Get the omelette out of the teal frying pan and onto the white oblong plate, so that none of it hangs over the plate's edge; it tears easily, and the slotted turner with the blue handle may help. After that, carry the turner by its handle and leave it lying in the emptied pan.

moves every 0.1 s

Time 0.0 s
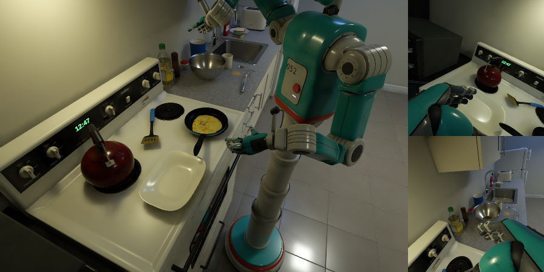C541 R496564469419553526538514591063t510492581i514569582m503570583r492570580l481569568e546524479 L528602362468540586588479543063t510508581i514431582m503430583r492430580l481431568e600610357

R502499500 L502500500t502501500i500501500m500501500r500501500
Lt516509495i500502500m500511500r500508501l500508504
Lt517513493i500504501m500512500r500509501l500510504
L501499499t515511492i500506501m500509500r500509500
Lt513506493i500506501r500506499
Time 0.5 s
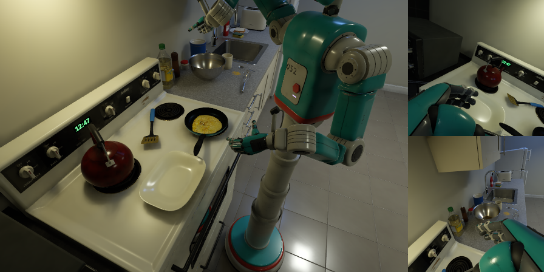C541 R496564469419553526538514591063t510492581i514569582m503570583r492570580l481569568e546524479 L529602362468540586588479543063t527517576i514435583m503442583r492439581l482441572e600610357

Lt514503493i500505500
Lt513500494i500504500
Lt514499494i500504500
Lt513498493
Lt512499492
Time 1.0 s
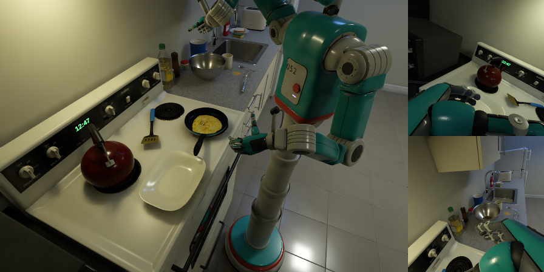C541 R496564469419553526538514591063t510492581i514569582m503570583r492570580l481569568e546524479 L528602362468540586588479543063t551516565i514443583m503443583r492442580l481441572e600610357

Lt513499488
Lt510499490i500500499
hold
hold
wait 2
L503499500
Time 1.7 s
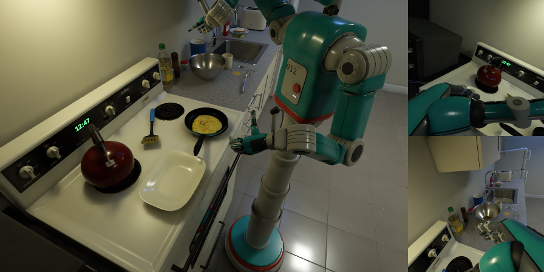C541 R496564469419553526538514591063t510492581i514569582m503570583r492570580l481569568e546524479 L528602362468540586588479543062t563515555i514443582m503443583r492442580l481441572e600610357

hold
hold
hold
R502499501 L499498505497502502500
R503499502 L496497511494503504500
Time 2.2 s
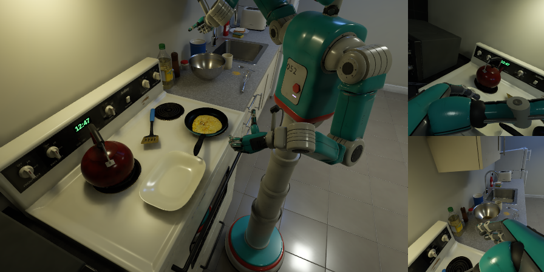C541 R496564469419553526538514591063t510492581i514569582m503570583r492570580l481569568e546524479 L528602364469542585589481542062t563515554i514443582m503443583r492442580l481441572e600610357

R503499504 L493495517490505506500
R504498507 L491494522488507507500
R505497510 L489494525486508507500
R505496511e510498505 L488494527485508508500
R506496512e512495503 L488493527485508508500
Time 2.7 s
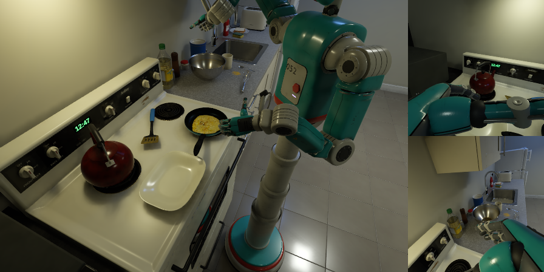C541 R497563474419553526538514591063t510492581i514569582m503570583r492570580l481569568e550524482 L522599376473558577595502532062t563515554i514443582m503443583r492443580l481441572e594610359

R507495513e513497505 L488493527485509508500e481497499
R507495515e514501508 L489493527486509508500e481495495
R507495516 L489493527486509509500e480495497
R508495517 L489493526485508509500e478494496
R508495517 L488493527485508508500e476492497
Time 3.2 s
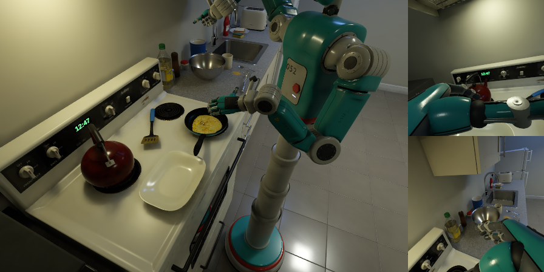C541 R500561482419553525538514591063t510492581i514569582m503570583r492570580l481569568e558525486 L516596389474572564596522515062t563515554i514443582m503443583r492443580l481441572e584608358

R508495518 L488494527486508508500e475489496
R508494518e517504507 L489494527486509508500e475488498
R508494518e516505506 L489493526485509509500e473486499
R508494517 L489493526485508509500e472483498
R508495517 L489494526486508508500e472482501
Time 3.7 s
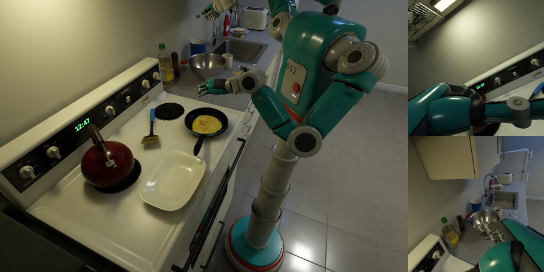C541 R503558492419553525538514591063t510492581i514569582m503570583r492570580l481569568e568526489 L508594405470584545592538490062t563515554i514443582m503443583r492443580l481441572e570601356

R508495516 L489494527486508508500e474484509
R507495515 L489493527485508508500
R507495514 L490493527485509508500
R507496513 L489494527486509508500
R506496511e507505503 L489494527486508509500e479480516
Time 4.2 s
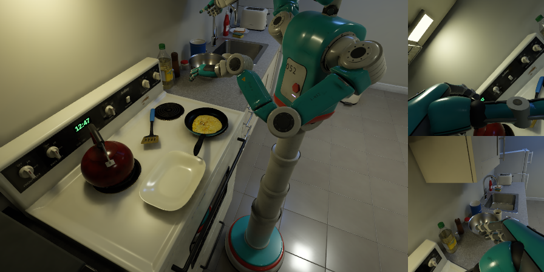C541 R506556500419553526538514591063t510492581i514569582m503570583r492570580l481569568e575526489 L501591418464589528583544467062t563515554i514443582m503443583r492443580l481441572e558593363

R505496509e505508505 L490494526486508509500e479476513
R504497507e503508505 L491494524487508508500e481474513
R504498504e501507504 L493495519489506506500e486478512
R503498502e500506504 L496496513492504504500e490484510
L499498506496502502500
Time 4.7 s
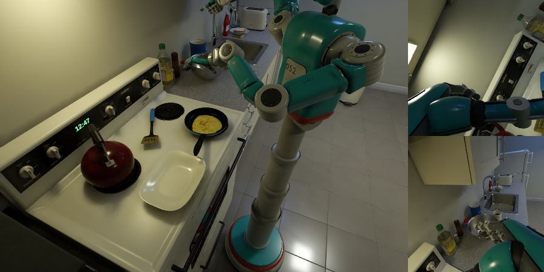C541 R507555504419553526538514591063t510492581i514569582m503570583r492570580l481569568e578529492 L496589430455588513572544447062t563515554i514443582m503443583r492443580l481441572e549582369

L501498501499501501500
hold
hold
L502500499
hold
R503499499
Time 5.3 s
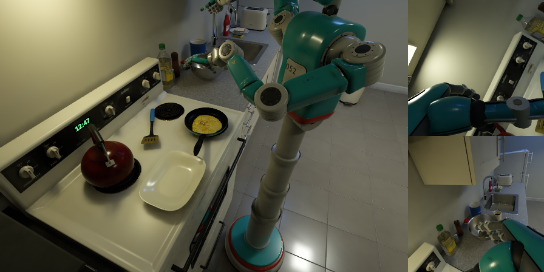C541 R507555504419553526538514591063t510492581i514569582m503570583r492570580l481569568e578529492 L496589430455588513572544447062t563515554i514443582m503443583r492443580l481441572e549581370

R504499499
hold
hold
hold
hold
R502501499 L502501499
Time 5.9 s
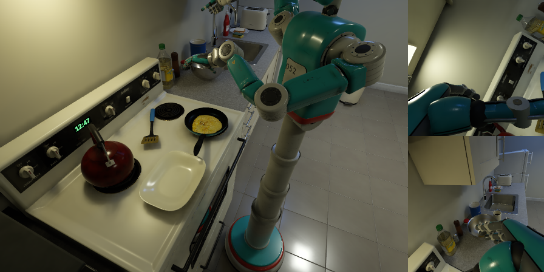C541 R507555504419553526538514591063t510492581i514569582m503570583r492570580l481569568e578529492 L496589430455588513572544447062t563515554i514443582m503443583r492443580l481441572e549581370

R502505499e498506500 L502505499e501508504
R502509499e498510500 L502509499e501514505
R502513499e499514500 L502513499e501518505
R502517499e499517500 L502517500e501521504
R502521499e498520500 L502521500e501524504
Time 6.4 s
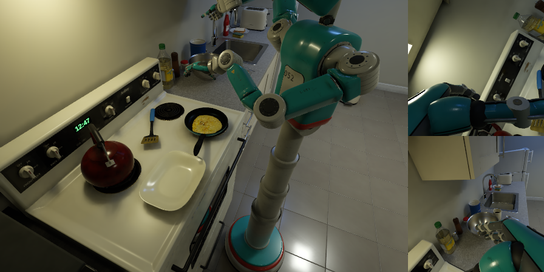C541 R507562504419553526538514591063t510492581i514569582m503570583r492570580l481569568e578535491 L496596430455588513572544447062t563515554i514443582m503443583r492443580l481441572e550589371

R502524499e498521500 L502523499e502526504
R502525499e498522500 L502525499e503527504
R502524499e498522500 L502524499e502526504
R502521499e498522500 L502522499e500523503
R502520499e498521500 L502520499e500522503
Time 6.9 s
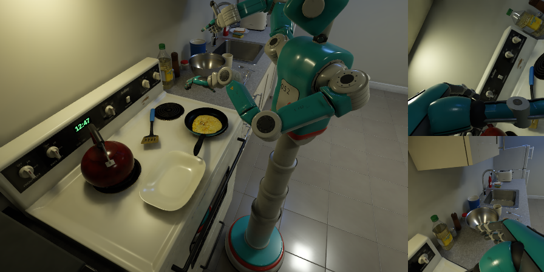C541 R507575504419553526538514591063t510492581i514569582m503570583r492570580l481569568e578546491 L496609430455588513572544447062t563515554i514443582m503443583r492443580l481441572e551603372

R502520499e498520500 L502520499e500522503
R502519499e498520500 L502519499e500521503
R502518499e499520500 L502518499e499520503
R502519499e498520500 L502520499e500522503
R502520499e498520500 L502520499e500522503
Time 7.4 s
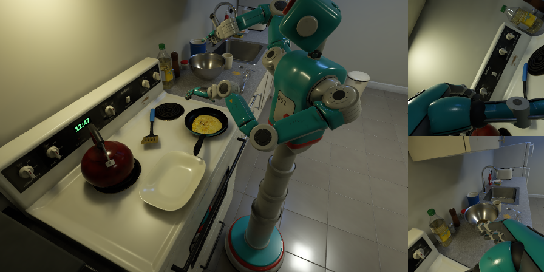C541 R507586503419553526538514591063t510492581i514569582m503570583r492570580l481569568e578557491 L496620430455588513572544447062t563515554i514443582m503443583r492443580l481441572e551615373

R502519499e498520499 L501519499e499521502
R502520499e498521499 L501520499e499522502
R502520499e498522500 L502521499e499523503
R502521500e498522500 L502522499e500523503
R502521500e498521500 L502520500e500522503
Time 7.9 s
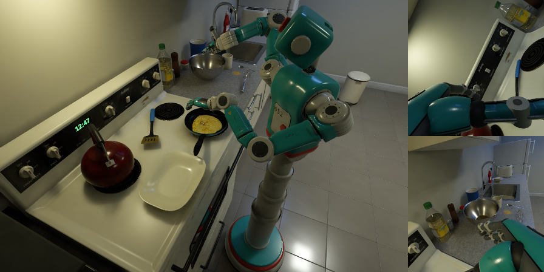C541 R507597504419553526538514591063t510492581i514569582m503570583r492570580l481569568e578568490 L495631430455588513572544447062t563515554i514443582m503443583r492443580l481441572e551627373

R502520499e498520500 L502519500e499521503
R501519499e498520499 L502519499e499521502
R501520499e498521499 L502520499e499522502
R502521499e498522500 L502521499e500523502
R502519499e499521500 L501520499e500522502
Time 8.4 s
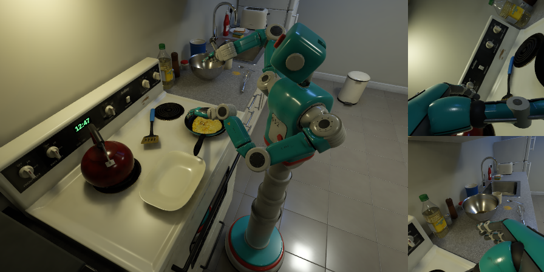C541 R507607503419553526538514591063t510492581i514569582m503570583r492570580l481569568e578579490 L496641430455588513572544447062t563515554i514443582m503443583r492443580l481441572e551639374

R502519499e498520499 L501519499e499521502
R502520499e498520499 L502520499e499522502
R502521499e498521499 L502521499e500523503
R502521499e498521500 L502521499e500523503
R501519499e498521499 L502519500e499521503
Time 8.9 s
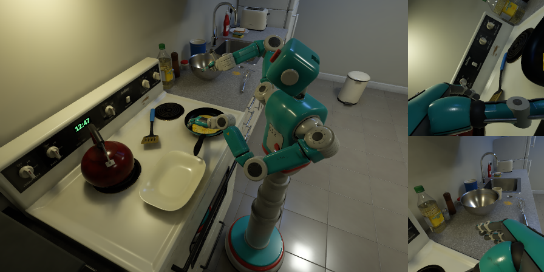C541 R507620503419553526538514591063t510492581i514569582m503570583r492570580l481569568e578589489 L496653430455588513572544447062t563515554i514443582m503443583r492443580l481441572e552652375

R501520500e498521499 L502520500e499522503
R502520500e499521499 L501521499e500523503
R502520499e499521499 L501520499e500523503
R502518499e499521499 L502517499e499522503
R502514499e500520498 L502514499e498520503
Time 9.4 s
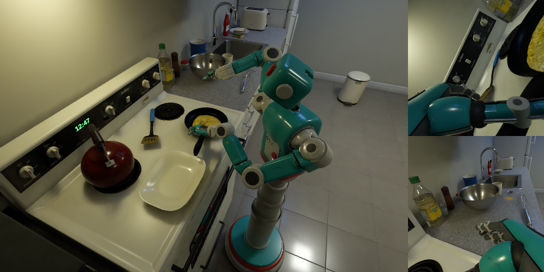C541 R507629503419553526538514591063t510492581i514569582m503570583r492570580l481569568e579600488 L496663430455588513572544447062t563515554i514443582m503443583r492443580l481441572e551664376

R502510500e500515498 L502510499e498515504
R502506499e499508499 L502506499e500509504
R502502499
hold
hold
hold
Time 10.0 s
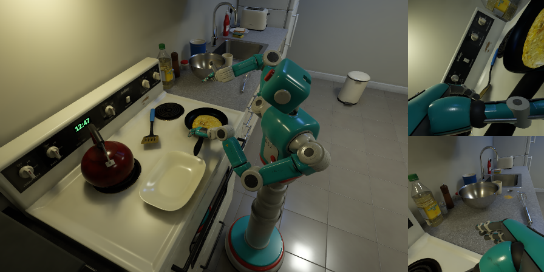C541 R507632504419553526538514591063t510492581i514569582m503570583r492570580l481569568e579604487 L496666430455588513572544447062t563515554i514443582m503443583r492443580l481441572e551669377

L501507500e499500497
L501514500e500501492
L502520499e501502490
L502524499e502502490
L502522499e501501492
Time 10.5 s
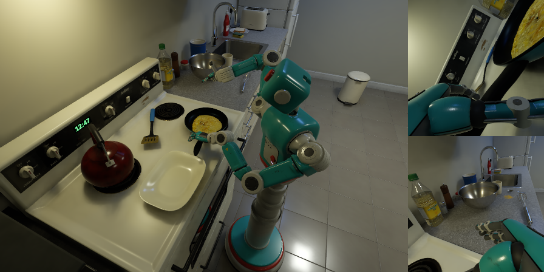C541 R507632503419553526538514591063t510492581i514569582m503570583r492570580l481569568e579604487 L496674430455588513572545447062t563515554i514443582m503443583r492443580l481441572e552670373

L502518499e500500493
L501512499e499499495
L501507499e498498497
L502504499e499498499
hold
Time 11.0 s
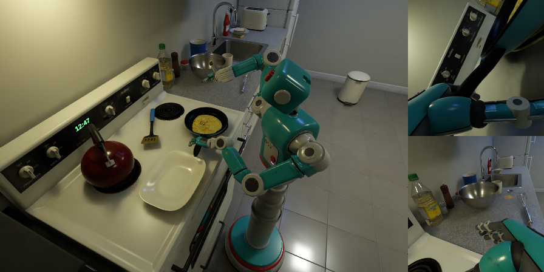C541 R507632504419553526538514591063t510492581i514569582m503570583r492570580l481569568e579604487 L496680430455588513572545447062t563515554i514443582m503443583r492443580l481441572e552669370

hold
L501499500
hold
Lt496501504i500505500m500505500r500505500l500504500
Lt496496507i500510501m500511500r500511501l499512501
Lt497490509i501511500m500512499r499513499l499515501
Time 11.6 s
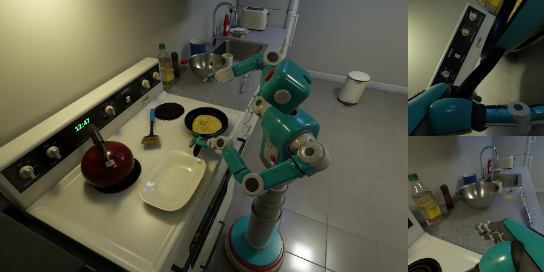C541 R507632504419553526538514591063t510492581i514569582m503570583r492570580l481569568e579604487 L496680430455588513572544447057t560514558i514448583m503448583r492448580l481447572e552669370

Lt498484508i501515497m500515495r500515496l501514499
Lt497480507i500515496m501514494r501514495l503513497
Lt494472506i499514494m501513492r502513493l504512496
Lt489466503i499511496m500512491r501512492l504511495
Lt485466496i499506499m500511490r501511491l504510494
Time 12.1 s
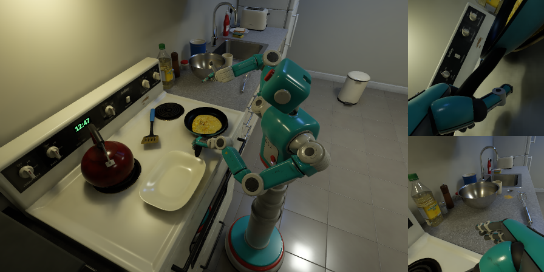C541 R507632504419553526538514591063t510492581i514569582m503570583r492570580l481569568e579604487 L496680430455588513572544447000t551474570i514470577m503472572r493472571l485470567e552669370

Lt480468488i499502501m500509489r501510490l504509493
Lt482476485i499505495m500508489r501508489l503509492
Lt482483484m500506489r501507489l503507492
Lt483487485i499505496m500503492r501505490l503504493
Lt482489486m500500494r500502492l502502495
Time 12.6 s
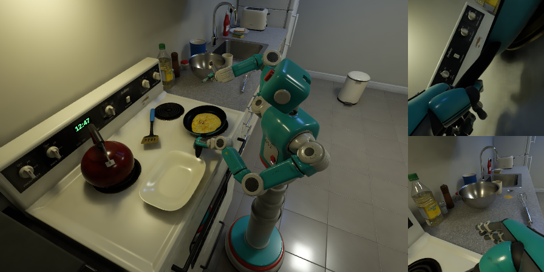C541 R507632504419553526538514591063t510492581i514569582m503570583r492570580l481569568e579604487 L496681430455588512572544446000t535449557i513474574m503482556r494483556l488482557e552669370

Lt481491483m500499495r500500494l502500496
Lt480491481m500498495r500499495l502500496
Lm500498496r500499495l501500496
L503496499i499504497m500498496r499499495l501500496
L502496499
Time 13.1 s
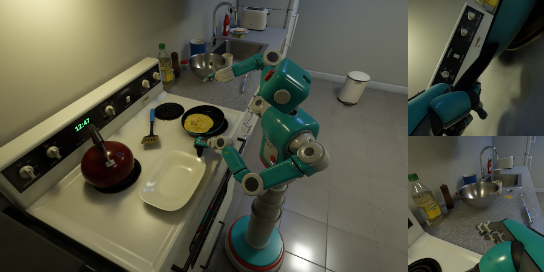C541 R507632504419553526538514591063t510492581i514569582m503570583r492570580l481569568e579604487 L496680430455588511572544446000t529447555i513474574m503479548r495482546l489482550e551669370

hold
hold
hold
hold
Lt501497501i500504495m500497497r500497497l500499497
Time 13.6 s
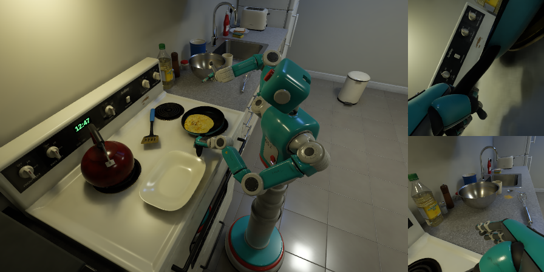C541 R507632504419553526538514591063t510492581i514569582m503570583r492570580l481569568e579604487 L496680430455588512572544446000t523446553i513474574m503478547r494482545l488482549e551669370

Lt504499504
Lt504499503m500497497r500497497l500499496
Lt502497498i500504497m500497497r500497497l501499496
Lt497493491i500503496m501497496l501498496
Lt493491488r499497496l501498497
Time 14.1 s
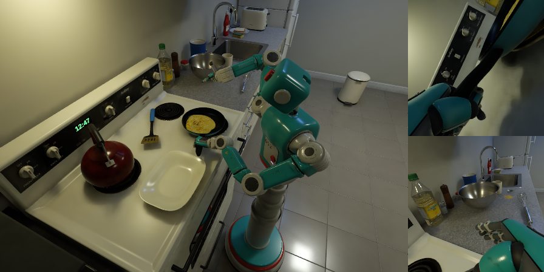C541 R507632504419553526538514591063t510492581i514569582m503570583r492570580l481569568e579604487 L496680430455588512572544446000t530449559i513475570m504475545r494478542l487481543e551669370

Lt490490487i500503496m501498496l500498497
hold
hold
Lt501498501m499497497r501497496l501498497
Lt501498499m499497496r501498495
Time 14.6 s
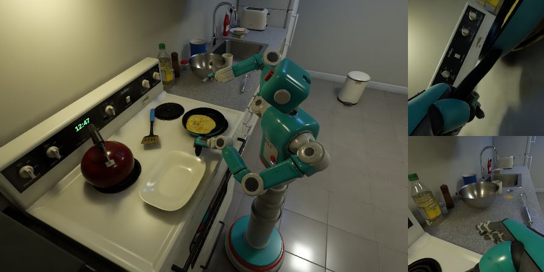C541 R507632503419553526538514591063t510492581i514569582m503570583r492570580l481569568e579604487 L496680430455588512572544446000t522447557i514474569m504474544r493477542l486479540e551669370

Lt499497497
L502499499t496495492m499498494r501498494
Lt495494491i500504496m500498494r501498493
Lt495494489i500504495
hold
L502498499
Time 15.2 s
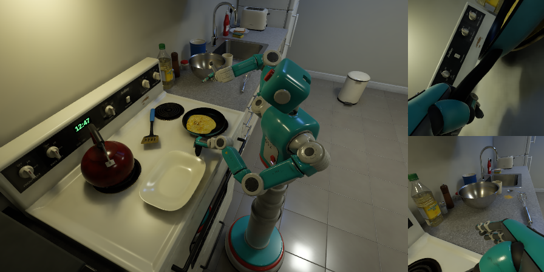C541 R507632504419553526538514591063t510492581i514569582m503570583r492570580l481569568e579604487 L496680430455588512572544446000t520447556i514474567m503475544r494477541l486479540e551669370

L502495499
L502491499e495493498
L502485500e490487496
L502478499e488482495
L502471497e486476492
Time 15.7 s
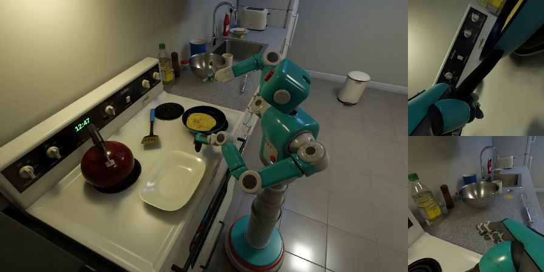C541 R507632504419553526538514591063t510492581i514569582m503570583r492570580l481569568e579604487 L496675430455588511572544446000t520447556i514474567m503475544r494478541l486479540e548664369

L501467492502499500500e486471489
L500471482501498500500e489471482
L498477472500497501500e495478476
L497484463500496501500e502487472
L496488457500496501500e507493470
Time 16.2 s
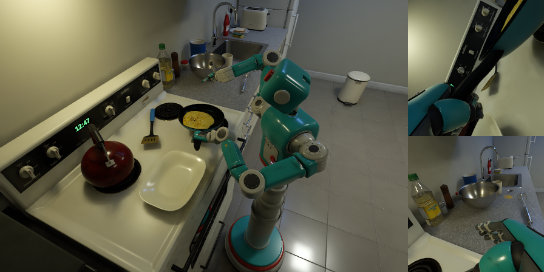C541 R507632503419553526538514591063t510492581i514569582m503570583r492570580l481569568e579604487 L494662416453588506574543448000t520447556i514474567m503475544r494478541l486479540e544652358

L495490454499495501500e510495470
L495491454499495502500e512499473
L495492454499495502500
L495492454499495501500
L495491454499494501500
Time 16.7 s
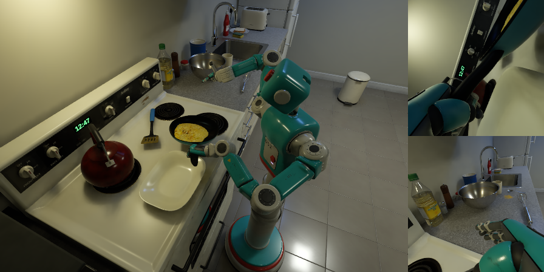C541 R507632503419553526538514591063t510492581i514569582m503570583r492570580l481569568e579604487 L491659394450587498576543452000t520447556i514474567m503475544r494478541l486479540e551650342

L496491454499494501500
L496491454499495502500
L495491454499495502500
L495491454499495502500
L495491454499495502500
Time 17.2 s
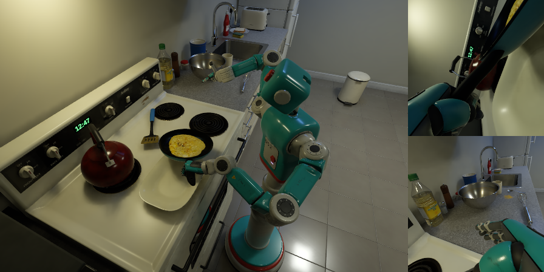C541 R507632503419553526538514591063t510492581i514569582m503570583r492570580l481569568e579604487 L487655367448584487580542457000t520447556i514474567m503475544r494478541l486479540e559647332

L495491454499495502500
L495491454499495501500
L495491454500494501500
L496491454500494502500e508491493
L496491454499495502500e505491495
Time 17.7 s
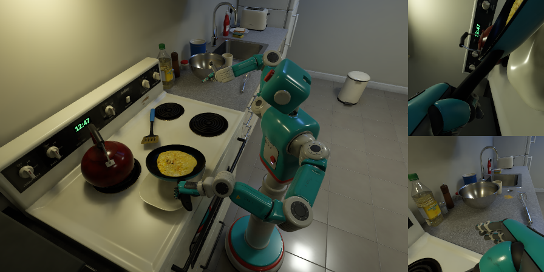C541 R507632503419553526538514591063t510492581i514569582m503570583r492570580l481569568e579604487 L483651342448582477583542462000t520447556i514474567m503475544r494477541l486479540e565642326

L496491454499495502500e503492497
L495492455499495502500
L495492456499495502500
L496495461499495502500
L498498469500496502500
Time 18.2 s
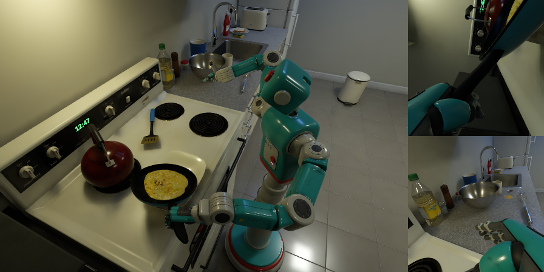C541 R507632503419553526538514591063t510492581i514569582m503570583r492570580l481569568e579605487 L480648319448579468584542467000t520447556i514474567m503475544r494477541l486479540e565639326

L499501480
L501503490501499501500
L502502497502499501500
hold
hold
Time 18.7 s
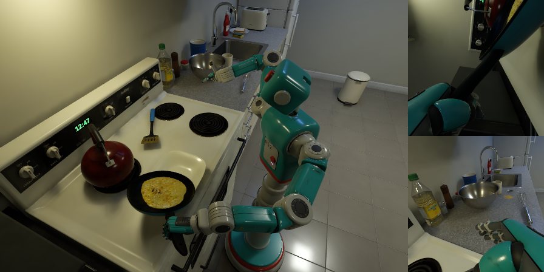C541 R507632503419553526538514591063t510492581i514569582m503570583r492570580l481569568e579605487 L479650314448579467585543468000t520447556i514474567m503475544r494477541l486479540e564639327

L502498502503500501500
L502498502504500501500
hold
hold
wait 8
L502496499501500501500
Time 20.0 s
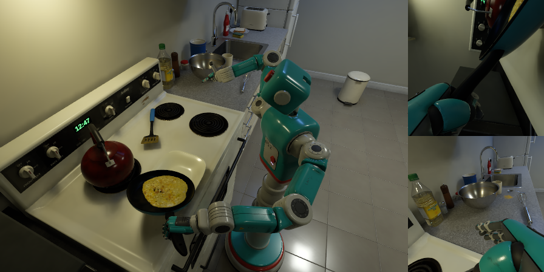C541 R507632503419553526538514591063t510492581i514569582m503570583r492570580l481569568e579605487 L479650314447579468584544469000t520447556i514474567m503475544r494477541l486479540e564640327

L502493497499500502500
L501490495497500502500
L500487493495500502500t505497500i500503497m501498498r498497497
L500486492494500503500t505495497m502497497r498497498
L500486492494500503500t504494494i500503496
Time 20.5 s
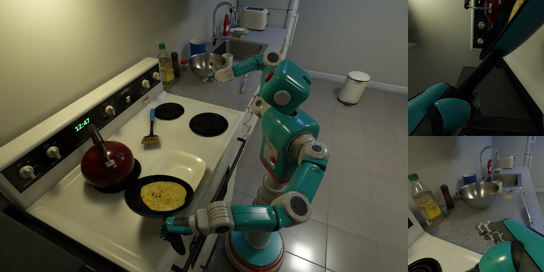C541 R507632503419553526538514591063t510492581i514569582m503570583r492570580l481569568e579605487 L478645310445574460583543464000t525448558i514475566m504474544r493477542l486479540e563638328

L501486494494500503500t498492490r499497496
L501486496495500503500t494492488i501502497m500498495r500498495
L502486497495499502500t492492488m499498494r501498494
L502487499495499502500
L502487499495500503500
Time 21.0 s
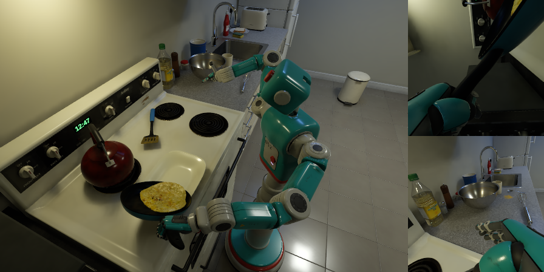C541 R507632503419553526538514591063t510492581i514569582m503570583r492570580l481569568e579605487 L477639307443565450582540459000t521446555i514474564m504474544r494477541l486478540e562635328

L502487499496500503500
L503487501496500502500
L503488503496500502500
L503488504496500502500
L504488505496500502500
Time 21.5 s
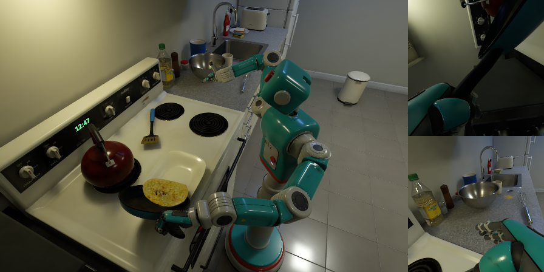C541 R507632503419553526538514591063t510492581i514569582m503570583r492570580l481569568e579605487 L477633307441557443581537454000t520446555i515474564m504474544r494477541l486478540e562633328

L504488506496500503500
L504488506496500503500
L503489505496500502500
L503489505496500502500
L503489506495500502500
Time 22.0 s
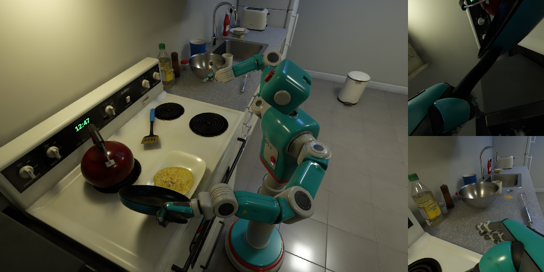C541 R507632503419553526538514591063t510492581i514569582m503570583r492570580l481569568e579605487 L478627309439549437579535450000t520446554i514474565m504474543r494477541l486478540e563632327

L504489507495500502500
L504490507496500502500t505500504m500499498r500498497
L504491508496500502500t508500503i501503497m500498498r499498496
L504492508496500502500t508499500i501502496m500497497r499498495
L504492509496500502500t503496494r499498494
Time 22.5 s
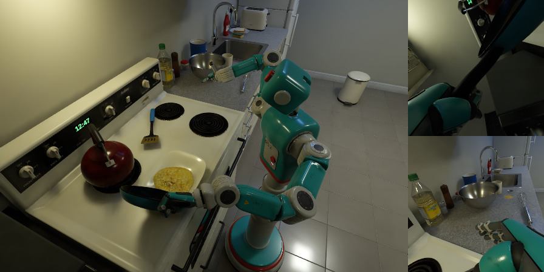C541 R507632503419553526538514591063t510492581i514569582m503570583r492570580l481569568e579605487 L479622313438540432578531446000t528449560i515475563m504474544r493476542l486478540e564632327

L504492509496500502500t497495493m500498495r500499493e501497499
L505491508496500502500t493495493m500498494r500499492e501496500
L505491508497500502500e500497500
L504492508497500502500
L503492508496500502500
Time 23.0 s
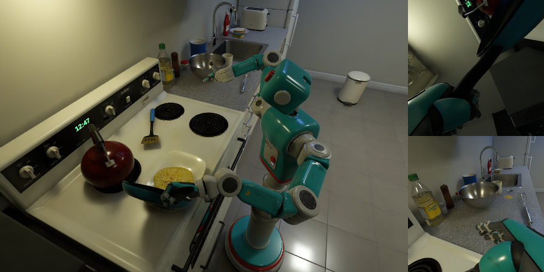C541 R507632503419553526538514591063t510492581i514569582m503570583r492570580l481569568e579604487 L480618317437532429578528444000t524447556i515475562m504474543r493477540l486478540e565630326

L503492507496500502500
L503493506498500501500
L503495505499500501500
hold
hold
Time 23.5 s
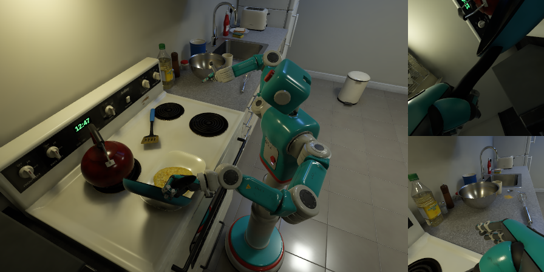C541 R507632503419553526538514591063t510492581i514569582m503570583r492570580l481569568e579604487 L480616320437526427577526442000t524447556i515475562m504474543r493477540l486478540e565630326

L502498500
hold
L502499500
L502502501504500500500
L503506501508500499500
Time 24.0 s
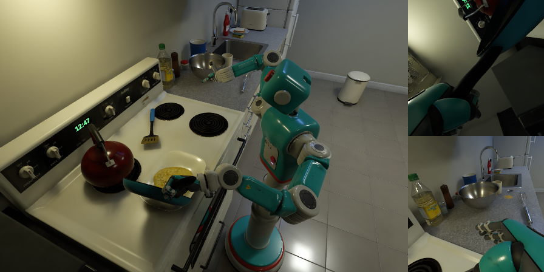C541 R507632503419553526538514591063t510492581i514569582m503570583r492570580l481569568e579604487 L480617320437529428578527443000t524447556i515475562m504474543r493477540l486478540e565630326

L503510502513499497500
L503513502517499496500
L502515503519499496500
L502515503519499496500
L503515507519499495500
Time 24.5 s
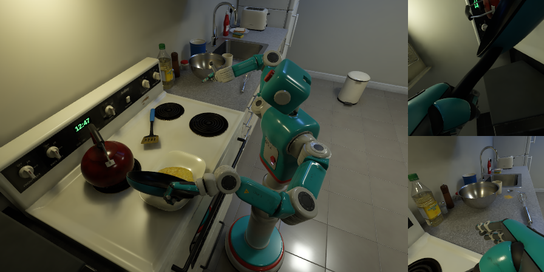C541 R507632503419553526538514591063t510492581i514569582m503570583r492570580l481569568e579604487 L481625321441553439581535453000t524447556i515475562m504474543r493477540l486478540e565632326

L505516513518500495500
L506515524515503496500t500498502m500499499r500497498
L507515535512505496500t499497500i501501497m500499498r500496498
L508515544510506496500t497496497m500498497r500496498
L509515549509506496500t496494492i501501497m500498496
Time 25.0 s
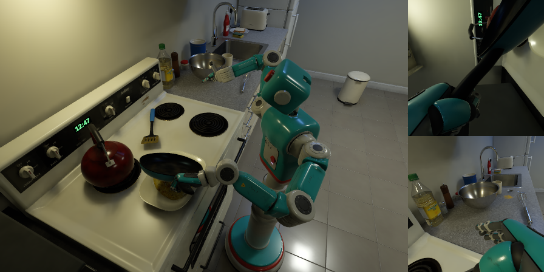C541 R507632503419553526538514591063t510492581i514569582m503570583r492570580l481569568e579604487 L483634338444569455581538456000t523448559i515474560m504474544r493476542l486478540e564635327

L509515551509507496500t495493489i501501497m500498495r501498495
L509515551509507496500t495493488m500498494r501499493e488505509
L508515551509507496500e486505511
L509514550510507497500e486507512
L509514550510507496500t505499502m500499498r499498497
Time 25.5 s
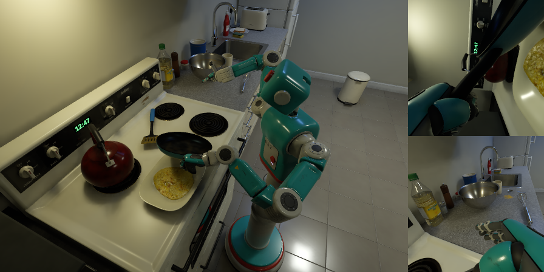C541 R507632503419553526538514591063t510492581i514569582m503570583r492570580l481569568e579605487 L487643363444578470579538451000t520446555i515473560m503474543r494476541l486478540e558639331

L509514550509507496500t508499501i501502497r498498496
L509515550509507496500t508498498i501501496m500498497
L509515550509507496500t504496493m500498495r499498494
L509515550510507496500t497494491
L508514550510507496500t492494492m501498494r501498493
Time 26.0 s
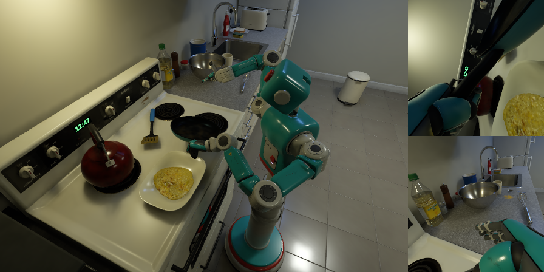C541 R507632504419553526538514591063t510492581i514569582m503570583r492570580l481569568e579605487 L491652394448585490575539447000t528447557i516473557m503474544r493477541l486478540e550645342

L508514549509507496500
L509515549509507496500
L509515550509507496500
L508515549509507496500
L508516543509507497500e494506528
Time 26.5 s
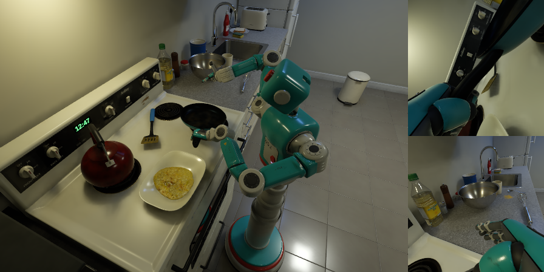C541 R507632504419553526538514591063t510492581i514569582m503570583r492570580l481569568e579605487 L494661421454589507571541443000t523446555i516473557m504474544r494477541l486478540e544651358

L507518536508506497500e495499521
L505522523506504498500e497499513
L503525512e499501507
L502526504503501499500e500503503
L502523500e502507502
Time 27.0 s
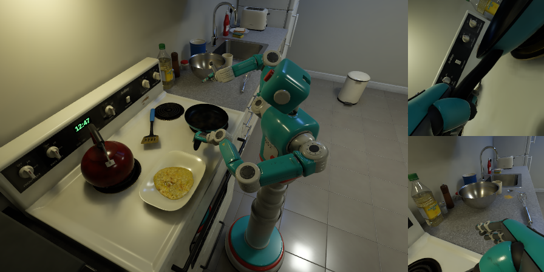C541 R507632503419553526538514591063t510492581i514569582m503570583r492570580l481569568e579604487 L496675430457589513569542441000t523446555i516473557m504474544r494477541l486478540e543652364

L502518498
L503512499
L502507499
L501504499
hold
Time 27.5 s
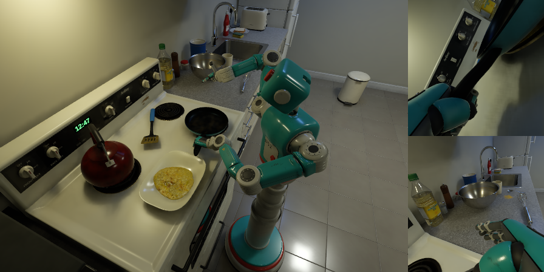C541 R507632503419553526538514591063t510492581i514569582m503570583r492570580l481569568e579604487 L496681430457589514569542441000t523446554i515473557m504474543r494477541l486478540e544655365

Lt501500503i501501497m499499498r500497497
Lm499498498
Li501501497m498497497
Lt503503506i499500505m499502504r500502504l501500505
Lt513514513i499498506m501499508r500499509l501498508
Lt517526515i498493508m501498509r499498509l500497508
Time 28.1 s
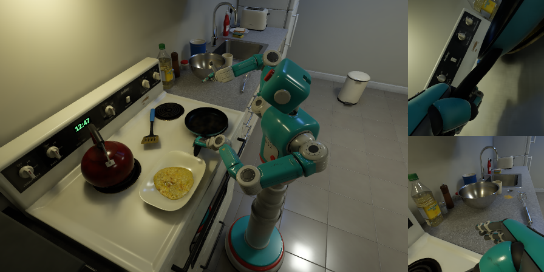C541 R507632503419553526538514591063t510492581i514569582m503570583r492570580l481569568e579604487 L496680430457589514569542441000t529452565i515471561m503475548r494477546l486478545e544656365

Lt517526508i498491508m500497510r499497510l498496508
Lt517524499i498491507m500495509r499495509l498495508
L502501500499500500500t517531493i498489506m500494509r499494509l499494508
Lt516530488i500492505m500493509r500493509l500493507
Lt510528487i501495504m499492508r500492508l499492506
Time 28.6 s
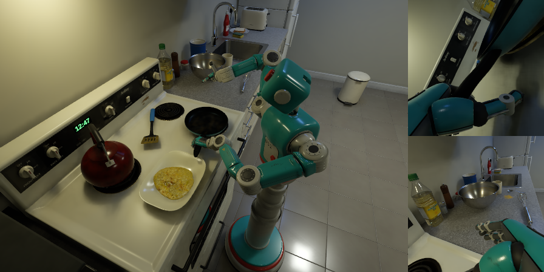C541 R507632504419553526538514591063t510492581i514569582m503570583r492570580l481569568e579604487 L496681430458589514569542441024t558496567i512457572m503467563r492470561l484470558e544656365

L501499499t503519489i501498504m500491508r500491508l497492506
Li501499503m500490507r500490507l499493505
Li501498503m500489506r500489506l500495503
Lt500503499i500497503m500488505r500488505l501496503
Li500497503m500490504r500490504l501497503
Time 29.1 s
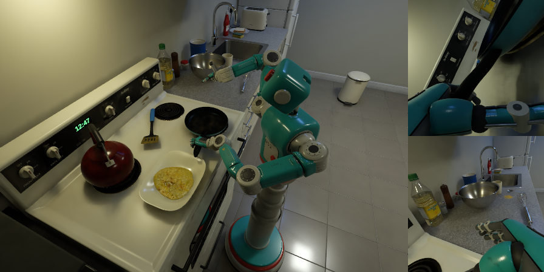C541 R507632504419553526538514591063t510492581i514569582m503570583r492570580l481569568e579604487 L496681430458589514569542441053t561514557i514452578m503451575r492454573l483460565e544656365

Li500496502m500492503r500492503l501497502
Li500496502m500494503r500494503l500496502
L501500499i500496502m500495503r500495502l500496502
Li500496502m500496503r500495502l500497502
L501500499i500496501m500496502r500496502l500497502
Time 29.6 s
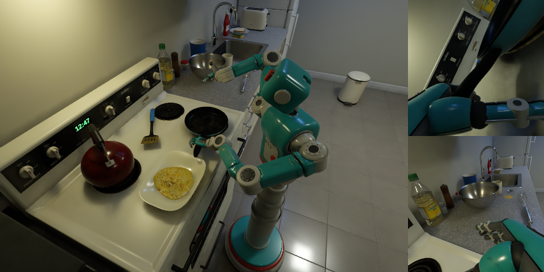C541 R507632503419553526538514591063t510492581i514569582m503570583r492570580l481569568e579604487 L496681430458589514569542441060t561513558i514446582m503440580r492443578l483454569e544656365

Li500495501m500495502r499496502l500497501
Li500495501m500495502r499496502l500496501
Li500496501r500495501l500496501
L502497499i500496500r500496501l500496501
L502493499i500495500r500497500l499496501
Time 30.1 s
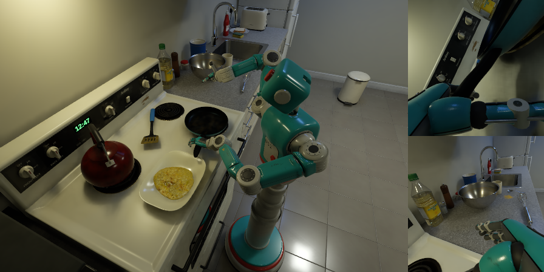C541 R507632503419553526538514591063t510492581i514569582m503570583r492570580l481569568e579604487 L496681430458589514569542441063t561514558i514439583m503434583r492436580l483448571e544656365

L502487499l499496500
L501479500l499496500
L501471499l500496500
L502464498l500497500e492471498
L504463492500498500500l499496499e494468492
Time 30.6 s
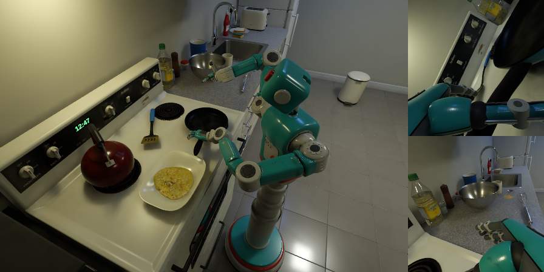C541 R507632504419553526538514591063t510492581i514569582m503570583r492570580l481569568e579604487 L496669430458589514569542441063t561514558i514434583m503434583r492434580l482441572e542647364

L506465484500496500500l499495499e498473487
L508471473500494500500e503482479
L511478462500492500500l500497499e507487472
L512482455500490500500l500498499e511493468
L513484453500489500500e514497468
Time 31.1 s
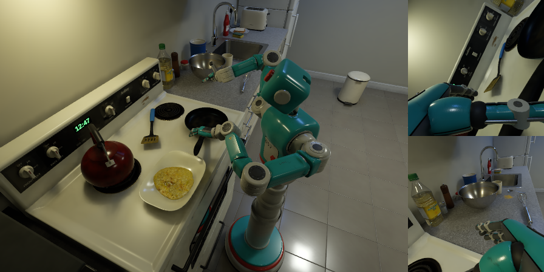C541 R507632503419553526538514591063t510492581i514569582m503570583r492570580l481569568e579604487 L500655414456590509576542450063t561514557i514435583m503434583r492434580l481435570e544638351

L513484453500489500500
L513484453500490500500
L513484454500490500500
L512485454500490500500
L511487460499491500500
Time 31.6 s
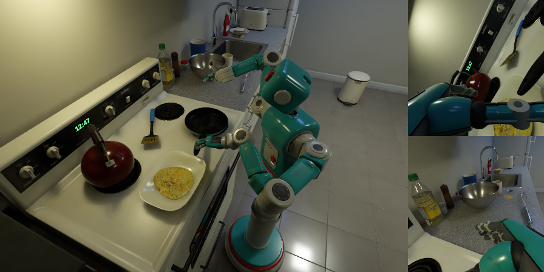C541 R507632503419553526538514591063t510492581i514569582m503570583r492570580l481569568e579604487 L506646389455590501584542466063t561515557i514435583m503434583r492434580l481435570e555635334

L509490469499493500500
L506493481500495500500
L503497491
hold
hold
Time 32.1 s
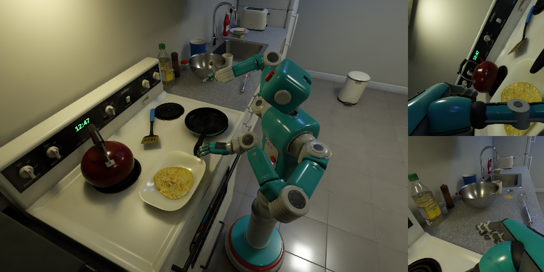C541 R507632503419553526538514591063t510492581i514569582m503570583r492570580l481569568e579604487 L508644380456590497586542472063t561515557i514435583m503434583r492434580l481435570e561634329

hold
R501500499499500501500 L502499500
R499502498496499501500
R496507496490499502500
R492512492483499504500e493506505
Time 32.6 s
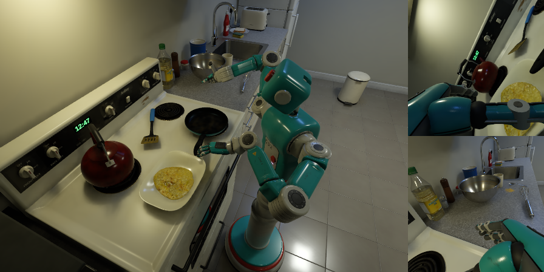C541 R505635502418554519537524590063t510492581i514569582m503570583r492570580l481569568e578606488 L508643380456590497586542472063t561515557i514435583m503434583r492434580l481435570e561634329

R487517488475498506500e491508507
R482519482467498508500e489511509
R478517476460498511500e486515510
R473513471453499513500e484517510
R469506467448501515500e481519510
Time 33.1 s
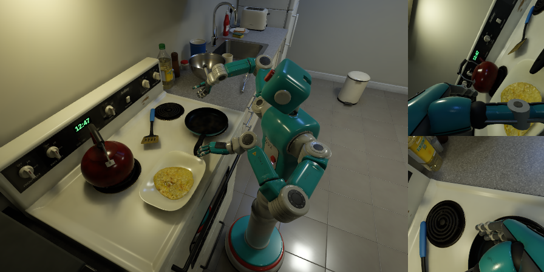C541 R493643490409537483524583551063t510492581i514569582m503570583r492570580l481569568e573612493 L508644380456590497586542472063t561515557i514435583m503434583r492434580l481435570e561634329

R465497465443504517500e478521509
R462486468438507519500e476523508
R459476475433511519500e475525506
R458469486431515518500e472525503
R458467499430518516500e471524500
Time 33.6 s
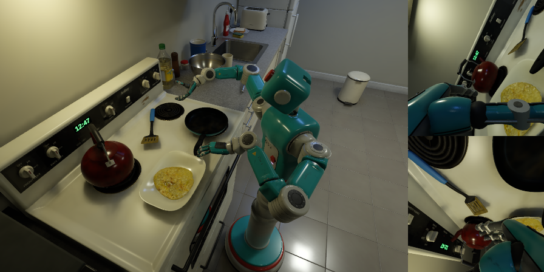C541 R471631478402482492491579439063t510492581i514570582m503570583r492570580l481569568e560624496 L508644380456590497586542472063t561515557i514435583m503434583r492434580l481435570e561634329

R459471512429522513500e468521496
R461481523429525508500
R464495530430526503500
R468508531433527499500
R473522527437527494500
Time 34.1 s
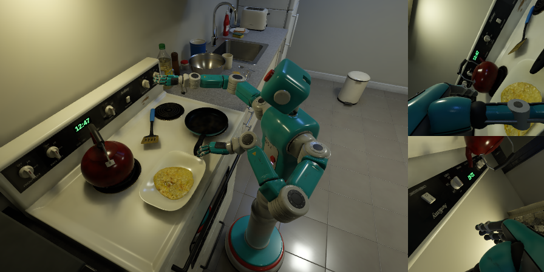C541 R451629493416507554447472420063t510492581i514570582m503570583r492570580l481569568e544634493 L508643380456590497586542472063t561515557i514435583m503434583r492434580l481435570e561634329

R478534519441525490500
R484541508446523487500
R489544498451520484500
R494543489457517483500
R498538483463514484500
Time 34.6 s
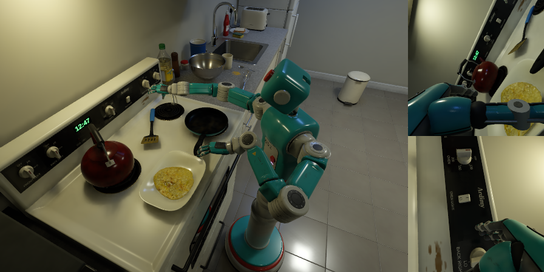C541 R444650495445570546417446484063t510492581i514570582m503570583r492570580l481569568e532639484 L508644380456590497586542472063t561515557i514435583m503434583r492434580l481435570e561634329

R501532480469511485500
R502525479475508487500
R503518481481506489500e489499487
R504511486487504492500
R504505492493502496500
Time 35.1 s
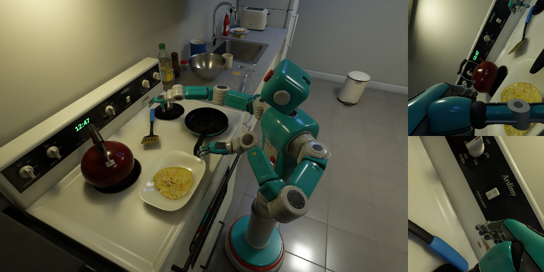C541 R444664484470594516407467518063t510492581i514570582m503570583r492570580l481569568e526640478 L508643380456590497586542472063t561515557i514435583m503434583r492434580l481435570e561634329

hold
hold
R502499499500500500500
hold
Rt510495498
Rt517488494
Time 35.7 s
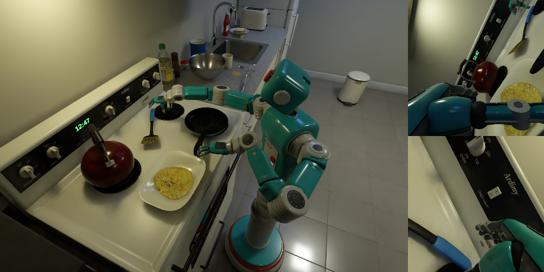C541 R444665484470594515407468518063t512491581i514570582m503570583r492570580l481569568e526640478 L508643380456590497586542472063t561515557i514435583m503434583r492434580l481435570e561634329

Rt516488492
Rt515492492
Rt514496493
Rt512499495
Rt511500495
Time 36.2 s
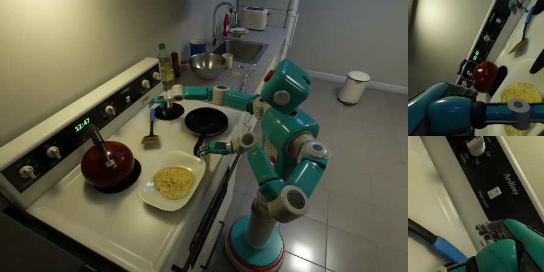C541 R444664484470594515407468518063t536480571i514570582m503570583r492570580l481569568e526640478 L508643380456590497586542472063t561515557i514435583m503434583r492434580l481435570e561634329

Rt513501493
Rt514502491
Rt514503490
Rt513503490
Rt510504491
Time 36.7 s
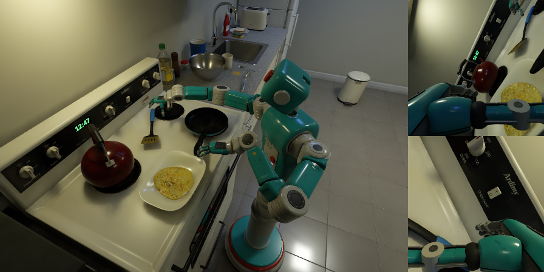C541 R444664484470594515407468518063t559485558i514570582m503570583r492570580l481569568e526640478 L508643380456590497586542472063t561515557i514435583m503434583r492434580l481435570e561634329

Rt508502491
hold
hold
R503498499
hold
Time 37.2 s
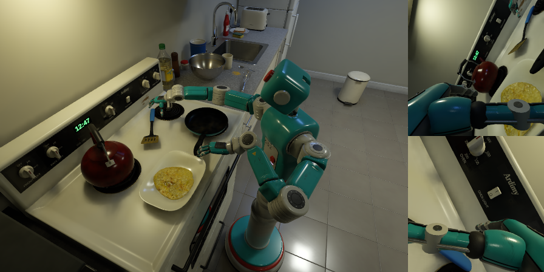C541 R445664484470594515407468518063t568488550i514570582m503570583r492570580l481569568e526640478 L508643380456590497586542472063t561515557i514435583m503434583r492434580l481435570e561634329

hold
R503500499
R503508499
R502516499
R502524500
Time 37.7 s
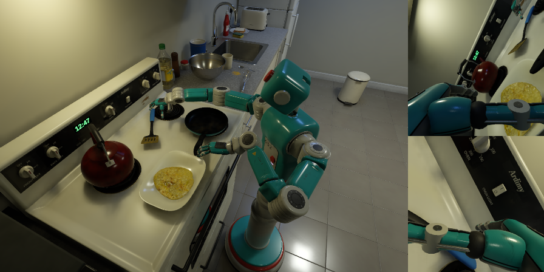C541 R445669484470594515407468518063t568488550i514570582m503570583r492570580l481569568e526642478 L508643380456590497586542472063t561515557i514435583m503434583r492434580l481435570e561634329

R502529501
R502526501
R502519500
R503511499
R503506499
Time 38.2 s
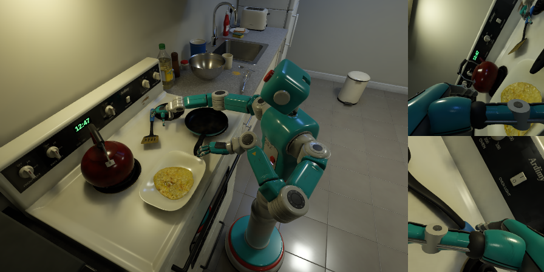C541 R444680485470594515407468518063t568488550i514570582m503570583r492570580l481569568e526646476 L508644380456590497586542472063t561515557i514435583m503434583r492434580l481435570e561634329

hold
hold
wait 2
R503500499
R503500498
R503499495500499499500
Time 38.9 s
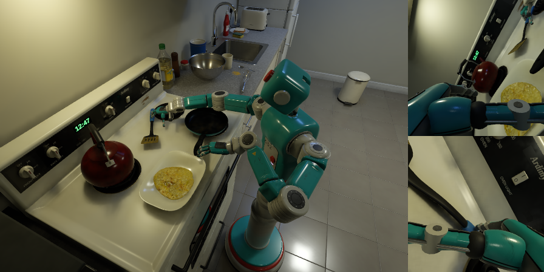C541 R444681485470594515407468518063t568488550i514570582m503570583r492570580l481569568e525646476 L508643380456590497586542472063t561515557i514435583m503434583r492434580l481435570e561634329

R503498491499498497500
R504499487499498495500
R505499482499497493500
R506498479499495491500
R507497478499495491500
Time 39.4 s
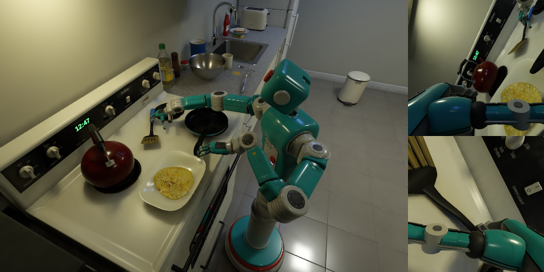C541 R446681476481598512403480513063t568488550i514570582m503570583r492570580l481569568e524646474 L508644380456590497586542472063t561515557i514435583m503434583r492434580l481435570e561634329

R508497478498495491500
R510497479498495490500
R512497481499495490500
R515497483500495490500
R516498486500495491500
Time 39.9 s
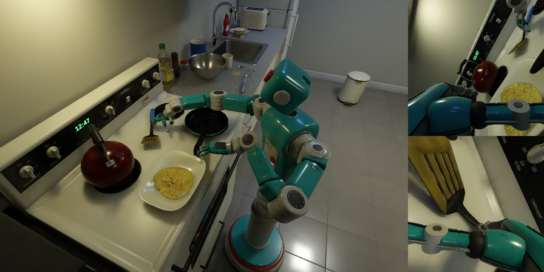C541 R451680467498600509400498504063t568488550i514570582m503570583r492570580l481569568e523644473 L508644380456590497586542472063t561515557i514435583m503434583r492434580l481435570e561634329

R515499489499496493500
R513499492499497494500
R510499495500498496500
hold
hold
hold
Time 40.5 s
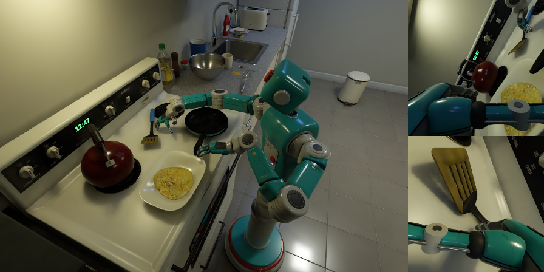C541 R456680464505599509400505500063t568488550i514570582m503570583r492570580l481569568e524644475 L508643380456590497586542472063t561515557i514435583m503434583r492434580l481435570e561634329

R501499496501501499500t483498517
R499499493502502498500t462500528
R497500490503502497500t447506527
R497501489503502497500
R499502491503502498500
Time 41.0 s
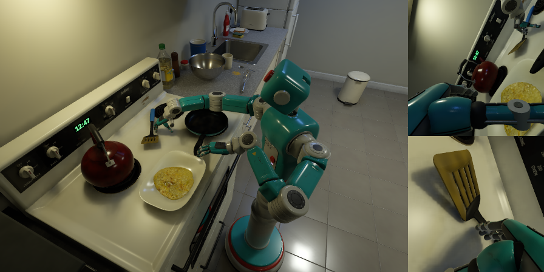C541 R454681460510599512400509503063t517490581i514570582m503570583r492570580l481569568e521644469 L508644380456590497586542472063t561515557i514435583m503434583r492434580l481435570e561634329

R501502495502502499500t493502501
R502502497
R502501499
R502501499
hold
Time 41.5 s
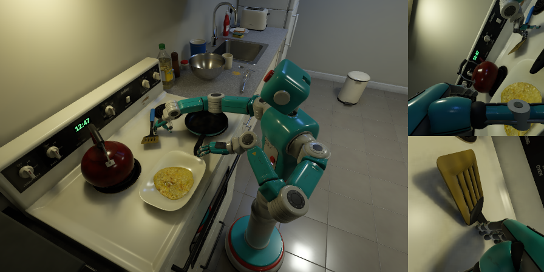C541 R453682459511599513401510505063t510492581i514570582m503570583r492570580l481569568e520644467 L508643380456590497586542472063t561515557i514435583m503434583r492434580l481435570e561634329

hold
R503499497
R503499495
R504499490
R504499486
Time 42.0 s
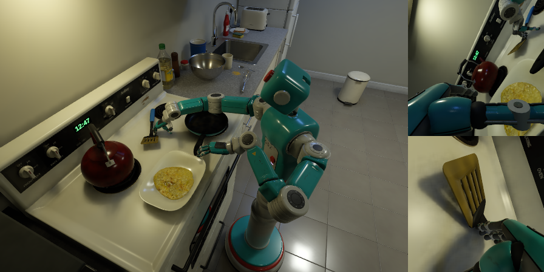C541 R454682456511599513401510505063t510492581i514570582m502570583r492570580l481569568e520644467 L508644380456590497586542472063t561516557i514435583m503434583r492434580l481435570e561634329

R505499481
R505499479
R505499477
R505499477
R505499478
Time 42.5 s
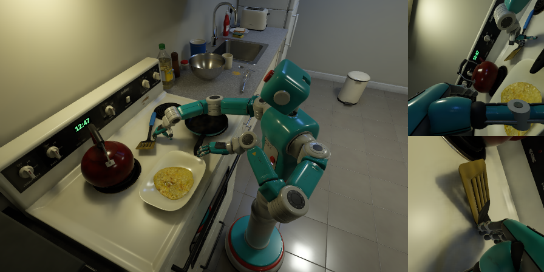C541 R455682446511598513401510505063t510492581i514570582m503570583r492570580l481569568e518645464 L508644380456590497586542472063t561516557i514435583m503434583r492434580l481435570e561634329

R505499478
R505499478
R505499478
R505499482
R504499486
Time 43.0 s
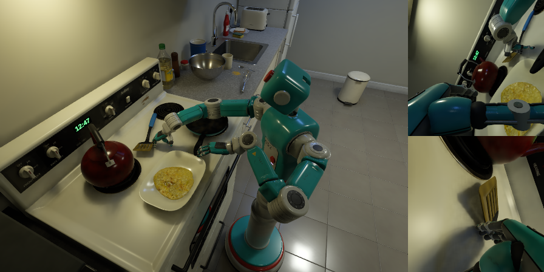C541 R456682435511599514401510505063t510492581i514570582m503570583r492570580l481569568e517646459 L508643380456590497586542472063t561516557i514435583m503434583r492434580l481435570e561634329

R503499493
hold
hold
hold
hold
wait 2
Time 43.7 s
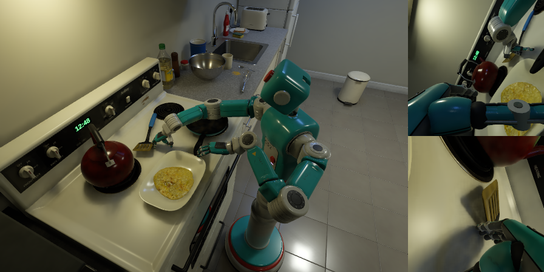C541 R456682434511599513401510505063t510492581i514570582m503570583r492570580l481569568e517646458 L508643380456590497586542472063t561516557i514435583m503434583r492434580l481435570e561634329

hold
R502492501
R501484501
R498481505500498503500
R493483509500497506500
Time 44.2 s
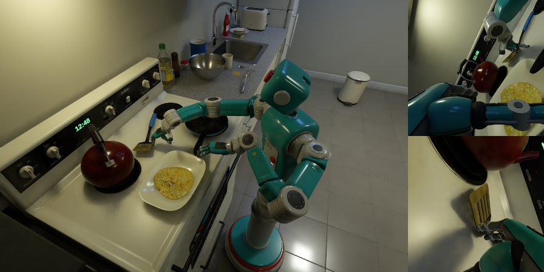C541 R455676435508599514400507503063t510492581i514570582m503570583r492570580l481569568e516644459 L508643380456590497586542472063t561516557i514435583m503434583r492434580l481435570e561634329

R486488516500495511500
R480495522500493515500
R477500525499492516500
R477501525499493516500
R482501521500494514500
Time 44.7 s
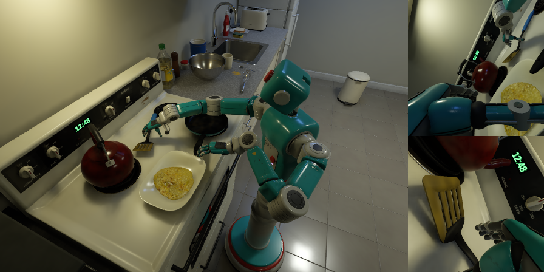C541 R442675447481597512402482491063t510492581i514570582m503570583r492570580l481569568e518645463 L508643380456590497586542472063t561516557i514435583m503434583r492434580l481435570e561634329

R487500515500495511500
R494500508
R500499502
R503498499500500501500
hold
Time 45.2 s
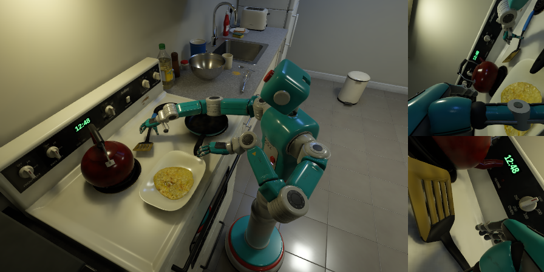C541 R439675450473596511404474488063t510492581i514570582m503570583r492570580l481569568e518645463 L508644380456590497586542472063t561516557i514435583m503434583r492434580l481435570e561634329

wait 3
R503499498
hold
R503499498
hold
hold
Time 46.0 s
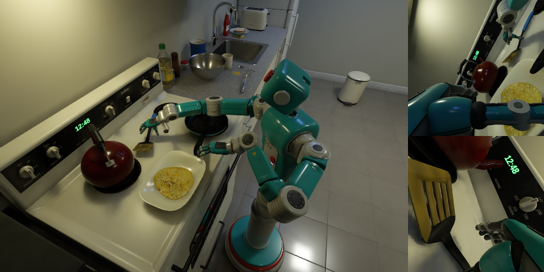C541 R439675450473596511404474488063t510492581i514570582m503570583r492570580l481569568e518645463 L508643380456590497586542472063t561516557i514435583m503434583r492434580l481435570e561634329

hold
Rt515488494
Rt517487492
Rt517490492
Rt515496493
Rt512499496
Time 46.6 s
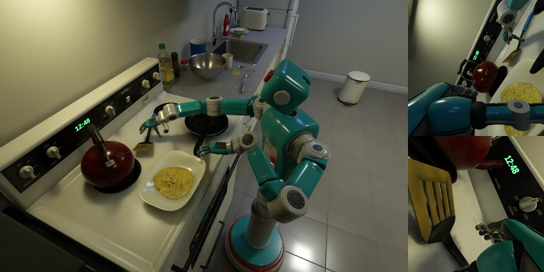C541 R439675450473596511404474488063t529480574i514570582m503570583r492570580l481569568e518645463 L508643380456590497586542472063t561516557i514435583m503434583r492434580l481435570e561634329

Rt510500496
Rt511500495
Rt513500493
Rt512501492
Rt513500488
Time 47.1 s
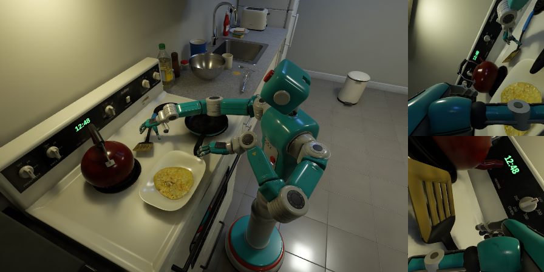C541 R439675450473596511404474488063t549485568i514570582m503570583r492570580l481569568e518645463 L508643380456590497586542472063t561516557i514435583m503434583r492434580l481435570e561634329

Rt513501487
Rt512503489
R503500499t509504490
R503505499t508503490
R503512499
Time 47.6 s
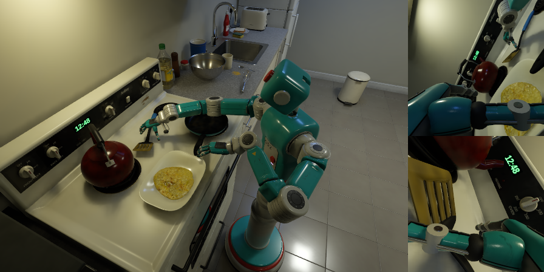C541 R439676449473596511404474488063t569490549i514570582m503570583r492570580l481569568e518646463 L508643380456590497586542472063t561516557i514435583m503434583r492434580l481435570e561634329

R503518500
R503520500
R504516498
R505510497500499500500e498501495
R507504494500498498500
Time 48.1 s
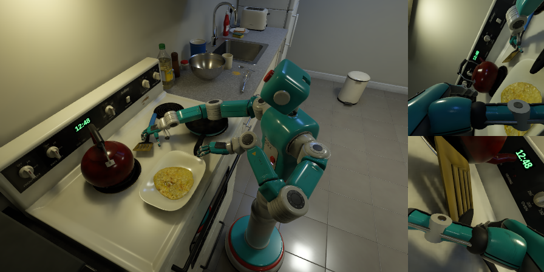C541 R440684449473596511404475487063t572492546i514570582m503570583r492570580l481569568e518649461 L508643380456590497586542472063t561516557i514435583m503434583r492434580l481435570e561634329

R509500492501498498500
R512498489501497497500
R514497487501495496500
R514497486501494495500
R514497486501494495500
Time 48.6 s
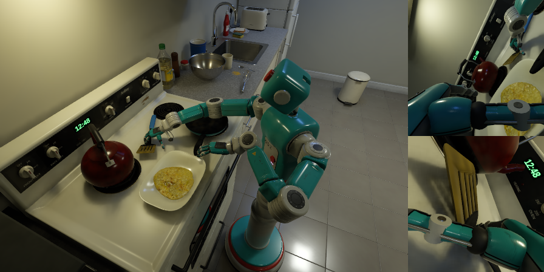C541 R445685443479597511404481480063t572491546i514570582m503570583r492570580l481569568e519648464 L508644380456590497586542472063t561516557i514435583m503434583r492434580l481435570e561634329

R514497487501495495500
R514497487501495495500
R512498488501495496500
R509498491500496497500
R506498495
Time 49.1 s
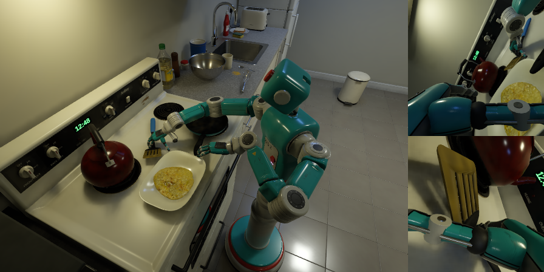C541 R450684438486598510405489471063t572491545i514570582m503570583r492570580l481569568e520648465 L508643380456590497586542472063t561516557i514435583m503434583r492434580l481435570e561634329

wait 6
R502499500
hold
hold
R499498504499502501500
R495497511497504502500
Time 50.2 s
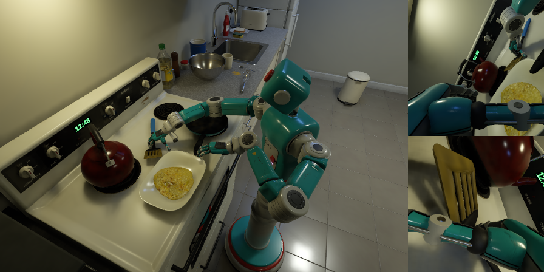C541 R450684438486598510405489472063t572491545i514570582m503570583r492570580l481569568e520648465 L508643380456590497586542472063t561516557i514435583m503434583r492434580l481435570e561634329

R493497518496506503500
R493498525495509504500
R493499532495511506500
R493500536495513506500
R495500536495513506500
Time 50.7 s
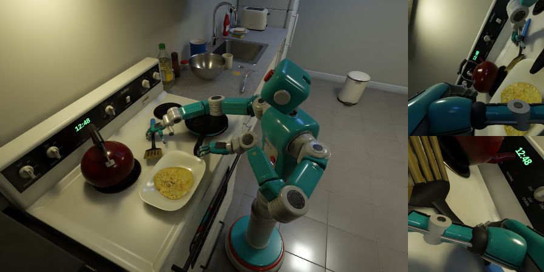C541 R445683452479598504403479490063t572491545i514570582m503570583r492570580l481569568e521648468 L508643380456590497586542472063t561516557i514435583m503434583r492434580l481435570e561634329

R497500533495512505500
R502499528496508501500
R509499521497505498500
R514497513499503496500
R517496507500501494500
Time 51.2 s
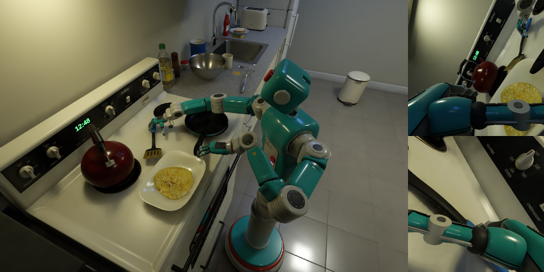C541 R446683466479598501402479505063t571490545i514570582m503570583r492570580l481569568e524648473 L508644380456590497586542472063t561516557i514435583m503434583r492434580l481435570e561634329

R518497503499500493500
R517497501498500493500
R512497500499500494500
R505496499499500497500
R497495495498500499500
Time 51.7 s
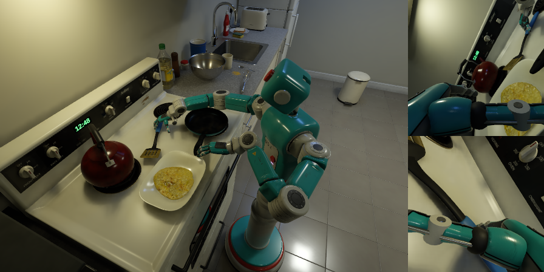C541 R452682467489599499401489505063t571490545i514570582m503570583r492570580l481569568e527646477 L508643380456590497586542472063t561516557i514435583m503434583r492434580l481435570e561634329

R492494493497500500500
R491494492497500500500
R492494493497500500500
hold
hold
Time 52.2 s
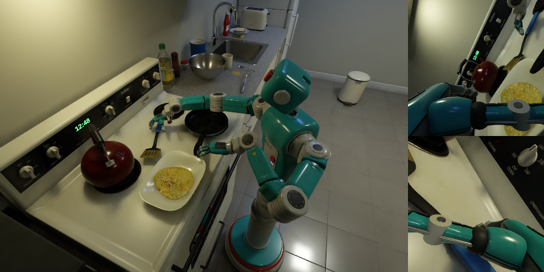C541 R447680464490599494401490506063t571490545i514570582m503570583r492570580l481569568e522646471 L508644380456590497586542472063t561516557i514435583m503434583r492434580l481435570e561634329

hold
hold
R502499499
Rt485498519i500488501m500488500r500488500l500491504
R502499499500499500500t465502532
R502499500t447512532i500496500m500495500r500495500
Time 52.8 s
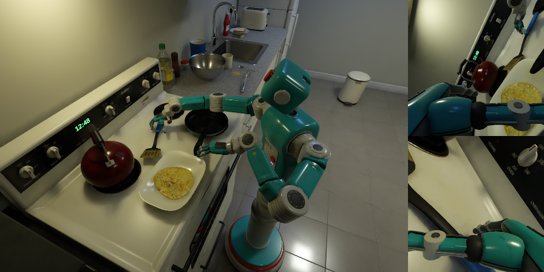C541 R447680464490599494401490505062t556488564i514560583m503561583r492561580l481562571e522646471 L508644380456590497586542472063t561516557i514435583m503434583r492434580l481435570e561634329

Rt454516518i500498499m500497500r500498500
R503500500500499501500t474513508i500495500m500496500
R503500500t489503501i500498500m500498500r500498500
R502500500500499500500t497509500i500496500m500498500
R502499500t500524496i500489499m500495499
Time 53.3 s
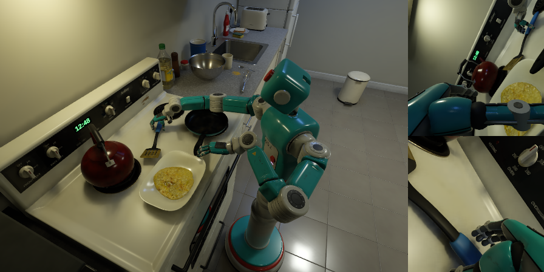C541 R447680464489599494401490504042t510504583i514556583m503557583r492559580l481560572e522646471 L508643380456590497586542472063t561516557i514435583m503434583r492434580l481435570e561634329

Rt500498499i500502500m500501500
R503500500t500491499
R503502499
R503503499
R503503499
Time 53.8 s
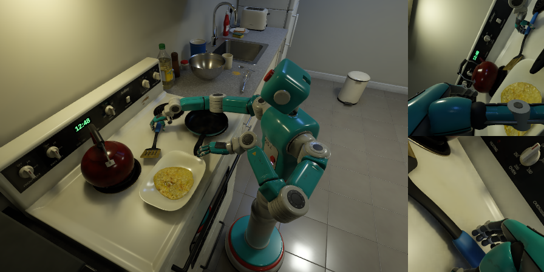C541 R447681464490599494401490504044t510504582i514558583m503558583r492559580l481560572e522646470 L508643380456590497586542472063t561516557i514435583m503434583r492434580l481435570e561634329

R503502499
R502501499
hold
hold
R502499499t500506500i500496500m500495500r500495500l500495501
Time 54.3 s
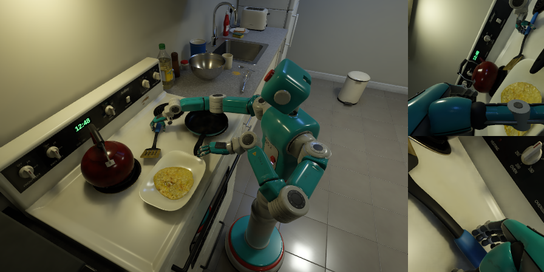C541 R447682464490599494401490504044t510503582i514558583m503558583r492559580l481560572e522646470 L508643380456590497586542472063t561516556i514435583m503434583r492434580l481435570e561634329

R502497499l500493501
R502496499t500506500i500496500m500495500r500495500
Rt500505500i500495500m500495500r500495500l500496500
Rt500504500i500495500m500495500r500495500l500497500
Rt500504500i500495500m500495500r500495500l500497500
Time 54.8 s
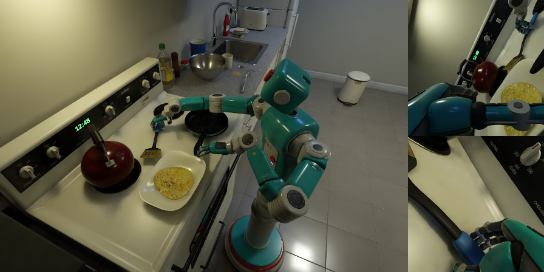C541 R446681464490599494401490504030t510511582i514551583m503551583r492551581l481552572e522646470 L508644380456590497586542472063t561516556i514435583m503434583r492434580l481435570e561634329

Rt500504500i500494500m500495500r500494500l500496500
Rt500504500i500494500m500495500r500494500
Rt500504500i500494500m500494500r500494500l500496500
Rt500499500i500494500m500494500l500495500
Rt500505499i500497499m500499499r500498499l500492500
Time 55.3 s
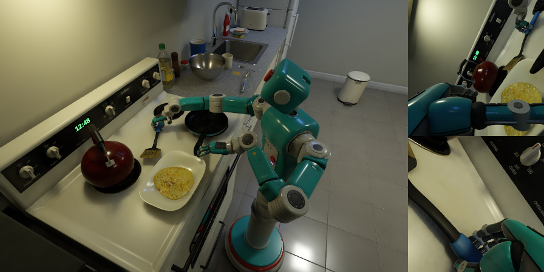C541 R446681464490599494401490504021t510513582i514543583m503543584r492543581l481545572e522646470 L508643380456590497586542472063t561516556i514435583m503434583r492434580l481435570e561634329

Rt501513497i500496498m500499498r500498499
Rt501520494i500494497m500499498
Ri500493498m500497499
Rt500516496i499491498m500495499
Ri499490497
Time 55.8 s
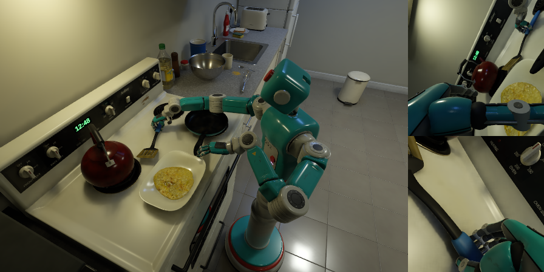C541 R446681464490599494401490504019t511516582i514544583m502544583r491544580l481539572e522646470 L508643380456590497586542472063t561516556i514435583m503434583r492434580l481435570e561634329

hold
R504498499
hold
hold
hold
R503498499
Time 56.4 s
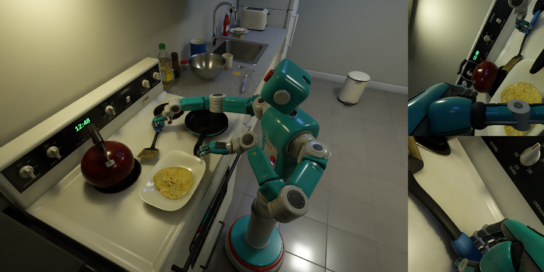C541 R447681464490599494401490504018t511515582i513543583m502543583r491543580l481539572e522646470 L508643380456590497586542472063t561516556i514435583m503434583r492434580l481435570e561634329

R503496499
R503490499t499516495
R503482499
R502473499
R503466499
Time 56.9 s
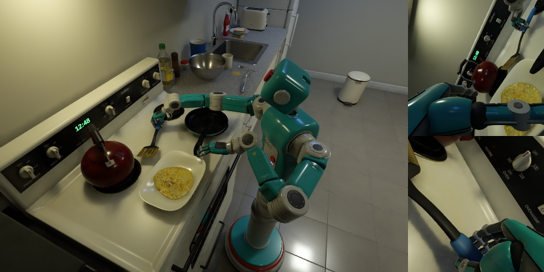C541 R447675464490599494401490504018t510515582i513543583m502544583r491543580l481539572e522644471 L508643380456590497586542472063t561516556i514435583m503434583r492434580l481435570e561634329

R504461500
R506458502e499481500
R513460506e504482508
R520464510
R527468516501500500500
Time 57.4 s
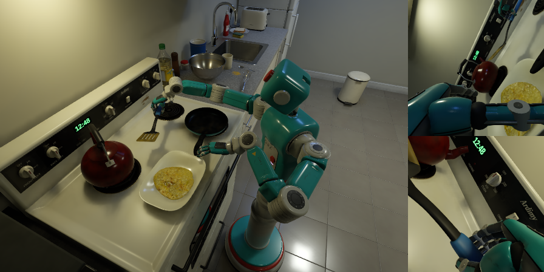C541 R451655467489599494401490504018t510515582i513543583m502544583r491543580l481539572e524635476 L508643380456590497586542472063t561516556i514435583m503434583r492434580l481435570e561634329

R532471519
R535474521501500500500
R537478523501500500500
R538485524501500500500
R540491525502500500500
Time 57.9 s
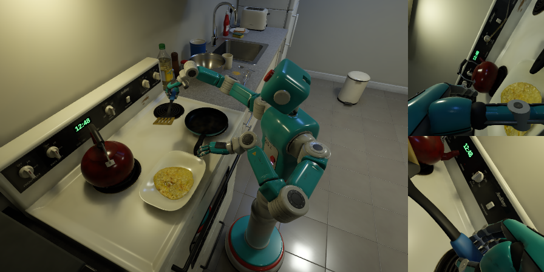C541 R468642479489599496401489504018t510515582i513543583m502544583r491543580l481539572e538633489 L508643380456590497586542472063t561516556i514435583m503434583r492434580l481435570e561634329

R541495525
R541498526501500500500
R540502526501500500500
R539506525502500499500e538498509
R538513524e538502506
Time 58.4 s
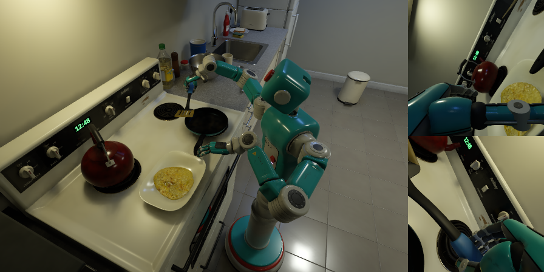C541 R489643493489599499401489503018t510515582i513543583m502544583r491543580l481539572e560631497 L508644380456590497586542472063t561516556i514435583m503434583r492434580l481435570e561634329

R536519523501500500500t498516495l499500500e539504503
R534522521e537504500
R532522520501500500500e532506498
R526517516e522509498
R519512511e513505498
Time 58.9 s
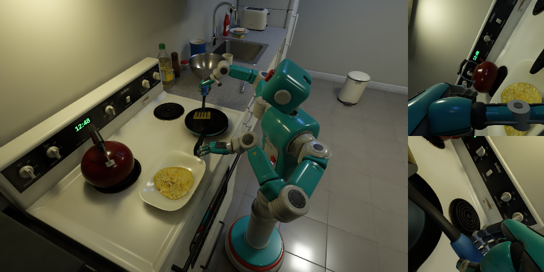C541 R506654504489599500401489503019t509515582i513543583m502544583r491543580l481540573e578634497 L508643380456590497586542472063t561516556i514435583m503434583r492434580l481435570e561634329

R510507505e506503499
R504501501501500500500e500501500
hold
hold
hold
hold
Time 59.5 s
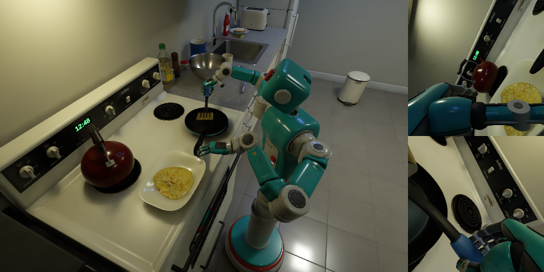C541 R508655506490599501401489503019t509515582i513543583m502544583r491543580l481540573e581635497 L508644380456590497586542472063t561516556i514435583m503434583r492434580l481435570e561634329

R500500500t500516495m501496498l501499499
hold
hold
hold
R501505498503499499500
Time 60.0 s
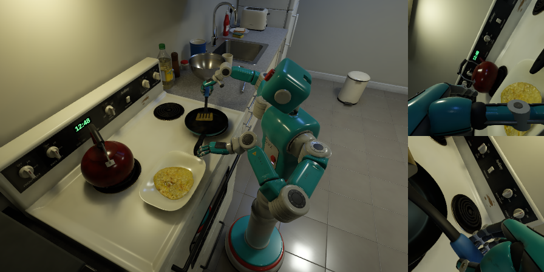C541 R508656506490599502401490503019t509515582i513543583m503544583r491543580l481540572e580635497 L508643380456590497586542472063t561516556i514435583m503434583r492434580l481435570e561634329

R500512496506498499500
R500517495507497499500
R501520495507497499500
R501518497505498499500
R501514498t501517496i501492498l499499500
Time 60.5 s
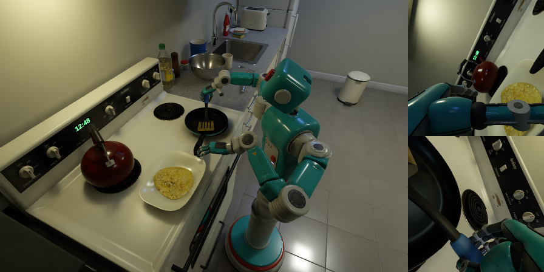C541 R507665504491599512400492497019t509515582i513543583m503544583r491543580l481540572e581635497 L508643380456590497586542472063t561516556i514435583m503434583r492434580l481435570e561634329

R501509499
R502506499
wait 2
R501499500t500516495i499491497l501499500
hold
Rt499512496i499493498m500497499
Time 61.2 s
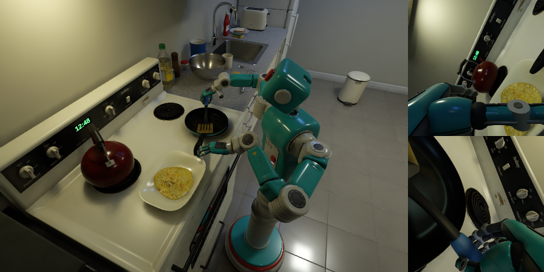C541 R507668504491599512400492497019t511515582i514544583m503544583r491543580l481540572e581635497 L508643380456590497586542472063t561516556i514435583m503434583r492434580l481435570e561634329

Rt500504500i500498500m500499500r500499500
R502500499t500499500i501501500m500501500r500501500l499501500
Rt500497500i501503500m500503500r500504500l500502500
Rt500496500i500505500m500505500r500505500l499506500
Rt500488500i500514500m500513500r500514500l499518500
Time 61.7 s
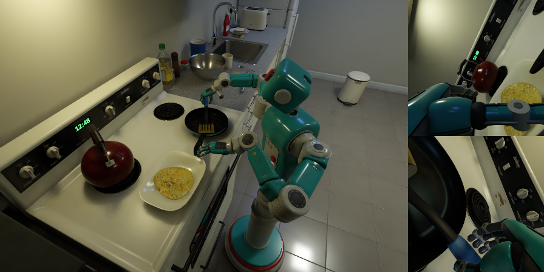C541 R507668504491599512400492497025t511512582i515547583m503547583r491547581l481542572e581635497 L508643380456590497586542472063t561516556i514435583m503434583r492434580l481435570e561634329

Rt500491500i499511500m500511500l500516500
R501496500t499495499l502510500
R501493500
R501488499l501502500
R502482499
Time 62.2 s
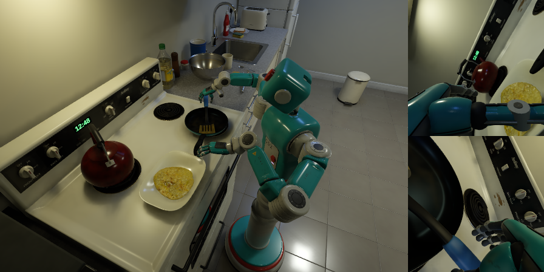C541 R507665504491599512400492497044t510503582i514558583m503558583r491559581l481558572e581635497 L508644380456590497586542472063t561516556i514435583m503434583r492434580l481435570e561634329

R503475498
R504469496
R509467491
R515467486
R520468481e510496497
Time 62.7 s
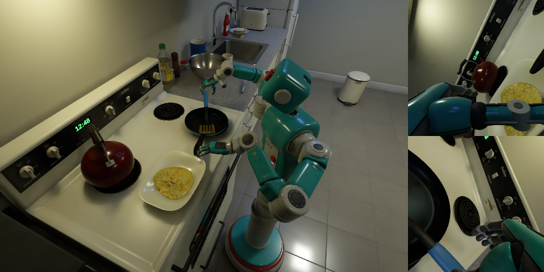C541 R511650501491599512400492498044t510503582i514558583m503558583r491559581l482558572e583631496 L508644380456590497586542472063t561516556i514435583m503434583r492434580l481435570e561634329

R524469478e509498497
R525471477e510495496
R523474478e508495497
R518479482e502498499
R513485488e497501501
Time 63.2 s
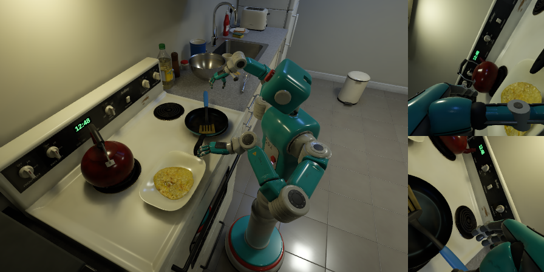C541 R522636490491599512400492498044t510503582i514558583m503558583r491559581l482558572e587630495 L508643380456590497586542472063t561516556i514435583m503434583r492434580l481435570e561634329

R508492494e495504502
R504497497e496501501
hold
hold
hold
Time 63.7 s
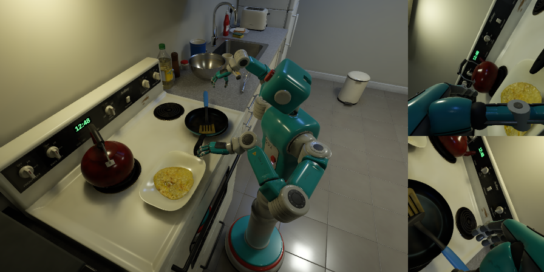C541 R523634488492599512400492498044t510503582i514558583m503558583r491559581l482558572e587631495 L508643380456590497586542472063t561516556i514435583m503434583r492434580l481435570e561634329

hold
hold
hold
hold
hold
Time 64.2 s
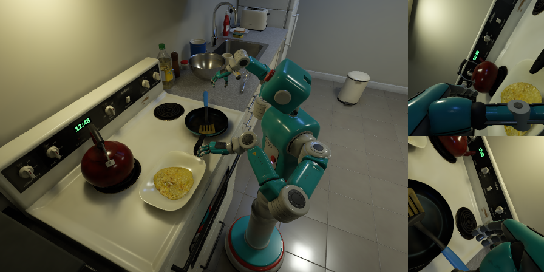C541 R523634488492599512400492498044t510503582i514558583m503558583r491559581l482558572e587631495 L508643380456590497586542472063t561516556i514435583m503434583r492434580l481435570e561634329

done
